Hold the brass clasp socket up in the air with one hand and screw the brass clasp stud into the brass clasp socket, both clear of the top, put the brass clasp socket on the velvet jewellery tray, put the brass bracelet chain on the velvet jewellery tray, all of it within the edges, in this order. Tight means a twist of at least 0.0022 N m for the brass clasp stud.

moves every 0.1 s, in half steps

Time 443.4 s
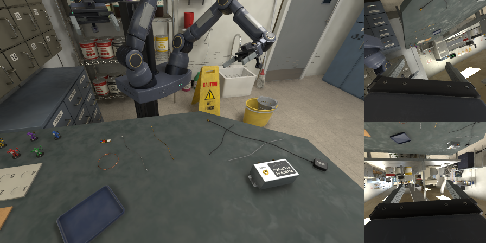C539 R433527403549536420585501552110e466496497 L558564433423529443543457421110e561512522

R498500501500500500493 L498498501
R503510501502496503500
R511526498507492507485
R522548493514480517500
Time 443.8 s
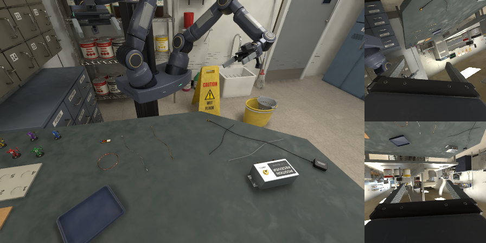C539 R435530402550540423583502556102e465496497 L558564433423528443543457421110e561512522

R533570488522466529479
R537580487524454537500e457472461
R534578489523450538493
R532570491518446538500
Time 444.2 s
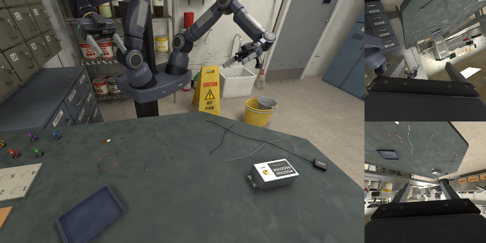C539 R443546400558564450559509580081e457491490 L558564433423529443543457421110e561512522

R529562493514444536493
R527558494512442535500
R524554493506440534492e449484450
R524552493502438532500e451488448
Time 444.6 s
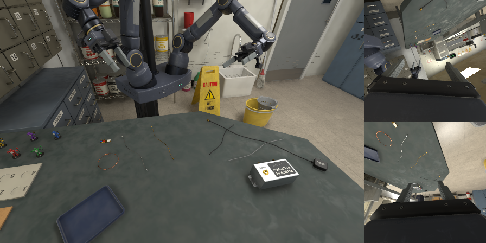C539 R449558398554581479518513597066e445487481 L558564433423529443543457421110e561512522

R523550492501438531493e447490446
R523548492499436527500e444492446
R522546493496436527493
R521546496494436523500
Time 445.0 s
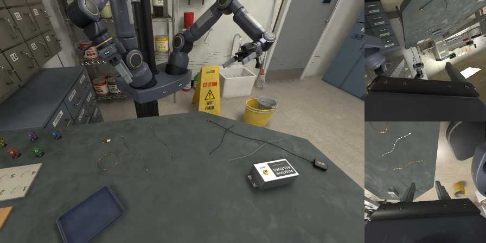C539 R454569396541591500470513595052e434485470 L558564433423529443543457421110e561512522

R521544496493434522492
R520544494492434520500
R522546493491432518493
R520544494488434515500
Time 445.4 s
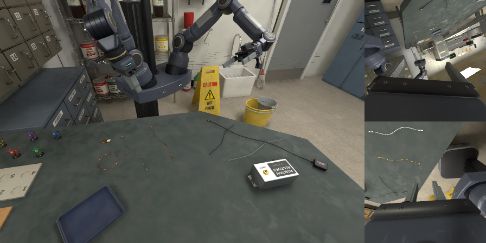C539 R458578394526596511429511569037e420487456 L558564433423529443543457421110e561512522

R520544494487434513493
R521546496487432513500
R522546493489434512493
R522548493488432511500e457554411
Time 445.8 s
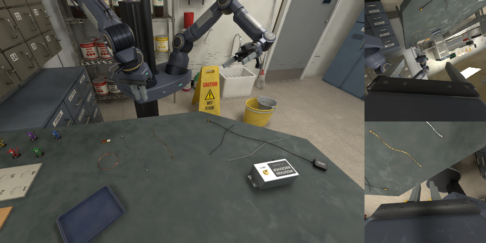C539 R463588393511599512404508527023e407495439 L558564433423529443543457421110e561512522

R521548491487432509494e475552420
R519552492486432507500e487548427
R519556492484432506500e496546433
R515558490486434504500
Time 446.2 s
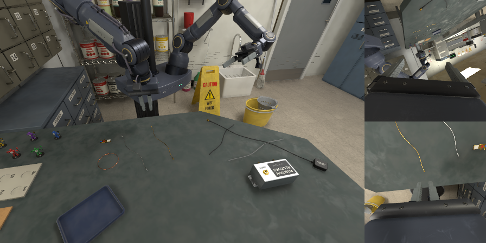C539 R467599391502600505402503478017e404506424 L558564433423529443543457421110e561512522

R511558488488438503500
R508556487491454501500
R508558487494472502500
R505546489496488501500
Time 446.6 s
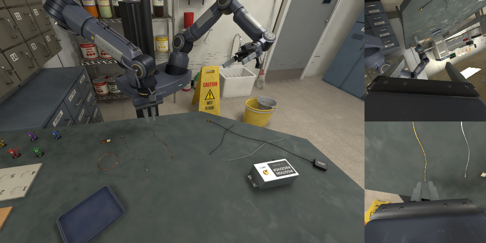C539 R469611388500600501413500451017e405514413 L558564433423529443543457421110e561512522

R504532492
R501516497e499518484
R500506500500500500500e498512489
hold
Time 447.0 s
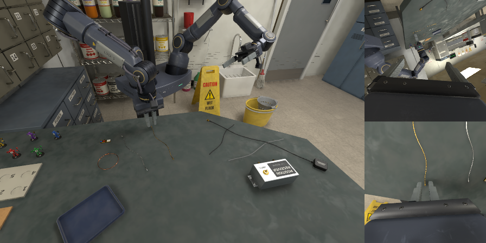C539 R469615387500600500413500450017e405517410 L558564433423529443543457421110e561512522

hold
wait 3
R498496504
hold
hold
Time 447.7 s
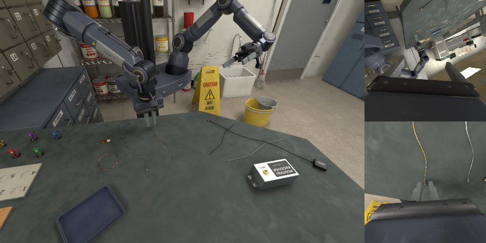C539 R469615387500600500413500450017e405517410 L558564433423529443543457420110e561512522

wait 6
R501502502
R501508502
R502514503500498500500
R501518504
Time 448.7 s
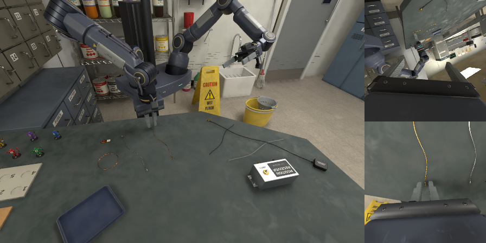C539 R470617387500600500414500450017e405518409 L558564433423529443543457420110e561512522

R499518503
R499516503
R499512503
R498506501
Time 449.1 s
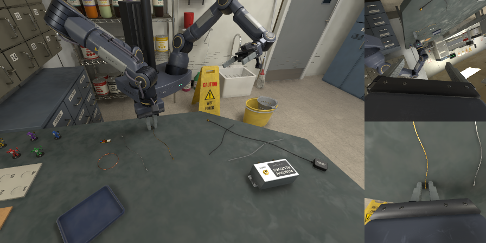C539 R470620388500600500414500450017e406520407 L558564433423529443543457420110e561512522

hold
R500500500
R500500500500500500483
hold
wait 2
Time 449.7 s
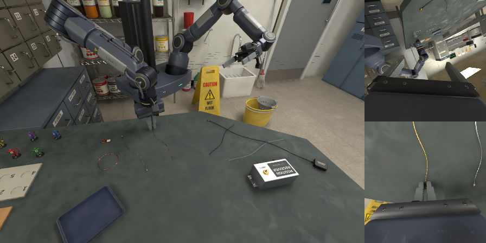C539 R470620387500600500414500450004e406520407 L558564433423529443543457420110e561512522

hold
R499500503
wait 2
R499490503 L483506497494504492491
R499476503499500498500 L466516489491508482483
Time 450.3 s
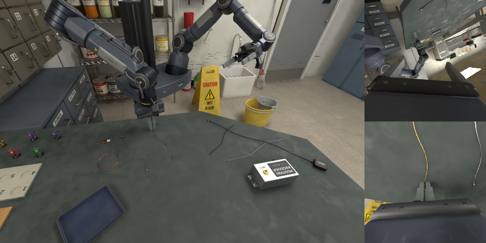C539 R470620387500600500414500450003e406520408 L557565433423529443541455421110e561512522

R503454498498506494500 L439528478484514465500
R510438493497512488500e483470536 L422538470476520449474
R523428484495522474500e474468544 L413540467469526439500
R532428479493532464500e471466551 L417540469468528435491
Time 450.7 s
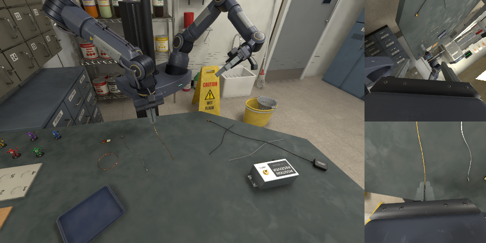C539 R472608386509600497410507457003e403514415 L543572426428545448513434426084e555508519

R535430474494538456500e470470552 L423534472469526436500
R537430473497540452500e468478550 L425532474468526435491
R539430472499542448500e466488542 L425532474468528435500
R539432472502540448500 L427530474469528436492
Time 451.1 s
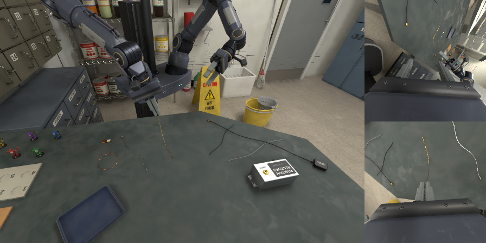C539 R480594380539591488409537483003e396509425 L527579420443564448466424444066e547503517

R539430472506536448500 L428530476468526435500
R535426474507532450500 L428532476467526436491
R527426482508526458500 L426532475467526436500
R518432488506518469500 L423532475469526436491
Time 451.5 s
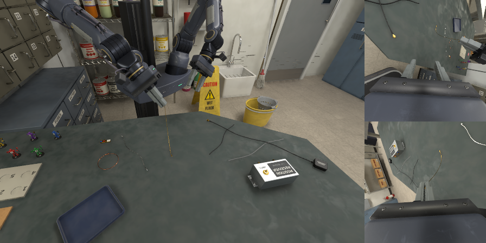C539 R487580374563575480425565505003e389510429 L512586414464573442426440471049e538499513

R511442495 L420534474469526436500
R503454501 L420538467468526437493
R501468504500500500500 L422544449467528436500
R499480503 L432546430468526437500
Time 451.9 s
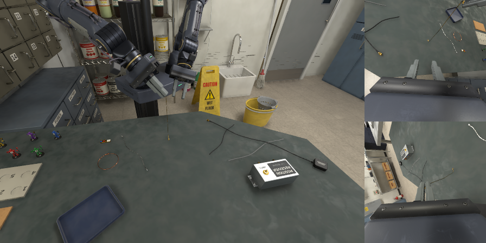C539 R488570373567571479429570509003e388509432 L496594406484570431403476498033e518498501

L452544417476518453500
L477536415486510471500
L493526432
R501498504 L500516457
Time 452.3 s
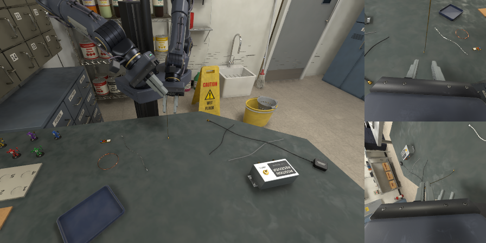C539 R488569373568571479429570509003e388509432 L489602390493565424400500509033e500506487

L501506480
L501502494
hold
hold
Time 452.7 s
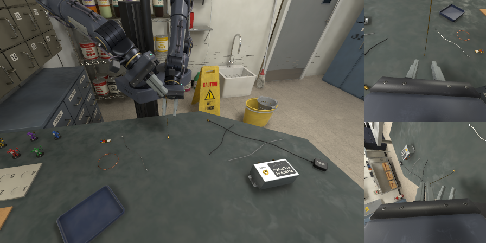C539 R488569373568571479429570509003e388509432 L489603387494565424400500508033e500508485

hold
hold
L501496504
hold
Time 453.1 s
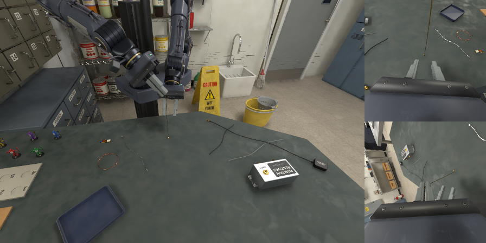C539 R488569373568571479429570509003e388509432 L489603387494565424400500508033e500508485

hold
hold
hold
hold
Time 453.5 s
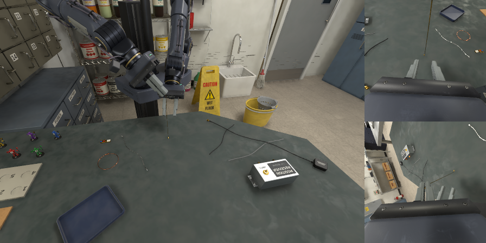C539 R488569373568571479429570509003e388509432 L489603387494565424400500508033e500508486

hold
hold
hold
hold
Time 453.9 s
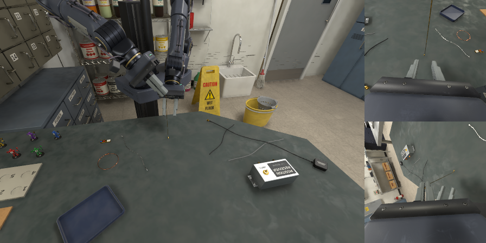C539 R488569373568571479429570509003e388509432 L489603387494565424400500508033e500508486

hold
hold
R501498502
R500498500 L501498502
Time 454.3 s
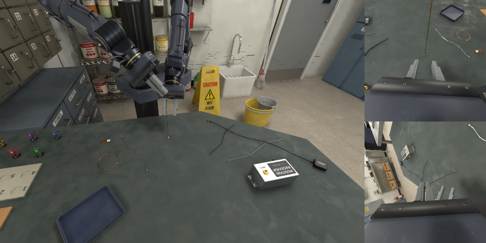C539 R488569373568571479429570509003e388509432 L489603387494565424400500508033e500508486

R501496497 L500498500
R501496497 L501498497
R501496494 L498498494
R501496494 L500498493
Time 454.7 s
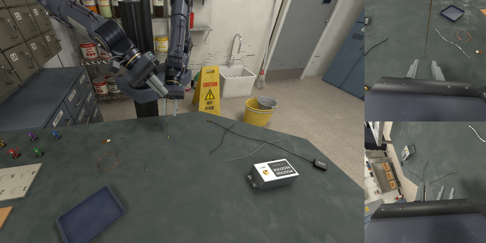C539 R488569372568571479429570509003e389509431 L489603387494565424400500508033e500508485

R499496496 L499498491
R499496496 L499498488
R501496497 L498498487
R502494499e496508493 L499498484
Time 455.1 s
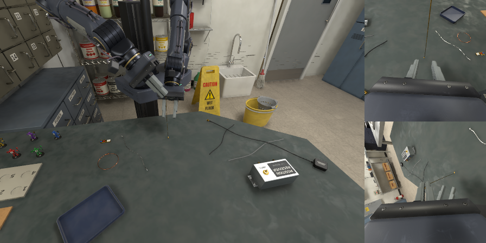C539 R488569370568571479429570509003e389509431 L489603384494565424400500508033e499510484

Re495506496 L499498484
R499494503 L501498483
R499492503 L501498483
R499492503 L499498481
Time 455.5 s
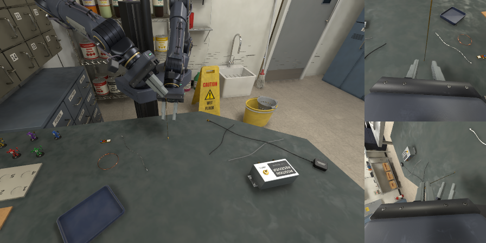C539 R488568370568571479429570509003e389510430 L489603380494565424400500508033e499512482

R499492503 L498498482
R499492503 L498498482
R499488503 L498498482
R499484503 L498498482
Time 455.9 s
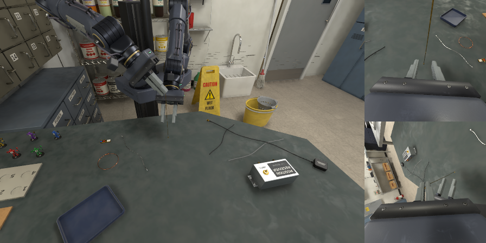C539 R488566370567571479429570509003e389510431 L489603375494565424400500508033e498514480

R499476503 L498498482
R501470504 L499498484
R501462504 L500498486
R501456502 L499496488
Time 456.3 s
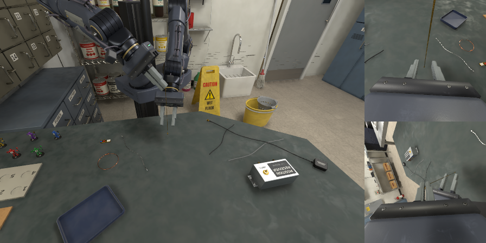C539 R488561370568571479429570509003e389508433 L488603371494565424400500508033e497516478

R499460503 L500498493
R499464503 L499498496
R499474503 L501498497
R499482503
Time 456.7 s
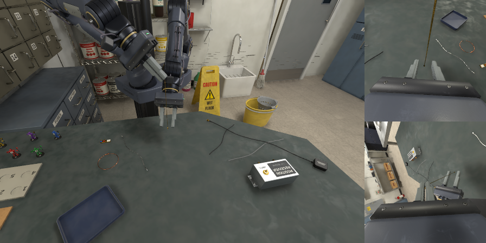C539 R488554370567571479429570509003e390507434 L488603370494565424400500508033e496517477

hold
R501496504
hold
hold
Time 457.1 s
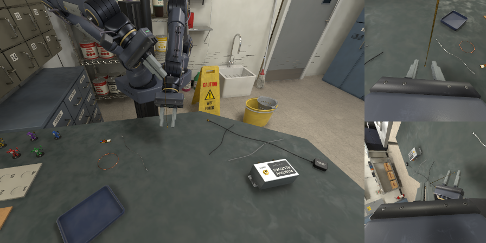C539 R488553370568571479429570509003e390506434 L488603370494565424400500508033e496517477

hold
hold
R501498504
hold
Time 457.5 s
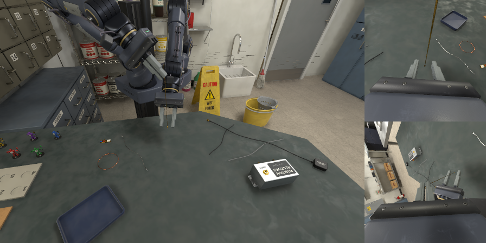C539 R488553370568571479429570509003e390506434 L488603370494565424400500508033e496517477

hold
hold
hold
hold
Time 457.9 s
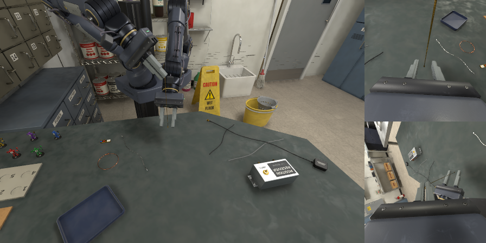C539 R488553370568571479429570509003e390506435 L488603370494565424400500508033e496517477

hold
hold
hold
hold
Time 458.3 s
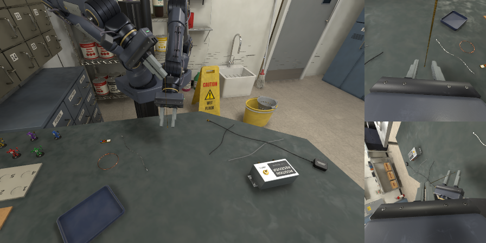C539 R488553370568571479429570509003e390506435 L488603370494565424400500508033e496517477

hold
hold
hold
hold
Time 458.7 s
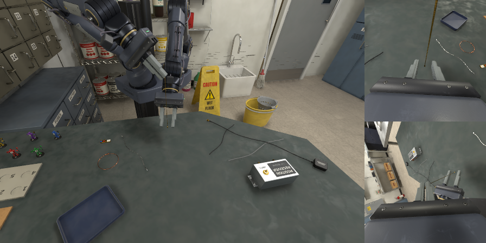C539 R488553370568571479429570509003e390506435 L488603370494565424400500508033e496517477

hold
hold
hold
hold
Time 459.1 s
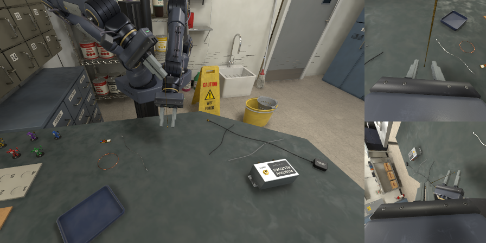C539 R488553370568571479429570509003e390506435 L488603370494565424400500508033e496517477

L501498502499500498497
hold
hold
hold
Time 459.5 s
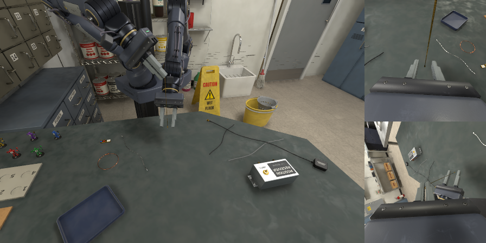C539 R488553370568571479429570509003e390506435 L488603370494564424400501508031e496517477

L499496503498500501497
hold
L501498502500500500497
hold
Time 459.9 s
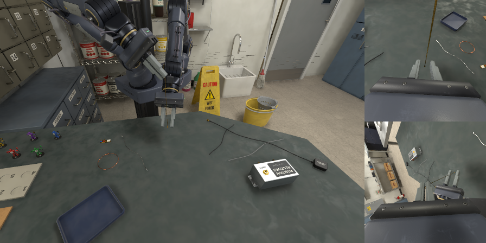C539 R488553370568571479429570509003e390506435 L488603370494564424400500508025e496517477

L499498503500500500497
hold
L499498503500500500497
hold
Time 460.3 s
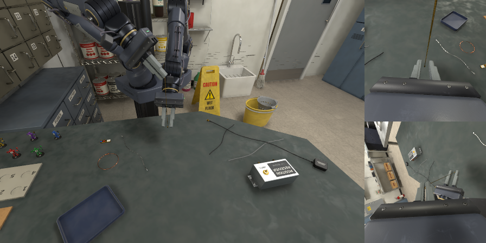C539 R488553370568571479429570509003e390506435 L488603370494564424400500508019e496517477

L499498503500500500497
hold
hold
L501498502500500500497
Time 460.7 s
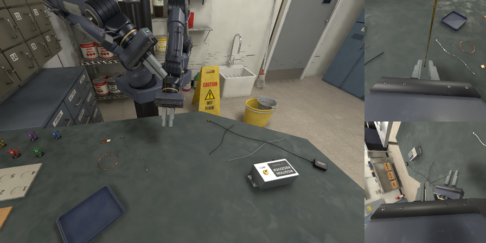C539 R488553370568571479429570509003e390506435 L488603370494564424400500508016e496517477

hold
L501498502500500500497
hold
L499498503500500500497
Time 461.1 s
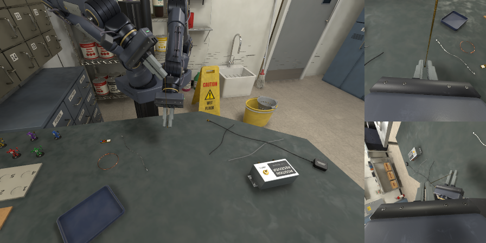C539 R488553370568571479429570509003e390506435 L489603369494565424400500508010e496517477

hold
L499498503498500501497
hold
hold
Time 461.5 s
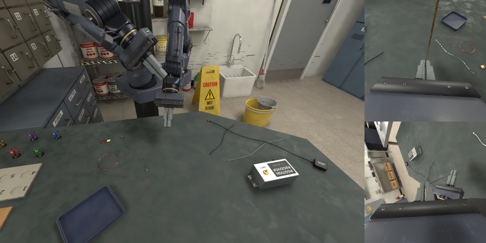C539 R488553370568571479429570509003e390506435 L488603370494564424400500508002e497517477

hold
R503502505501500504500 L504494507499496503500
R510506508502502511500 L509488511499492510506
R517508511504502517500 L517480518496484519500
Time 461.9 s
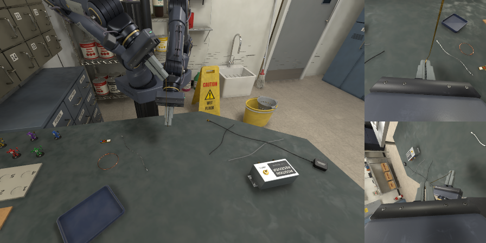C539 R489554371564574479426567511003e392505435 L490601371494564423400495504002e497516478

R519512511504502521500 L524476522494476531500
R519512511504502524500 L527472525494468538500
R519512511505502526500 L528472527492464542500
R518512509505502526500 L528474527493462543500
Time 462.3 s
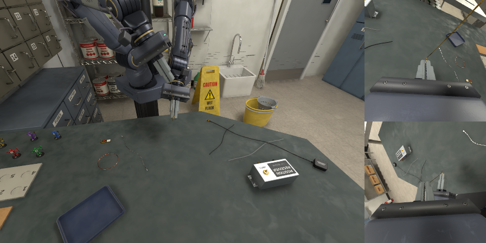C539 R494557373550585482416553514003e403500433 L495596376496558418407469483003e504511482

R518514509505502526500 L527476525491462544500
R519514511505504526500 L526476524492462546500
R521512513504504524500 L524478525492462546500
R521512513504502524500 L524478525493462543500
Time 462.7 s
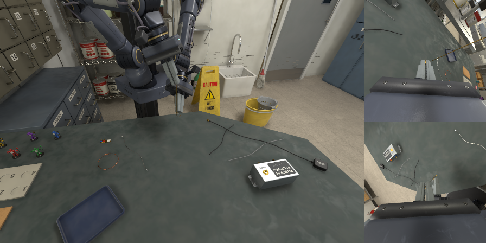C539 R498560374534593484409537517003e410502425 L500592380500553415429440463003e511508486

R519512511505502526500 L523478523493462543500
R519512511505502526500 L521480524491462544500
R521512513505502526500 L523480523491462544500
R519510511504502524500 L521480524491462544500
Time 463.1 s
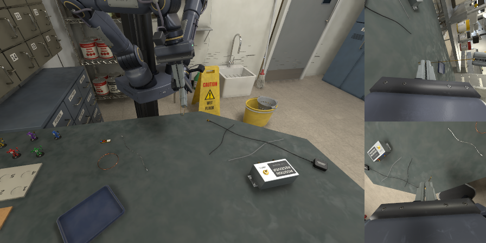C539 R502563376517598487404519520003e419506417 L505588385508549413463420452003e517506490

R519510511504502524500 L520480523491462544500
R519512511505502526500 L519482525492462546500
R521512513505502526500 L518480524491462544500
R521510513505502526500 L519480525491462544500
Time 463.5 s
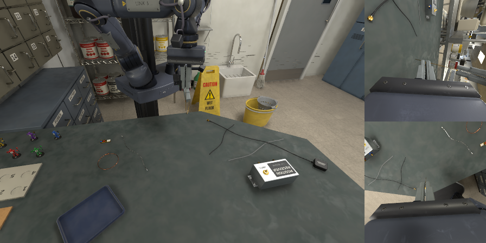C539 R506566378499600491402501521003e431510410 L509584389516547413504412453003e522504493

R518508512507502524500e564528474 L519480525493462543500
R517508511506502523500e562530478 L519480525493462543500
R517510511504502521500 L518478524491462544500
R516508509503502519500 L519476525491462544500
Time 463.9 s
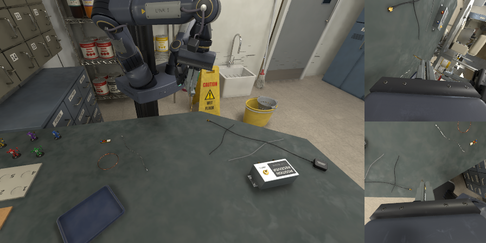C539 R509568380483598495404485523003e444515406 L513580394524549416543417464003e524502497

R513506508502502518500 L519474525493464543500
R510504508502502513500 L518470517493464543500
R507502507501500509500e531504503 L514468503492466539500
R506500506502500506500e523498506 L504470485495472532500
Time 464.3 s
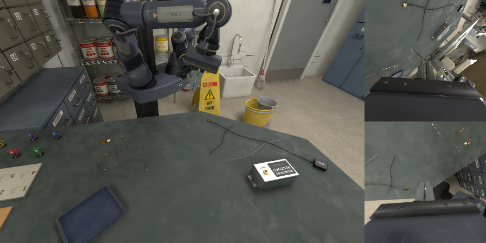C539 R511569380474597497406476523003e451517406 L516574396530553420572433483003e526500502

R503500505501500504500e519498507 L496476472497480524500e501510483
Re511500505 L491480465e499514477
L493484468498496504500
L493486478
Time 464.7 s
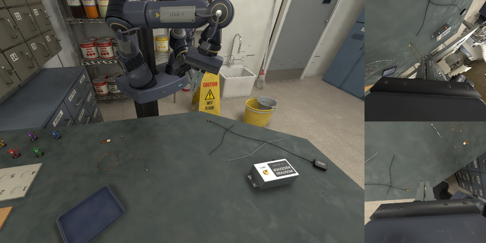C539 R512569381473596497406474523003e453517407 L515571389531554422578439488002e526502498

L496492486
hold
hold
hold
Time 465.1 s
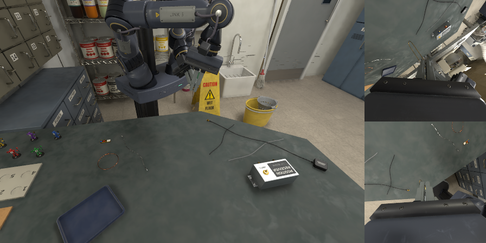C539 R512569381473596497406474523003e453517407 L515570387531554422578439488002e525503497

hold
hold
hold
hold
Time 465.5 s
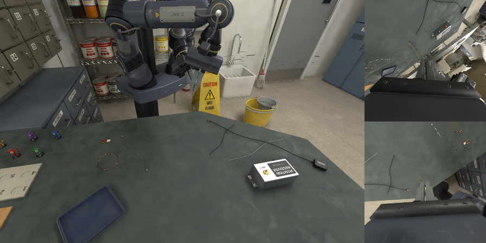C539 R512569381473596497406474523003e453517407 L515570387531554422578439488002e525503497

hold
hold
hold
hold
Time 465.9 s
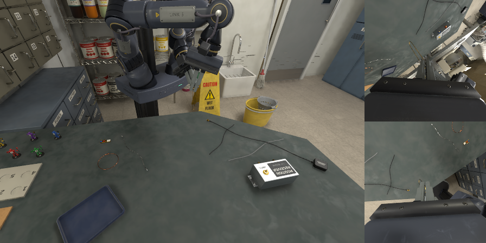C539 R512569381473596497406474523003e453517407 L515570387531554422578439488002e525503497

hold
hold
hold
hold
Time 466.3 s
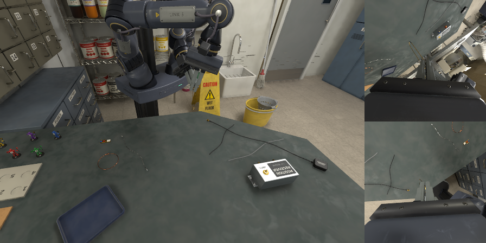C539 R512569381473596497406474523003e453517407 L515570387531554422578439488002e525503497

hold
L499498498
L498496494
L498496494
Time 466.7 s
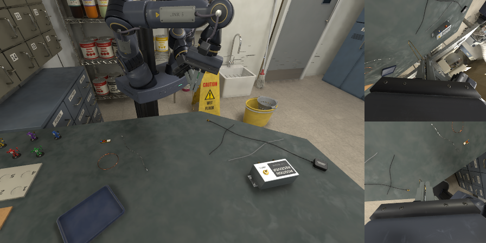C539 R512569381473596497406474523003e453517407 L514570386531554422578439489002e525503496

L498498497
L499498498
L499498498501500497500
L500496500497498485500
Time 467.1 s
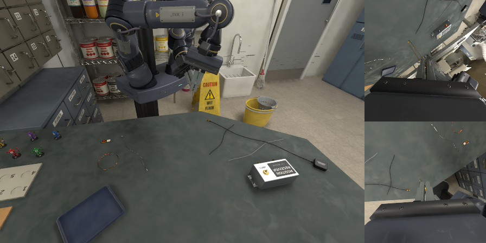C539 R512569380473596497406474523003e453517407 L514570385532554422577438488003e525503496

L501496502493496471500
L501496502490496463500
L501496502491496461500
L503496501492498462500
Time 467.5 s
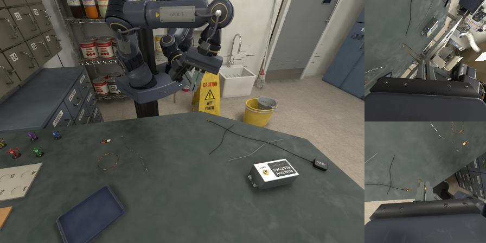C539 R512569380473596497406474523003e453517407 L514570385546539420559419495003e517504492

L503496501492498462500
L503494501492496462500
L501494502492496462500
L501494502491496461500
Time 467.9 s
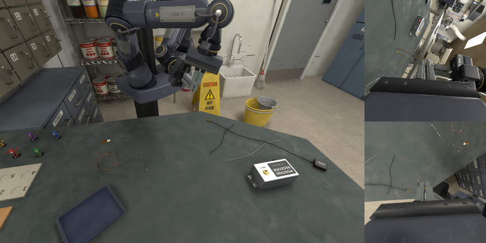C539 R512569380473596497406474523003e453517407 L515569385555521419536407500003e510507487

L501494502490496463500
L502496503494498477500
L502496506
L502496506499500498500
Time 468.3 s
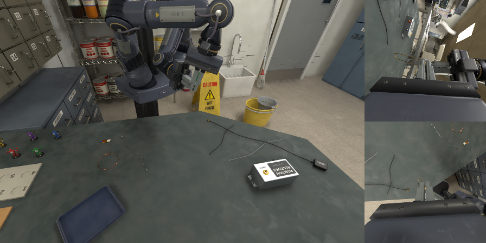C539 R512569381473596497406474523003e453517407 L515569386559510420522403504003e505509484

L502498506
R500500500500500500500
L501498504
hold
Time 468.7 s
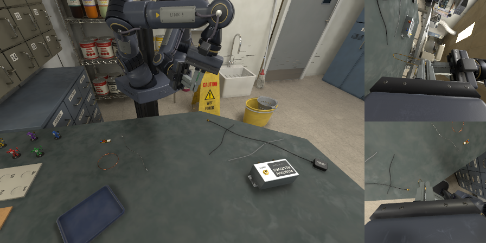C539 R512569381473596498406474523003e454517407 L515569386559510420522403504003e505509484

hold
hold
hold
hold
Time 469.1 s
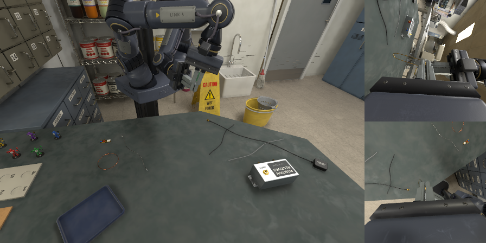C539 R512569381473596498406474523003e454517407 L515569386559510420522403504003e505509484

hold
L501498504498500501516
hold
hold
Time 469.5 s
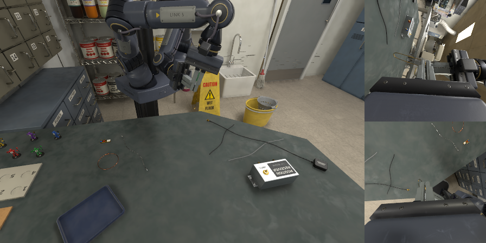C539 R512569381473596497406474523003e454517407 L515569386558510419522403504008e506509484

hold
hold
L501498504497508499500
L499498506494522499500
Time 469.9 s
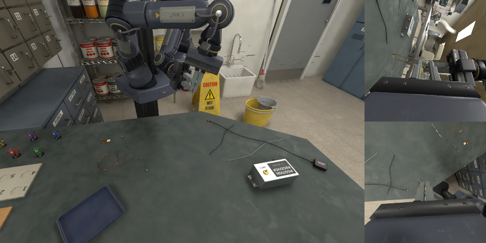C539 R512569380473596497406474523003e454517407 L515569386555509417522403505019e506509485

R501498504 L499498506492536498500
L498498504489548498500
L497498502489554498500
L496498501488558496500
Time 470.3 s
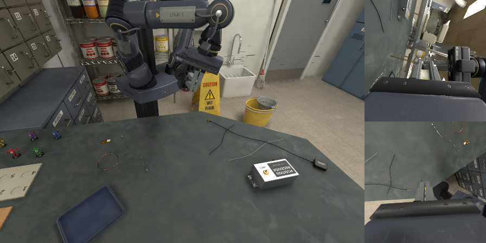C539 R512569381473596497406474523003e454517407 L515569386525502403522403504019e516507488

L492498498486558497500
L492498498486558497500
L492496498489552498500
L494496499489544498500
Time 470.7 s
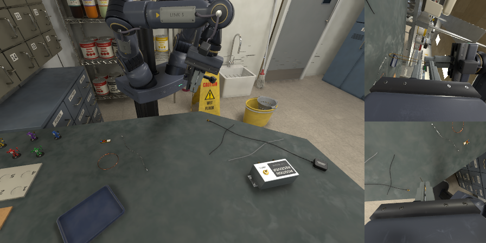C539 R512569381473596497406474523003e453517407 L513568385488493401522403504019e533511490

L496496501493530500500
L498500501497516499500
hold
hold
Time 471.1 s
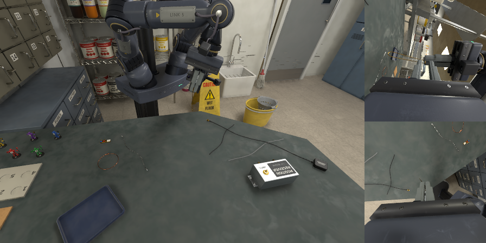C539 R512569381473596497406474523003e453517407 L513569385478491403522403504019e538514491

hold
hold
hold
hold
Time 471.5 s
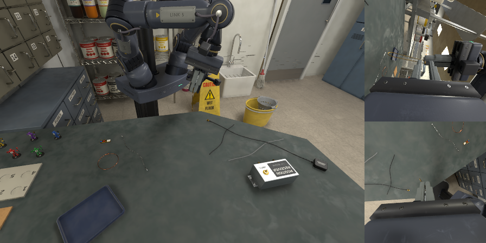C539 R512569381473596497406474523003e453517407 L513569385478491403522403504019e538514491

hold
hold
hold
hold
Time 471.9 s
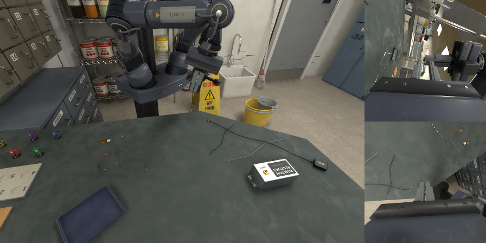C539 R512569381473596497406474523003e453517407 L513569385478491403522403504019e538514491

hold
hold
hold
hold
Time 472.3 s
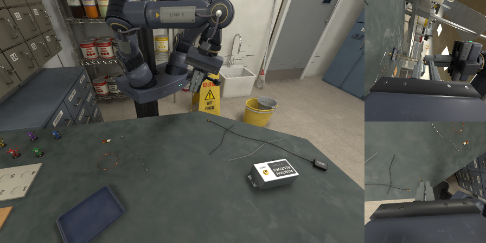C539 R512569381473596497406474523003e453517407 L513569385478491403522403504019e538514491

hold
hold
hold
hold
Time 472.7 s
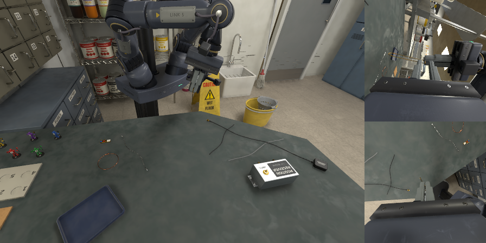C539 R512569381473596497406474523003e453517407 L513569385478491403522403504019e538514491

hold
hold
hold
hold
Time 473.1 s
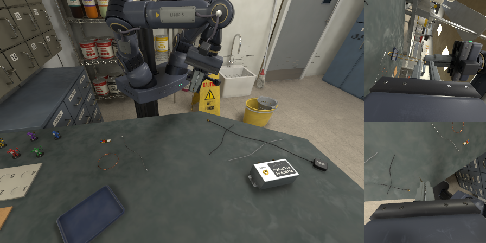C539 R512569381473596497406474523003e453517407 L513569385478491403522403504019e538514491

hold
hold
hold
hold
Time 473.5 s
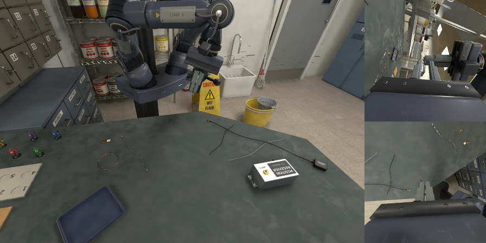C539 R512569381473596497406474523003e453517407 L513569385478491403522403504019e538514491

hold
hold
hold
hold
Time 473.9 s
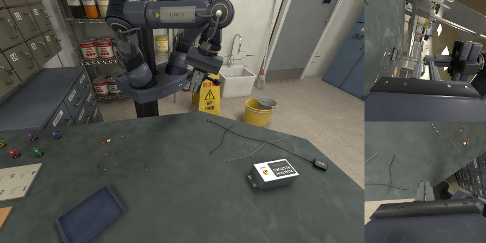C539 R512569381473596497406474523003e453517407 L513569385478491403522403504019e538514491

hold
hold
L499498503490496456500e472490490
L501498502480492412500
L499498503474490392500
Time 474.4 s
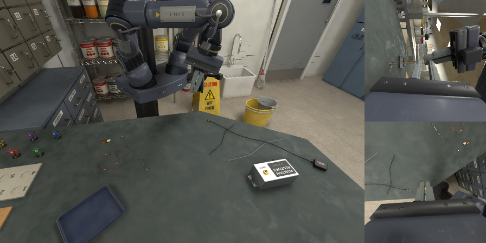C539 R512569381473596497406474523003e453516407 L513568385478491403483402513019e533512490

L501500502474488392500e438490483
L501500502475488391500
L500498500475490391500
L502498499474490390500e433498482
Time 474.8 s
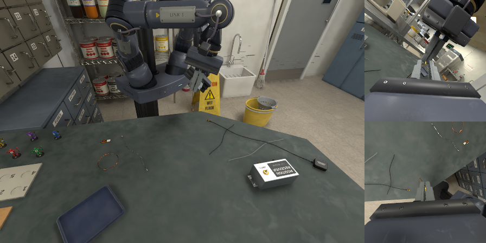C539 R512569381473596497406474523003e453517407 L513569385478491403420445523019e521510487

L499498498477490405497
L497498499493496476500
L500498500513504556500
L504498502524510604497
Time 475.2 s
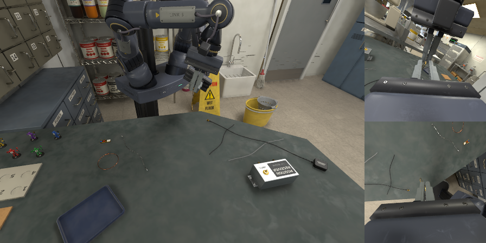C539 R512569381473596497406474523003e454517407 L513569384479491403418447523012e517510485

L501496504525510613500e567506513
L499498503526512618500
L497498502527512616500e562514514
L501498502525512613500
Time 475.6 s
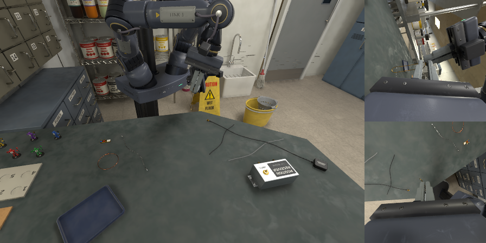C539 R512569381473596497406474523003e453517407 L513569384479491403486402512013e531512488

L499496503523510607500
L501498504515506569500
hold
L498498504501502504500
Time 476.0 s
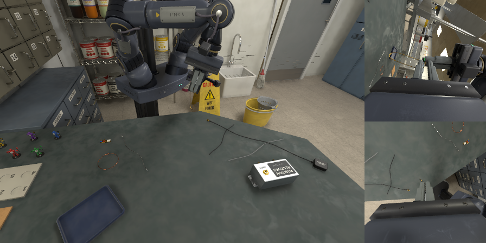C539 R512569381473596497406474523003e453517407 L513569384479491403527404503013e539515491

hold
R499498503
hold
hold
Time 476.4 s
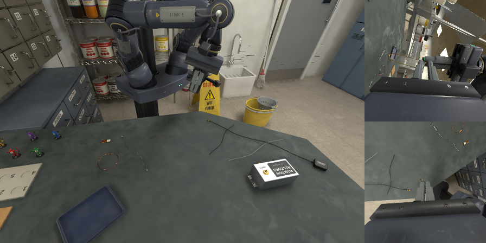C539 R512569381473596497406474523003e453517407 L513569384478491403527404503013e539515491

hold
hold
hold
hold
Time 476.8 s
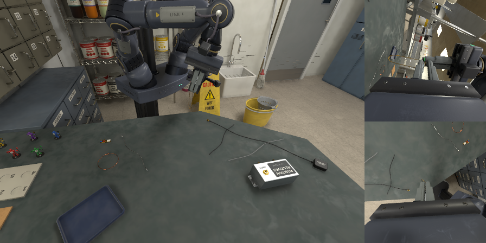C539 R512569381473596497406474523003e453517407 L513569384478491403527404503013e539515491

hold
hold
hold
hold
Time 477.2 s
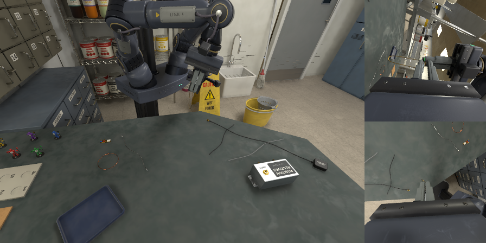C539 R512569381473596497406474523003e453517407 L513569384478491403527404503013e539515491

hold
hold
hold
hold
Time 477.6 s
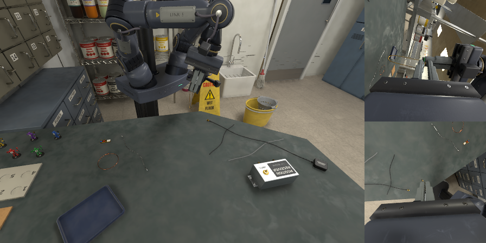C539 R512569381473596497406474523003e453517407 L513569384478491403527404503013e539515491

hold
L498498501500500500497
hold
hold
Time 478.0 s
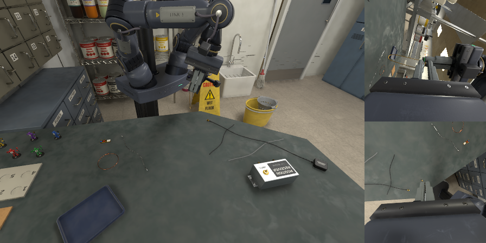C539 R512569381473596497406474523003e453517407 L513569384478491403527404503009e539515490

hold
L499498503500500500497
hold
L499498503497498492497
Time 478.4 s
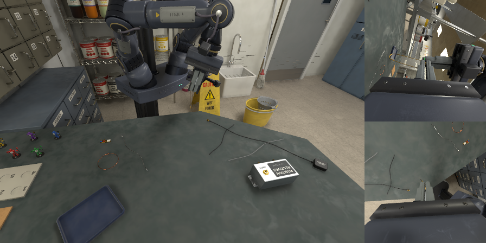C539 R512569381473596497406474523003e453517407 L513569384478491403527404503003e539515491

L499498503490496456500e470490491
L499500503480492417500
L499498503475490394508
L501500502474490390500
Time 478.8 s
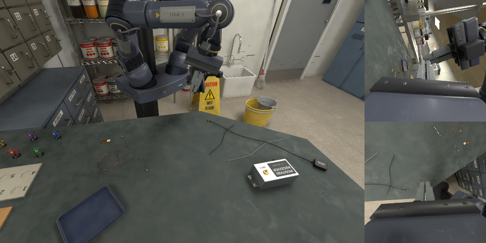C539 R512569381473596497406474523003e453517407 L513569384478491403469406516002e531512488

L501498502476490389500e435488486
L499498503474488390500
L499498503473488388500
L499498503474488390500e431500483
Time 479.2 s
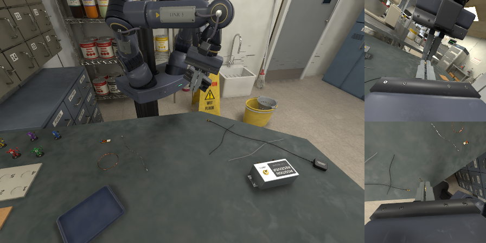C539 R512569381473596497406474523003e454517407 L513569384478491403411460524003e518510485

L502498503474488390500
L499498503474488390500
L499500503475488391500e427512484
L499500503475490391500
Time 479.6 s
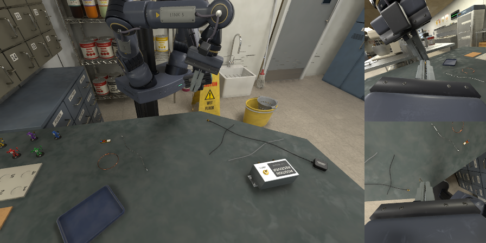C539 R512569381473596497406474523003e454517407 L513569384479491403409538516003e504511482

L499498503475490387500e421524483
L502498503475488387500
L501498504474488390500
L501500504473490391500e423546482
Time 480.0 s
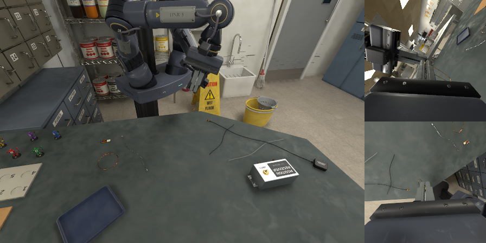C539 R512569381473596497406474523003e454517407 L513569384478491403464593500003e488516479

L499500503473490388500
L499498503476490396510
L499498503483492432500
L501498504491496468500
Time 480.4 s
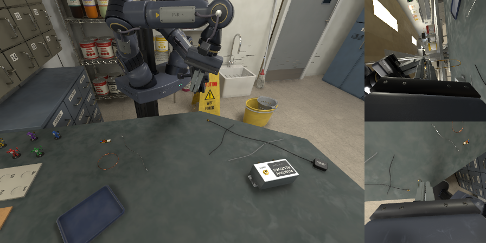C539 R512569381473596497406474523003e454517407 L513569384478491403524596486013e475526476

L501498504498498489500
L501498502499500496500
L501498502499500496500
L499500503499500503500
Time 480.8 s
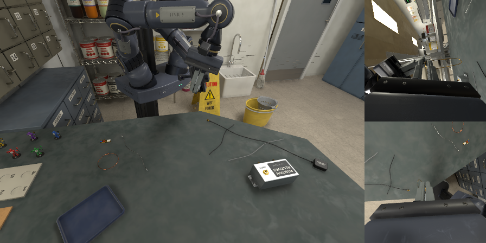C539 R512569381473596497406474523003e454517407 L513569384478491403528595485013e474527476

L499500503509504542500e524480503
L499500503519508586500
L502498503525510609500
L501496504526510615500e579450514
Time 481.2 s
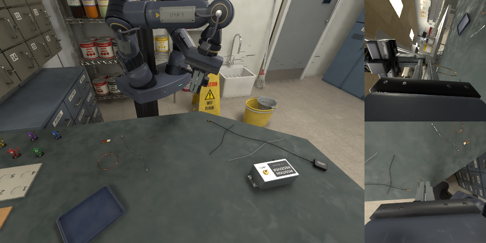C539 R512569381473596497406474523003e454517407 L513569384479490403469595497013e483520478

L499496503526512615500
L498498504525512613500
L499498503526512615500e580472516
L499498503527512616500
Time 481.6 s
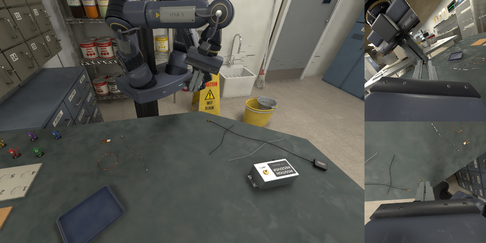C539 R512569381473596497406474523003e453517407 L513569384479491403410542515013e499512481

L499498503526512615500
L502498503526512615500e575490515
L501498504526512615500
L499498503526512615500
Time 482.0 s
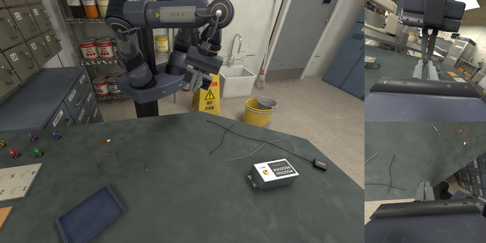C539 R512569381473596497406474523003e453517407 L513569384479491403411461523013e514510485

L499498503526512615500e568504515
L499498503525512613500
L499498503525512613500
L499498503526512615500e565516514
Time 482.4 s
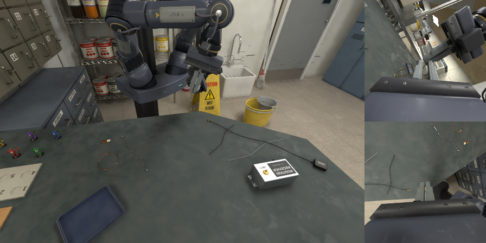C539 R512569381473596497406474523003e453517407 L513569384479491403470406515013e528511488

L502498503526512615500
L499498503523510607500
L499498503515506569500
hold
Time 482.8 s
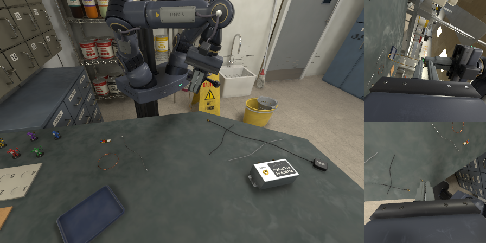C539 R512569381473596497406474523003e453517407 L513569384479491403531405502013e540515491

hold
L499498503500502500497
hold
hold
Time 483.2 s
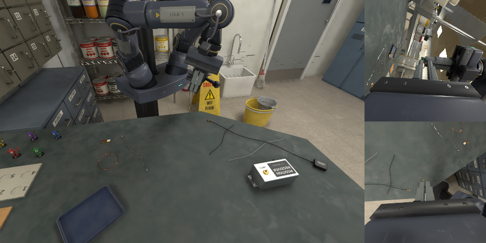C539 R512569381473596497406474523003e453517407 L513569384478491403532405502010e540515491

L499498503499500498497
hold
L499498503500500500497
hold
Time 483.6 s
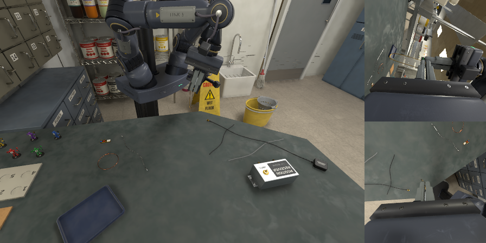C539 R512569381473596497406474523003e453517407 L513569384478491403531405502002e540515491

hold
hold
hold
L499500503489496455508e472490490
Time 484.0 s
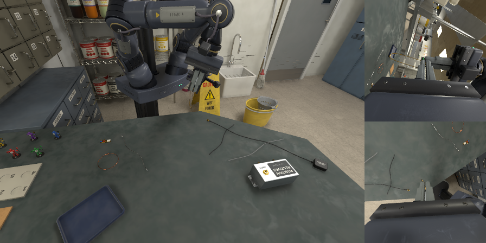C539 R512569381473596497406474523003e453517407 L513569384478491403530405502002e540515491

L499500503479490411500
L499498503473488388500
L499498503475488387500e435484486
L501498502476490389500
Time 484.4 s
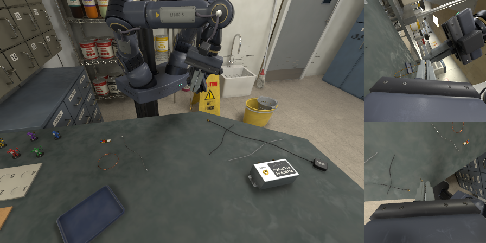C539 R512569381473596497406474523003e453517407 L513569384478491403454413518003e529511488

L499498503475488387500
L499498503473488388500e433494482
L499500503474490390500
L499500503475490387500e428504483
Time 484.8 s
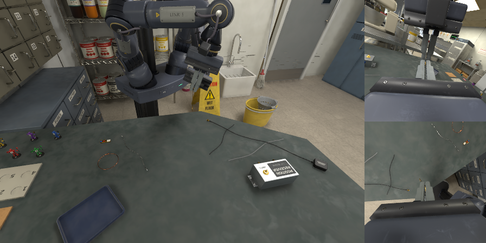C539 R512569381473596497406474523003e453517407 L513569384478491403406477524003e515510485

L501500502475488387500
L499498503473488388500
L501498504473488388500e423518482
L501498504474488390500
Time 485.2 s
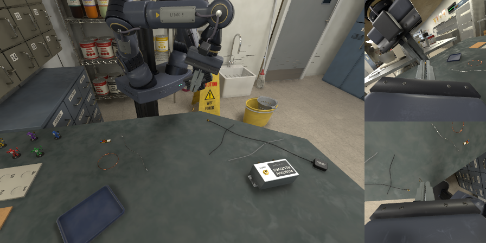C539 R512569381473596497406474523003e454517407 L513569384478491403417555513003e500512482

L499500503475488387500
L501500502475488387500e421538483
L501500502475490387500
L499498503474490390500
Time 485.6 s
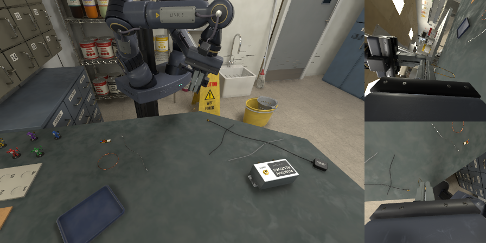C539 R512569381473596497406474523003e454517407 L513569384478491403482598495003e484519478

L501498504474490392510e427556484
L501498504481492428500
L499498503492496467500
L501498502498498489500
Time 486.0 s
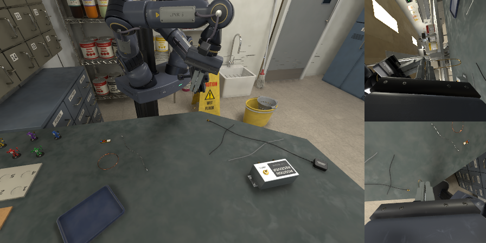C539 R512569381473596497406474523003e454517407 L513569384478491403526595485003e474527476

L502498503499500496500
L501500504498500497500
L499500503501500504500
L499500503509504542500
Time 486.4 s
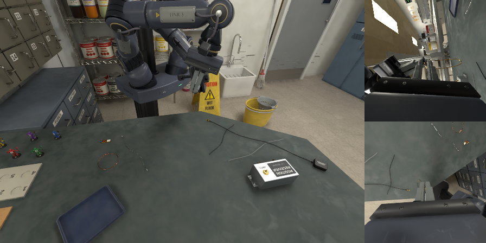C539 R512569381473596497406474523003e454517407 L513569384478491403525596486013e473527476

L501496502519508586500
L502496503526510610500e577444514
L499498503527510616500
L498500504527512616500
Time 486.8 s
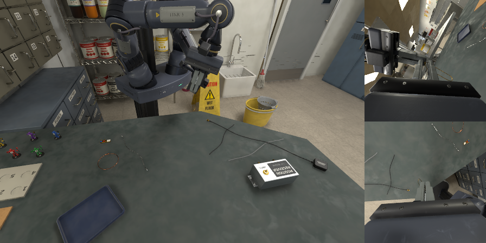C539 R512569381473596497406474523003e454517407 L513569384479491403450587503013e487517479

L499498503526512615500e580466516
L501496504525512613500
L498498504527512612500
L499498503526512615500e575486515
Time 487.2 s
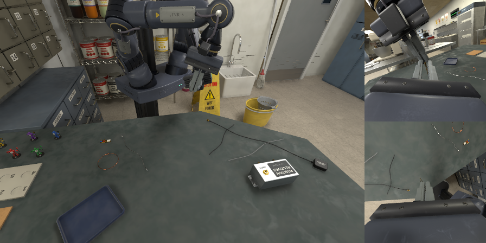C539 R512569381473596497406474523003e453517407 L513569384479491403404522519013e504511482

L501498502526512615500
L499498503525512613500
L501498504526512615500
L501500504526512615500e567504513
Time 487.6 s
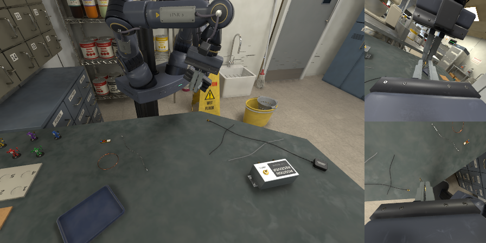C539 R512569381473596497406474523003e453517407 L513569384479491403422442523013e519510486

L499498503526512615500
L499498503526512615500
L499498503525512613500
L501498504525512613500e559518513
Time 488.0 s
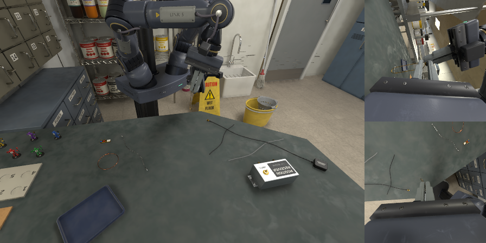C539 R512569381473596497406474523003e453517407 L513569384479490403491401512013e532512489

L499498503524510604500
L499498503517506568500
hold
L499498503501502504500
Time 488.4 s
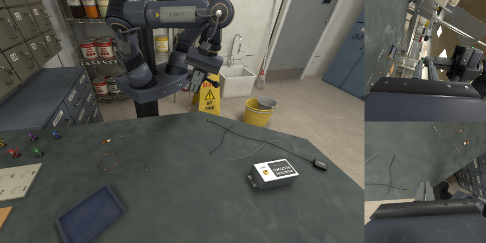C539 R512569381473596497406474523003e453517407 L513569384479491403531405502013e540515491

L499498503499502498497
hold
L499498503500500500500
L499498503500500500497
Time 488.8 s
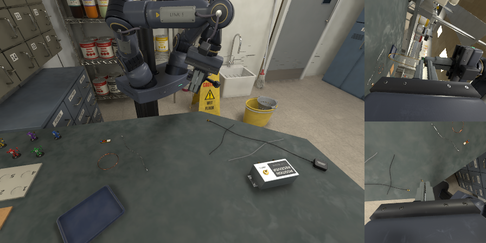C539 R512569381473596497406474523003e453517407 L513569384478491403531405502004e540515491

hold
L499498503500500500497
hold
hold
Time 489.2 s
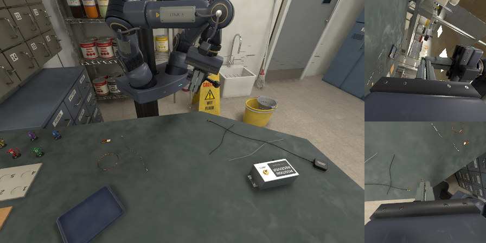C539 R512569381473596497406474523003e453517407 L513569384478491403531405501003e540515491

hold
hold
L499498503489496455508
L499498503479492411500
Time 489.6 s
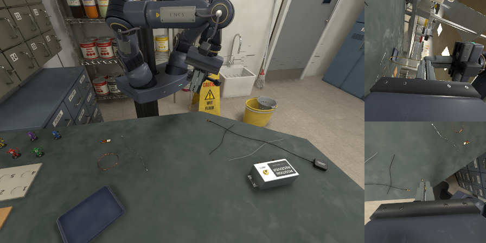C539 R512569381473596497406474523003e453517407 L513569384478491403512401506003e538514490

L499498503473488388500e436480483
L499498503473488388500
L499500503473488388500
L501500502476490389500e434492484
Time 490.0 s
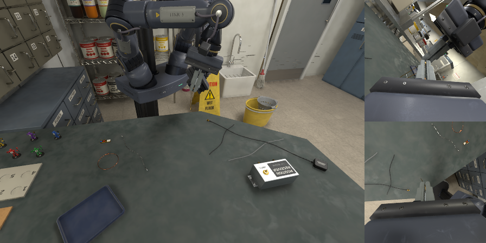C539 R512569381473596497406474523003e453517407 L513569384478490403438425521003e526511487

L501498502475490387500
L499498503475488387500
L499498503473488388500e431504483
L499498503475488387500
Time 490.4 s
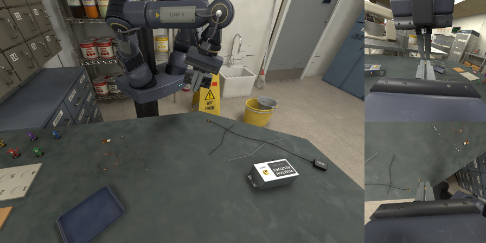C539 R512569381473596497406474523003e454517407 L513569384478491403403498522003e512510484

L499498503474490390500
L499498503474490390500e425518481
L501500502473488388500
L499500503473488388500
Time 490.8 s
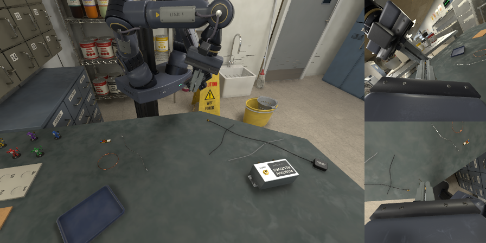C539 R512569380473596497406474523003e453517407 L513569384478491403430571509003e496513481

L499500503473488388500e421538483
L502498503475488387500
L499498503475488387500
L501498502475490394510e427556484
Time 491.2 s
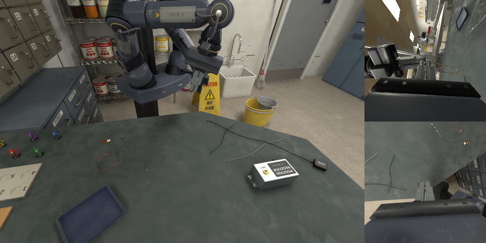C539 R512569381473596497406474523003e454517407 L513569384479491403501600491003e481521478

L499498503483494427500
L499498503491496465500
L501498504496498491500
L502500503498500494500
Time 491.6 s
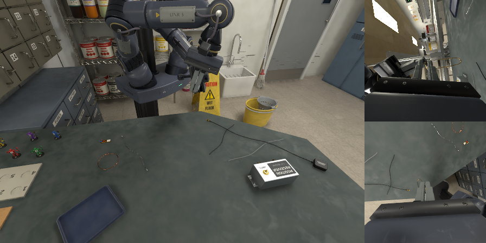C539 R512569381473596497406474523003e454517407 L513569384478491403527595485013e474527476

L501500502499500496500
L499498503501500504500
L499498503510504544500
L499498503519508586500
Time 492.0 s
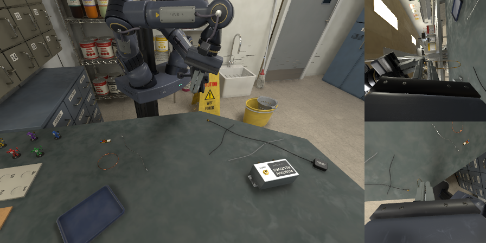C539 R512569381473596497406474523003e454517407 L513569384478491403509599489013e476525477

L501498502525510609500e575448512
L499498503526510615500
L499498503525512613500
L501496504525512613500e580466516
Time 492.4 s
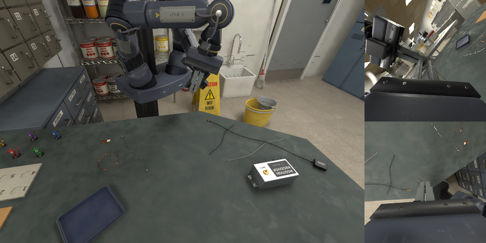C539 R512569381473596497406474523003e454517407 L513569384479490403434575507013e492515480

L501498504526512615500
L498498504526512615500
L499498503527512612500e575486515
L501498502527512616500
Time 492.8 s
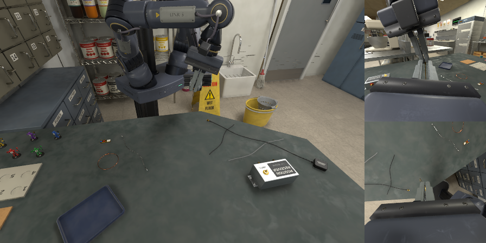C539 R512569381473596497406474523003e453517407 L513569384479491403402502521013e508510483

L499498503526512615500
L501498504526512615500e572502514
L501498504526512615500
L499498503525512613500
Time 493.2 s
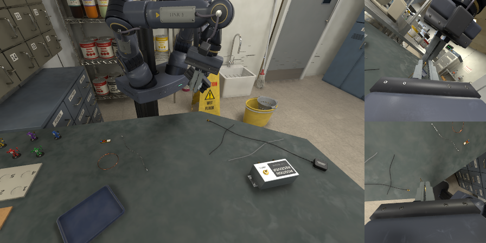C539 R512569381473596497406474523003e453517407 L513569384479491403435427521013e522510486

L499498503526512615500e565514512
L499498503526512615500
L499498503526512615500
L499498503525510609500
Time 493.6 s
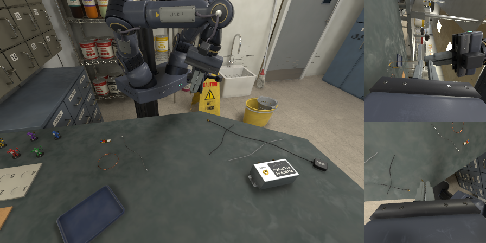C539 R512569381473596497406474523003e453517407 L513569384479491403510401507013e535513490

L501498504515506569500e534516508
hold
L499498503501502504500
L498498501500500500497
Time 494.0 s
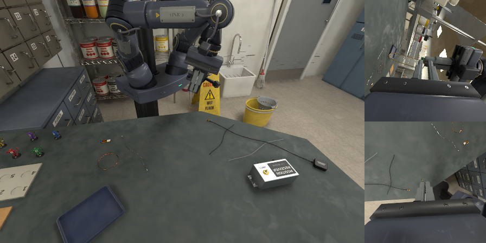C539 R512569381473596497406474523003e453517407 L513569384478491403532405502013e540515491

hold
hold
L499498503499500498497
hold
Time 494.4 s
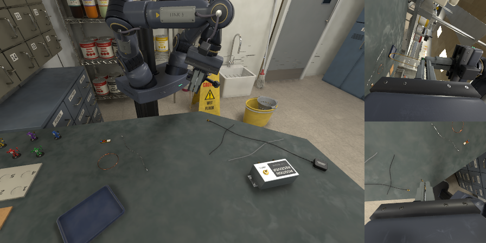C539 R512569381473596497406474523003e453517407 L513569384479491403531405502004e540515491

L499498503500500500497
hold
hold
hold
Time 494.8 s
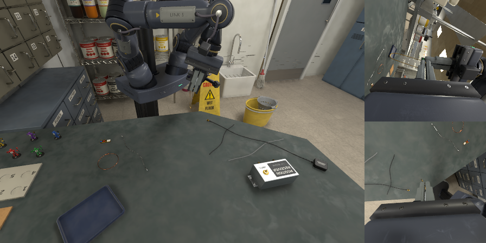C539 R512569381473596497406474523003e453517407 L513569384479491403531405502003e540515491

hold
L501498502490496456508
L501498502479492411500
L499498503475490387500e437480482
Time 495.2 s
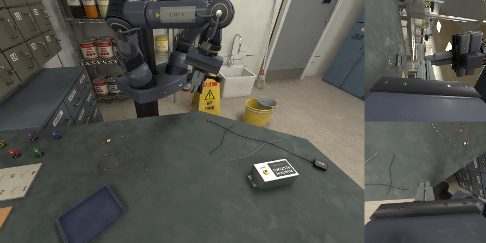C539 R512569381473596497406474523003e453517407 L513569384478491403492401511003e536513490

L499498503474490390500
L499498503475490387500
L501500502474488390500e434492484
L499498503475488387500
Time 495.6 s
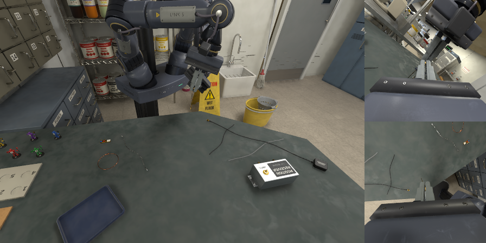C539 R512569381473596497406474523003e453517407 L513569384478491403424439523003e523510486

L499498503475488387500
L499498503474488385500e430502485
L501500502474490390500
L499498503474490385500e425514481
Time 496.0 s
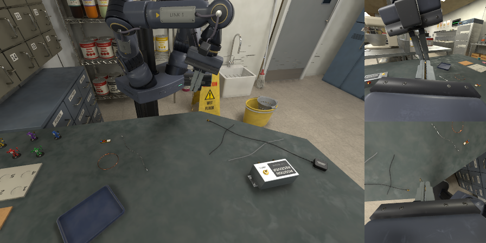C539 R512569381473596497406474523003e454517407 L513569384478491403404517520003e508510483

L501498504474490390500
L499498503473488388500
L499500503473488388500e421530483
L499498503473488388500
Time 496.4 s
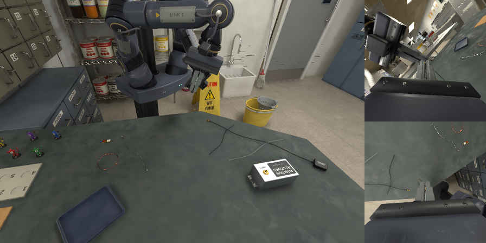C539 R512569381473596497406474523003e454517407 L513569384478491403445583505003e493514480

L499498503473490388500
L502498503474488385500e420554481
L501498504476490396510
L499498503484492429500
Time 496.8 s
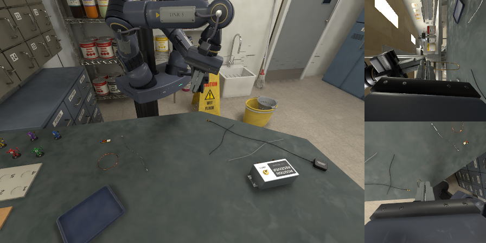C539 R512569381473596497406474523003e454517407 L513569384478491403518598487003e477524477

L499498503491496465500
L499500503498498489500
L501500504499500496500
L499498503498500497500
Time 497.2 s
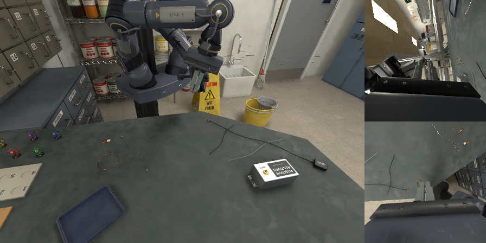C539 R512569381473596497406474523003e454517407 L513569384478491403527595485013e474526476

L501498502499500503500
L501500502509504542500
L502498503519508586500e559456509
L501496504525510609500
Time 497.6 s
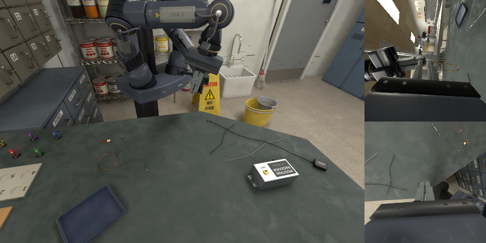C539 R512569381473596497406474523003e454517407 L513569384479491403489599493013e480522477

L498498504527512616500
L499498503526512615500e579460514
L499498503526512615500
L499498503527512612500
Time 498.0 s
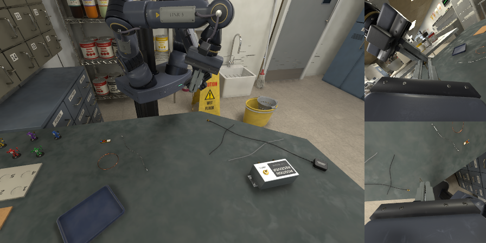C539 R512569381473596497406474523003e454517407 L513569384479490403420560512013e496513480

L499498503526512615500
L501498504526512615500e575486515
L499498503526512615500
L499498503526512615500
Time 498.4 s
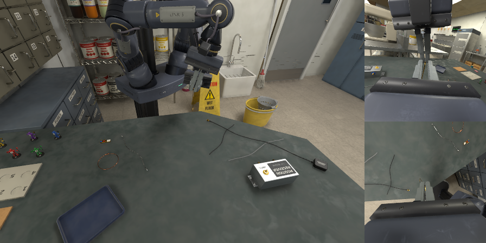C539 R512569381473596497406474523003e453517407 L513569384479490403405480523013e512510484

L501498502527510612500e568500515
L501498504528512614500
L498498504525512613500
L501498504525512616500e567514513
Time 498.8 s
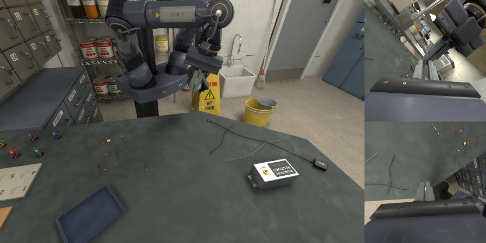C539 R512569381473596497406474523003e453517407 L513569384479491403452414519013e526511487

L499498503525512613500
L499498503526512615500
L501498502524510604500
L502498503515506569500e536514507
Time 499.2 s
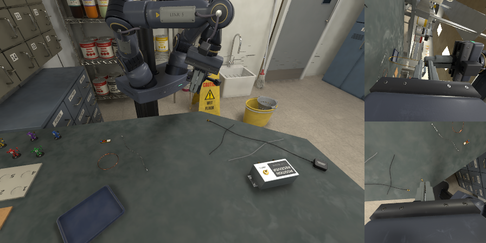C539 R512569381473596497406474523003e453517407 L513569384479491403526404503013e539515490

L499498503
hold
L499498503500500500497
hold
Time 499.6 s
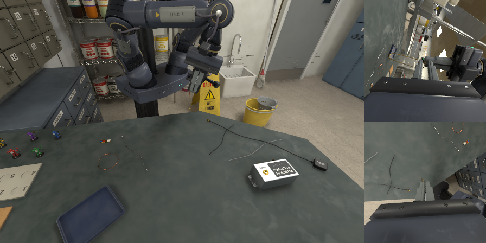C539 R512569381473596497406474523003e453517407 L513569384479491403532405502013e540515491

hold
hold
hold
L499498503499500498497
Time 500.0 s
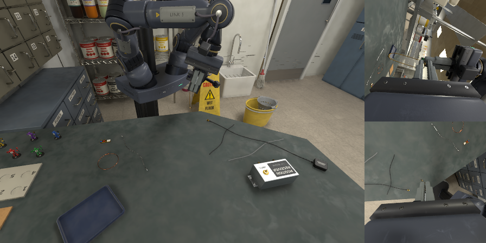C539 R512569381473596497406474523003e453517407 L513569384479491403532405502004e540515491

hold
L499498503500500500497
hold
hold
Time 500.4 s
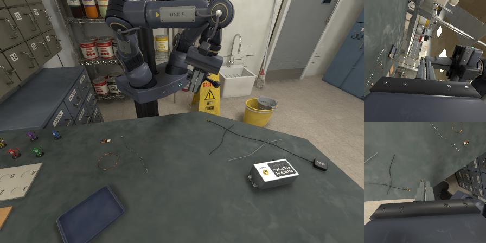C539 R512569381473596497406474523003e453517407 L513569384479491403531405502003e540515491

hold
hold
L499500503490496456508
L499500503479492411500
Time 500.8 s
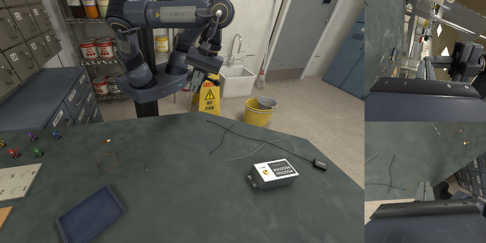C539 R512569381473596497406474523003e453517407 L513569384479491403513401507003e539514490

L498498501475490387500e437480485
L498498501475490387500
L499498503475490387500
L499498503474488390500e434492484
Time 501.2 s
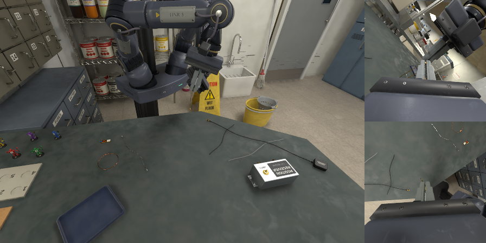C539 R512569381473596497406474523003e453517407 L513569384478491403437425521003e526511487

L499498503473488388500
L499498503474490390500
L501500502475490387500e430502482
L501500502475488387500
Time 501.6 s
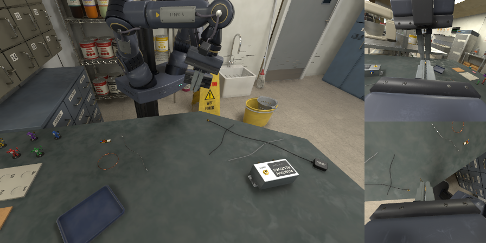C539 R512569381473596497406474523003e454517407 L513569384478491403403496523003e512510484

L499500503473488388500
L499498503473488388500e424518483
L499498503475488387500
L499498503475488387500
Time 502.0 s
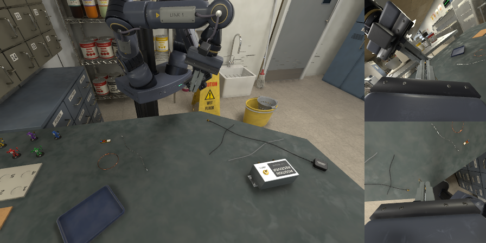C539 R512569381473596497406474523003e454517407 L513569384478491403430571509003e497513481

L501498502474488390500e423536482
L501500502473490388500
L499500503474490385500
L499498503475490394510e427554484
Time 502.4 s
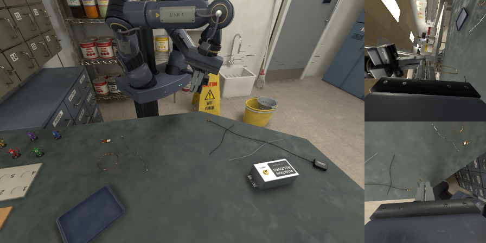C539 R512569381473596497406474523003e454517407 L513569384478491403502600491003e481521478

L499498503483492427500
L499498503492496467500
L502498503498498489500
L502500503498498497500
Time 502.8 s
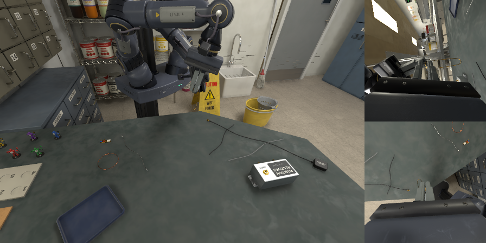C539 R512569381473596497406474523003e454517407 L513569384478491403527595485013e474526476

L499500503498500497500
L499500503501500504500
L501498502509504542500
L499498503519508586500
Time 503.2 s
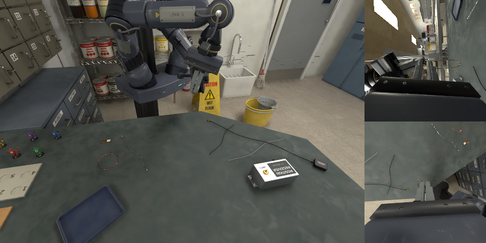C539 R512569381473596497406474523003e454517407 L513569384479491403509599489013e476525476

L499496503526510610500e577446514
L501498504527512612500
L499498503526512615500
L499498503526512615500e582468515
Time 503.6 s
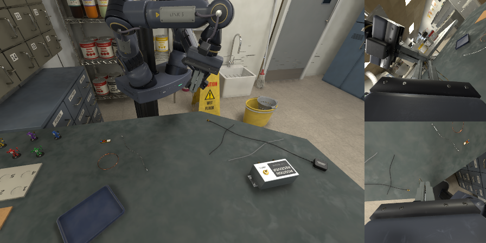C539 R512569381473596497406474523003e453516407 L513569384479491403434575507013e492515480

L499498503527512616500
L501498504525512613500
L501496504525510613500e573488516
L499498503527512616500
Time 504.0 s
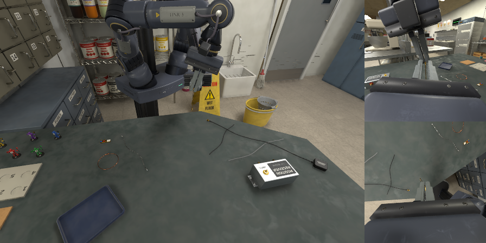C539 R512569381473596497406474523003e453517407 L513569384479491403402501521013e508510483

L499498503527512612500
L501498502525512613500e569502514
L499498503526512615500
L499498503527512616500
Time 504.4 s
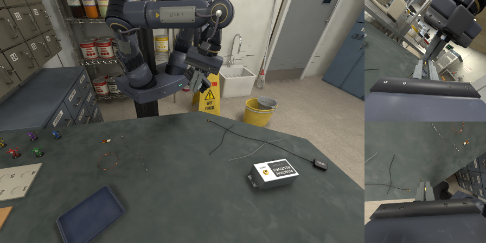C539 R512569381473596497406474523003e453517407 L513569384479491403435427521013e522510486

L501498504526512615500e567512513
L501498504525512616500
L499498503526510615500
L499498503525510609500
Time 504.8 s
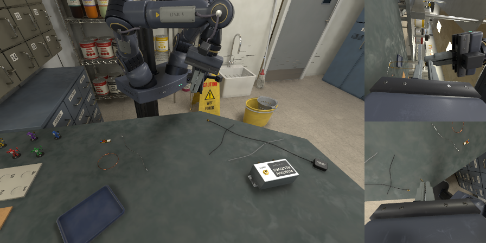C539 R512569381473596497406474523003e453517407 L513569384479491403510401507013e536513490

L499498503516508571500e536516507
L499500503506504530500
hold
L499498503499500498497
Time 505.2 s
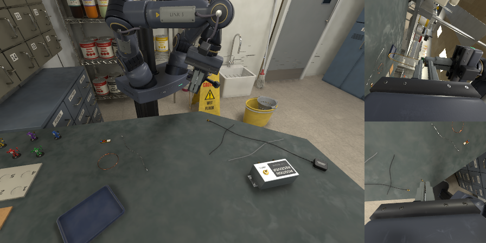C539 R512569381473596497406474523003e453517407 L513569384478491403532405502013e540515491

L499498503499500498496
hold
L499498503
L499498503500500500497
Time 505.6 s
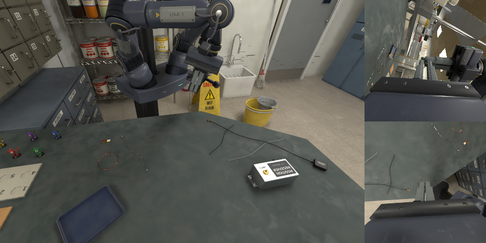C539 R512569381473596497406474523003e453517407 L513569384478491403531405502003e540515491

hold
hold
hold
L499498503490496456500
L499498503479492411500
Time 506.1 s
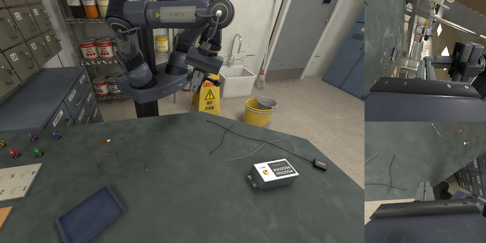C539 R512569381473596497406474523003e453517407 L513569384478491403512401507003e539515490

L499498503475490387500e437480485
L499498503475488387500
L499498503474488390500
L499498503474488385500e434492484
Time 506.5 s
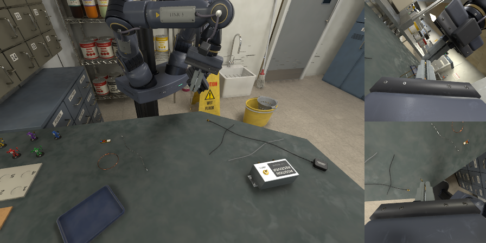C539 R512569381473596497406474523003e453517407 L513569384478491403437425521003e526511487

L499500503475490387500
L499498503474490390500
L499500503474490390500e430502482
L499500503475488387500
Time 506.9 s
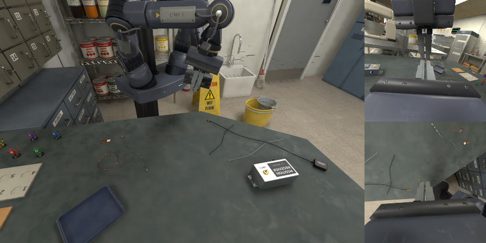C539 R512569381473596497406474523003e454517407 L513569384478491403403496522003e513510484

L499498503474488385500
L502498503473488388500e426516482
L502498503473488388500
L499500503474488390500
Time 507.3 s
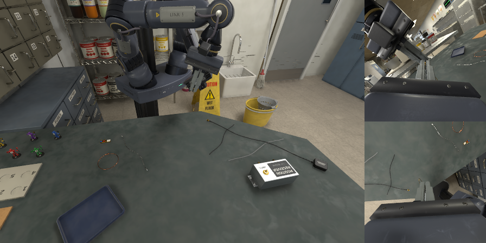C539 R512569381473596497406474523003e454517407 L513569384478491403430570509003e497513481

L499500503475488387500e421536483
L499500503475488387500
L501498504474490390500
L502498503477490393510e427556484
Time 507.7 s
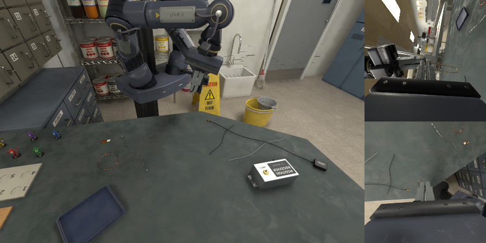C539 R512569381473596497406474523003e454517407 L513569384478491403502600490003e481520478

L501498502484492429500
L499498503492496467500
L501498504495498489500
L501500504498500494500
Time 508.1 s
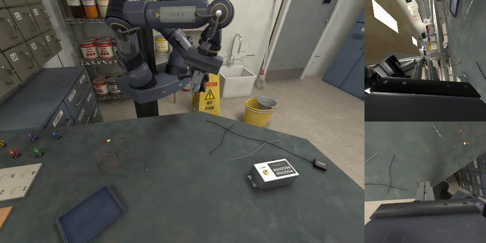C539 R512569381473596497406474523003e454517407 L513569384479491403527595485013e474526476

L499500503499500496500
L499498503501500504500
L499498503510504544500
L501498502519508586500
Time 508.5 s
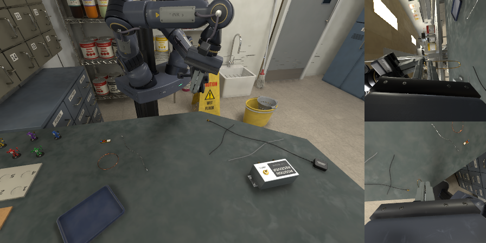C539 R512569381473596497406474523003e454517407 L513569384478491403508599489013e476525477

L501496502524510611500
L499498503525510613500e577456514
L499498503526512615500
L499498503526512615500
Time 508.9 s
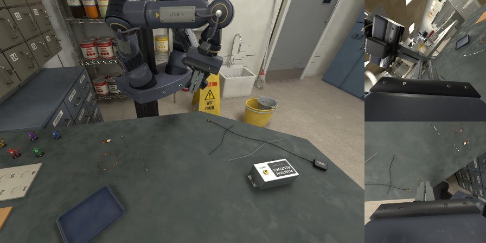C539 R512569381473596497406474523003e454517407 L513569384479490403434575507013e492515480

L501498504527512612500e580474516
L499498506526512615500
L499498503526512615500
L499498503525512613500e572494514
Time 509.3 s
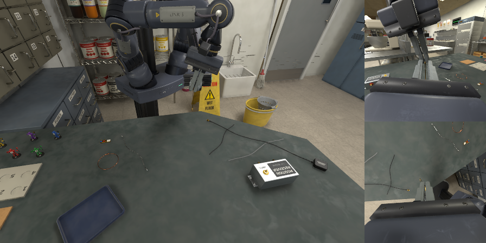C539 R512569381473596497406474523003e453517407 L513569384479491403402501521013e509510483

L499498503526512615500
L499498503526512615500
L502498503526512615500e568504515
L502498503526512615500
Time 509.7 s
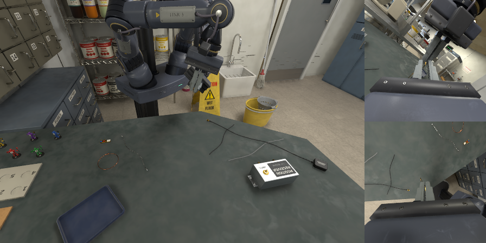C539 R512569381473596497406474523003e453517407 L513569384479491403435427521013e523510487

L498500504525512613500
L499498503526512615500
L499498503525512613500e559518513
L501496502523510607500
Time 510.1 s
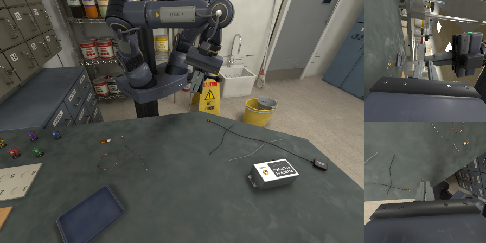C539 R512569381473596497406474523003e453517407 L513569384479491403511401507013e536513490

L499498503516506567500
L501498504506504527500
L498498504
L499500503500500500497
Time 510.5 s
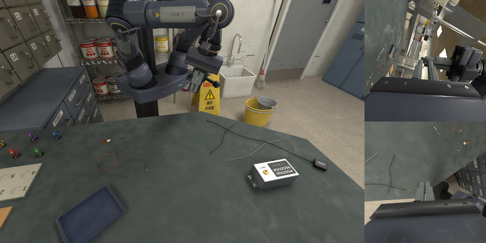C539 R512569381473596497406474523003e453517407 L513569384478491403532405502013e541515491

hold
hold
L499498503499500498497
hold
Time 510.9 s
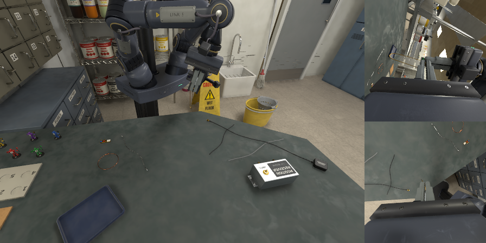C539 R512569381473596497406474523003e453517407 L513569384479491403531405502004e541515491

L499498503500500500497
hold
hold
hold
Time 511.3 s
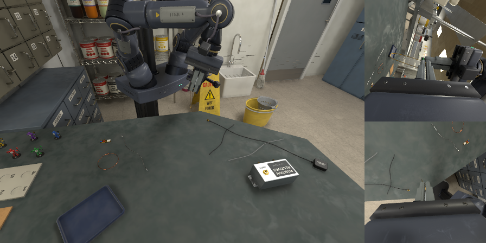C539 R512569381473596497406474523003e453517407 L513569384479491403532405502003e541515491

hold
L499498503490496456508
L499498503479492411500
L498498501474490385500e436480483
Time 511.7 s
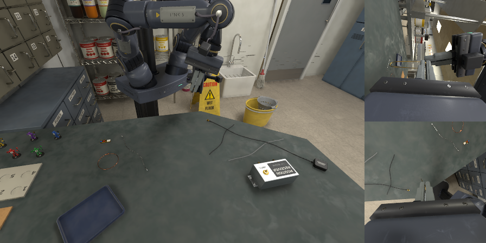C539 R512569381473596497406474523003e453517407 L513569384478491403493401511003e537514490

L498498501475488387500
L499498503475488387500
L499498503474490390500e436490483
L501500502475490387500
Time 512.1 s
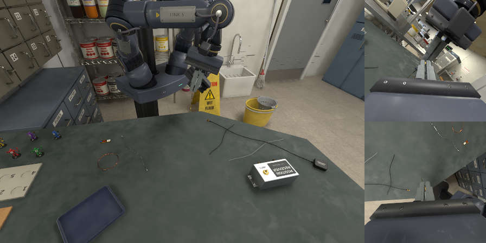C539 R512569381473596497406474523003e453517407 L513569384478491403423440523003e523510487

L499500503475490387500
L499500503473488388500e430502485
L499498503474488385500
L499498503474488385500
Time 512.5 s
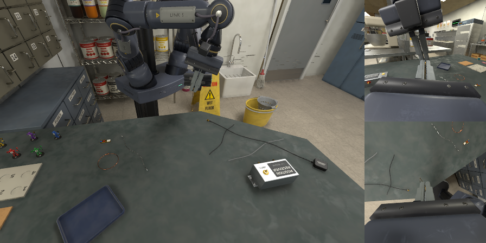C539 R512569381473596497406474523003e453517407 L513569384478491403404518520003e509510484

L501498502473488388500e426516482
L501500502474490390500
L499500503475490387500e420528481
L499498503474488390500
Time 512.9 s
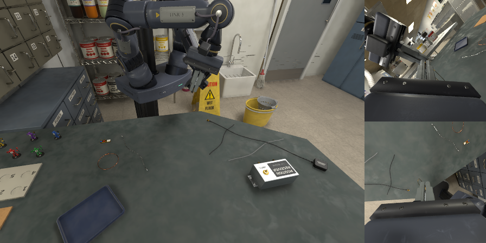C539 R512569381473596497406474523003e453517407 L513569384478491403445584505003e494514480

L499498503474488390500
L499498503473488388500e421552483
L499498503474490385500
L499498503474490385500
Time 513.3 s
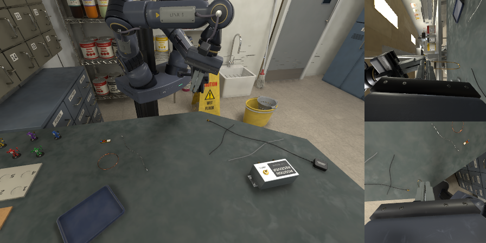C539 R512569381473596497406474523003e454517407 L513569384478491403522597486003e477523477

L499498503475490394510e433570487
L499498503481492428500
L499498503492496467500
L502498503498498489500
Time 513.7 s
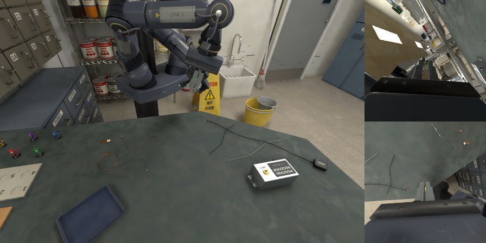C539 R512569381473596497406474523003e454517407 L513568384479491403562576479013e468533475

L501500502499500496500
L499500503498500497500
L499498503499500496500
L499498503499500496500
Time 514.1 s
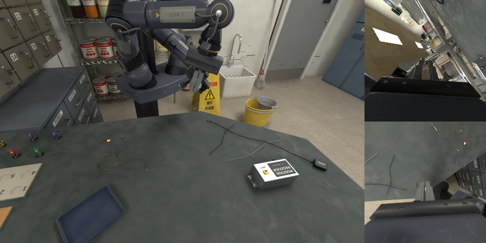C539 R512569381473596497406474523003e454517407 L513569384478491403564574479013e467534475

L499498503499500496500
L499500503498500497500
L501498504499500503500
L502498503509504542500
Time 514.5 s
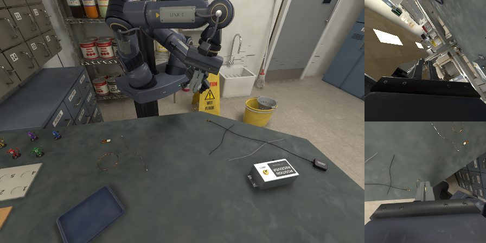C539 R512569381473596497406474523003e454517407 L513569384478491403563575479013e467535475

L502498503519508586500
L499498503525510609500e567432510
L499498503527510612500
L499498503528512614500
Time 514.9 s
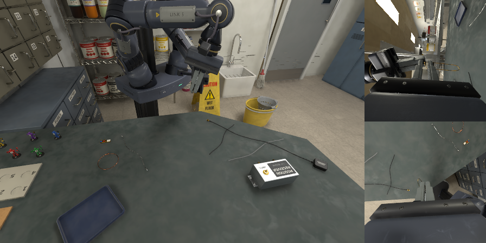C539 R512569381473596497406474523003e454517407 L513569384479491403492599492013e479522477

L499498503526512615500e582452515
L499498503525512613500
L498498504526512615500
L502496503526510615500e579472517
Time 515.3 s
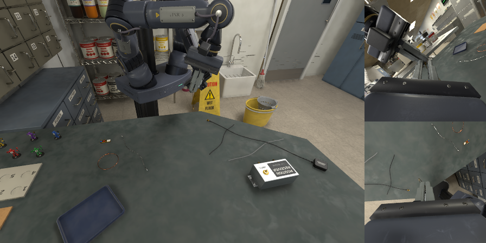C539 R512569381473596497406474523003e453517407 L513569384479490403423562511013e496513481

L499498503528512614500
L499500503526512615500
L499498503526512615500e574492513
L501498504527512612500
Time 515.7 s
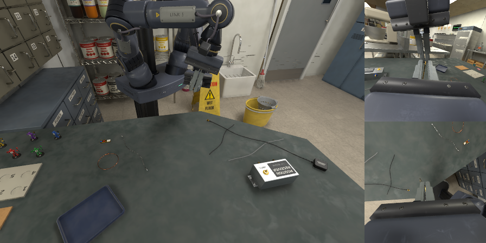C539 R512569381473596497406474523003e453517407 L513569384479491403404484523013e512510484

L499496503525512613500
L502500503526512615500e568506515
L499498503525512613500
L499498503525512613500
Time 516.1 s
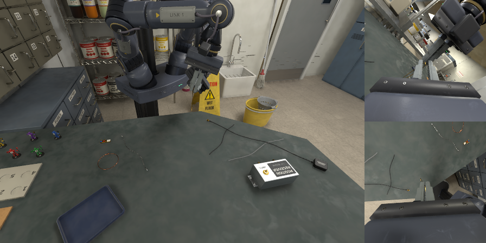C539 R512569381473596497406474523003e453517407 L513569384478491403448417520013e525511487

L499498503523510607500
L501498504516506571500
L498498504507504529500
hold
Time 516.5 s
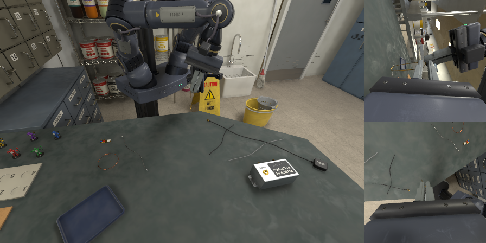C539 R512569381473596497406474523003e453517407 L513569384479491403487402512013e534513489

hold
hold
hold
hold
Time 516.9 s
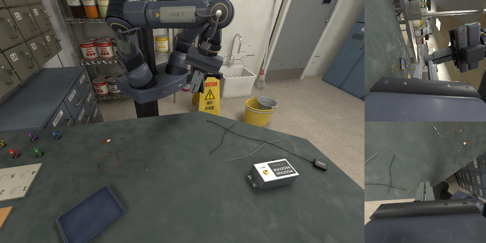C539 R512569381473596497406474523003e453517407 L513569384478491403486402512013e534513489

hold
hold
L501498504
L503498512
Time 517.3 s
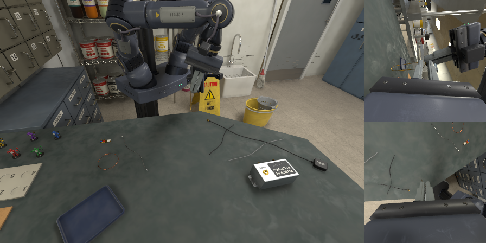C539 R512569381473596497406474523003e453517407 L513569384478491403486402512013e534513489

L506500523
L509502542e504488514
L514504560e508482523
L523498581e517476539
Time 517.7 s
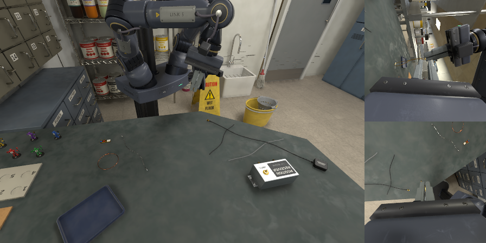C539 R512569381473596497406474523003e453517407 L515569394478491403486402512013e535510493

L532494594
R496498498 L537486603
R492500491497500499500 L540484603
R482502481493498497500 L537484595
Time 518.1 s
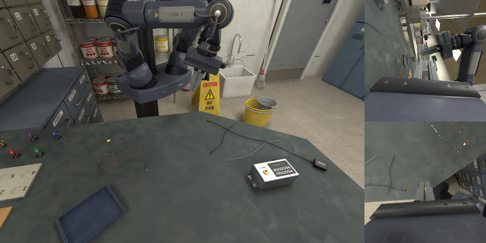C539 R511569379473596496406475523003e453517407 L523567414479491403486402512013e540504506

R473504470491498497500 L532486584
R464504457488496493500 L523490559e505486540
R455506443486496493500 L516494538
R447506435480494492500 L505496518
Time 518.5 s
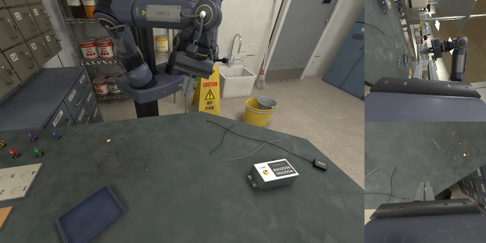C539 R503571369477597487405481523003e445514407 L527566425478491403486402512013e542500515

R443508430477492491500
R443508430476492490500e440488507
R443508430477492491500e441492506
R442508428477492491500
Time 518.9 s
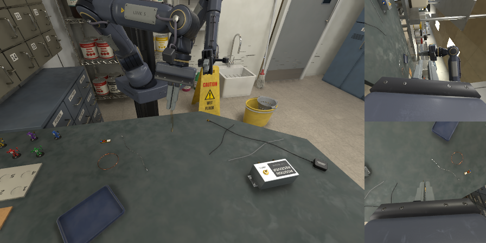C539 R492573354485594470402490519003e433512409 L527566425478491403486402512013e542500516

R441506426476492492500
R443508430476492492500
R442508431478490493500
R441508429479490494500
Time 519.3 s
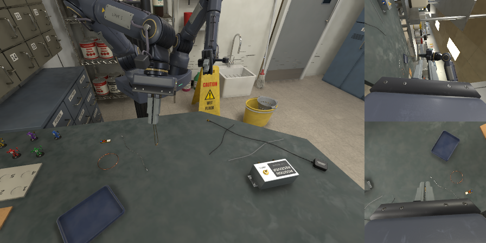C539 R480575339492589455401498514003e424509412 L527566425478491403486402512013e542500516

R443508430481490496500e464506500
R444508431483492497500e468512495
R443508430483492497500e469514494
R443508430484492498500
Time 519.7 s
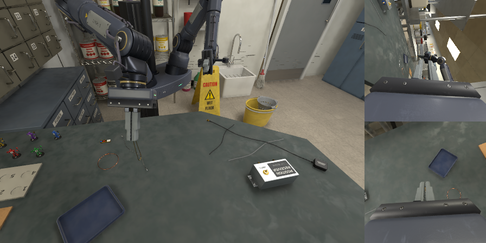C539 R468577324497583445400502508003e417511411 L527566425478491403486402512013e542500516

R443508430487492499500
R444510431488492501500
R444510431488492501500
R446516433491494501500
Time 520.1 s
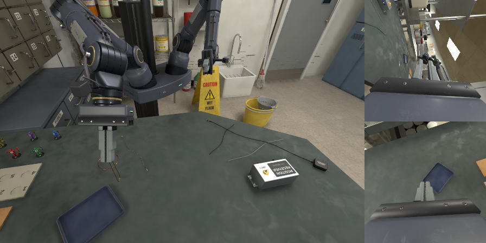C539 R457580309500579439400502502003e413515408 L527566425478491403486402512013e542500516

R449524438494494502500e483544471
R453542445494494502500e483550468
R460558455494494502500e487548470
R474570472497496502500e494542473
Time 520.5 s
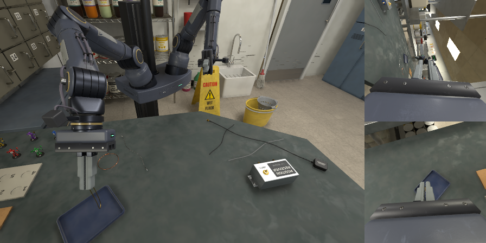C539 R448590298502577436400501498003e410525403 L527566425478491403486402512013e542500516

R484574484e497538478
R489574491e500538478
R487570492e499538481
R486558490
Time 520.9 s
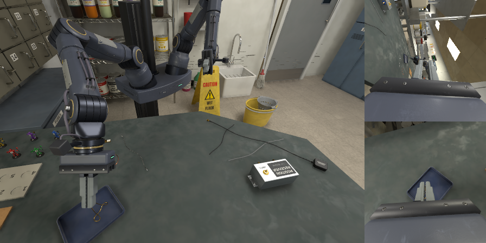C539 R446605295502577436400500497003e409532398 L527566425478491403486402512013e542500516

R485554488
R483542485
R479536483
R478522481
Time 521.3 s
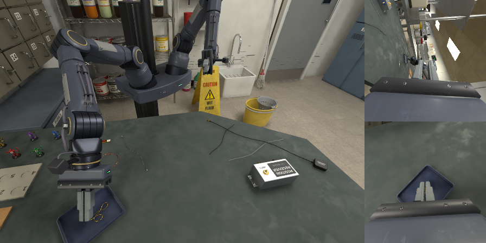C539 R442614292502577436400500497003e409539395 L527566425478491403486402512013e542500516

R479514483
R484506487
R488504489
R492502491
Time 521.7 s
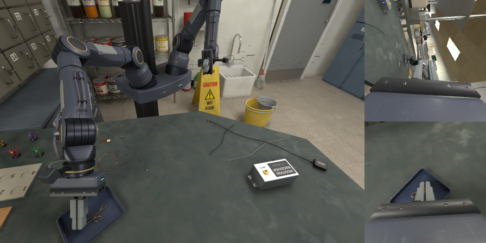C539 R439616288502577436400500498003e409543394 L527566425478491403486402512013e542500516

R495500496
R497498499
hold
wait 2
R499498503498500501515
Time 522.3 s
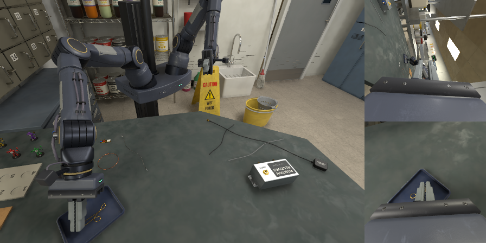C539 R438616288502577436400500498003e409544393 L527566425478491403486402512013e542500516

hold
hold
hold
hold
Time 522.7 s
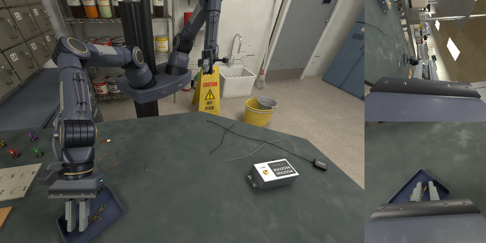C539 R438616288501576436400500498018e409544393 L527566425478491403486402512013e542500516

hold
R501492504
R501486504
R500472507
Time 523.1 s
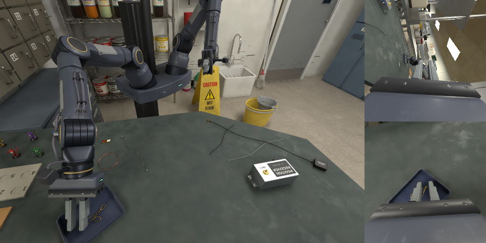C539 R438616288501577436400500498018e409543394 L527566425478491403486402512013e542500516

R499456510
R499440520e485468517
R500430532e482454527
R499426542
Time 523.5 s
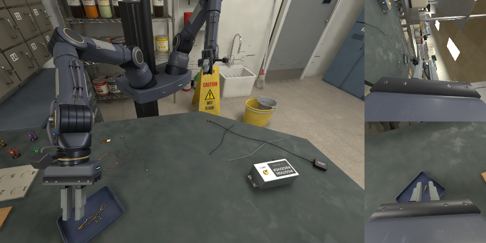C539 R438605291501576435400500498018e406536397 L527566425478491403486402512013e542500516

R499420549
R498424552
R498426552
R500438543
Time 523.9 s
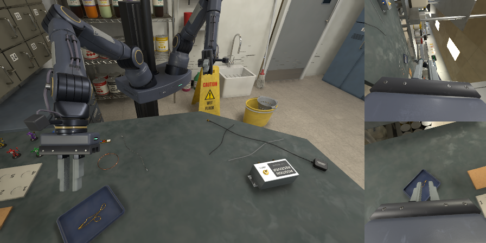C539 R438590301501576435400500498018e404522407 L527566425478491403486402512013e542500516

R500456532
R499474520
hold
hold
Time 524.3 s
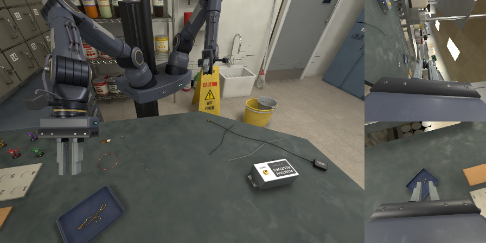C539 R438584305501576436400500498018e403518411 L527566425478491403486402512013e542500516

hold
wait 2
R501494502
hold
hold
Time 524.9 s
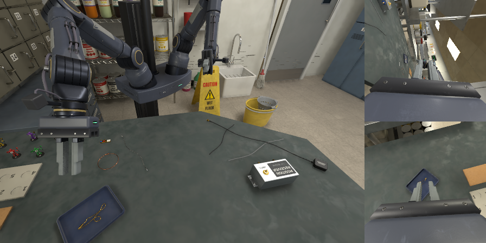C539 R438584305501577436400500498018e403518411 L527566425478491403486402512013e542500516

hold
hold
hold
hold
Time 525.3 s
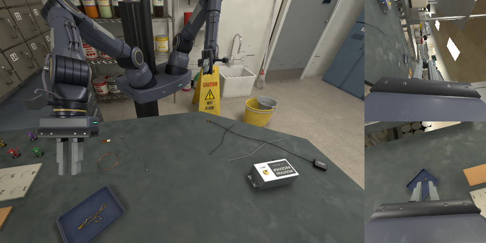C539 R438584305501577436400500498018e403518411 L527566425478491403486402512013e542500516

hold
hold
hold
hold
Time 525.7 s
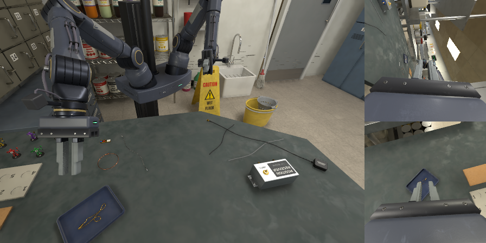C539 R438584305501577436400500498018e403518411 L527566425478491403486402512013e542500516

done
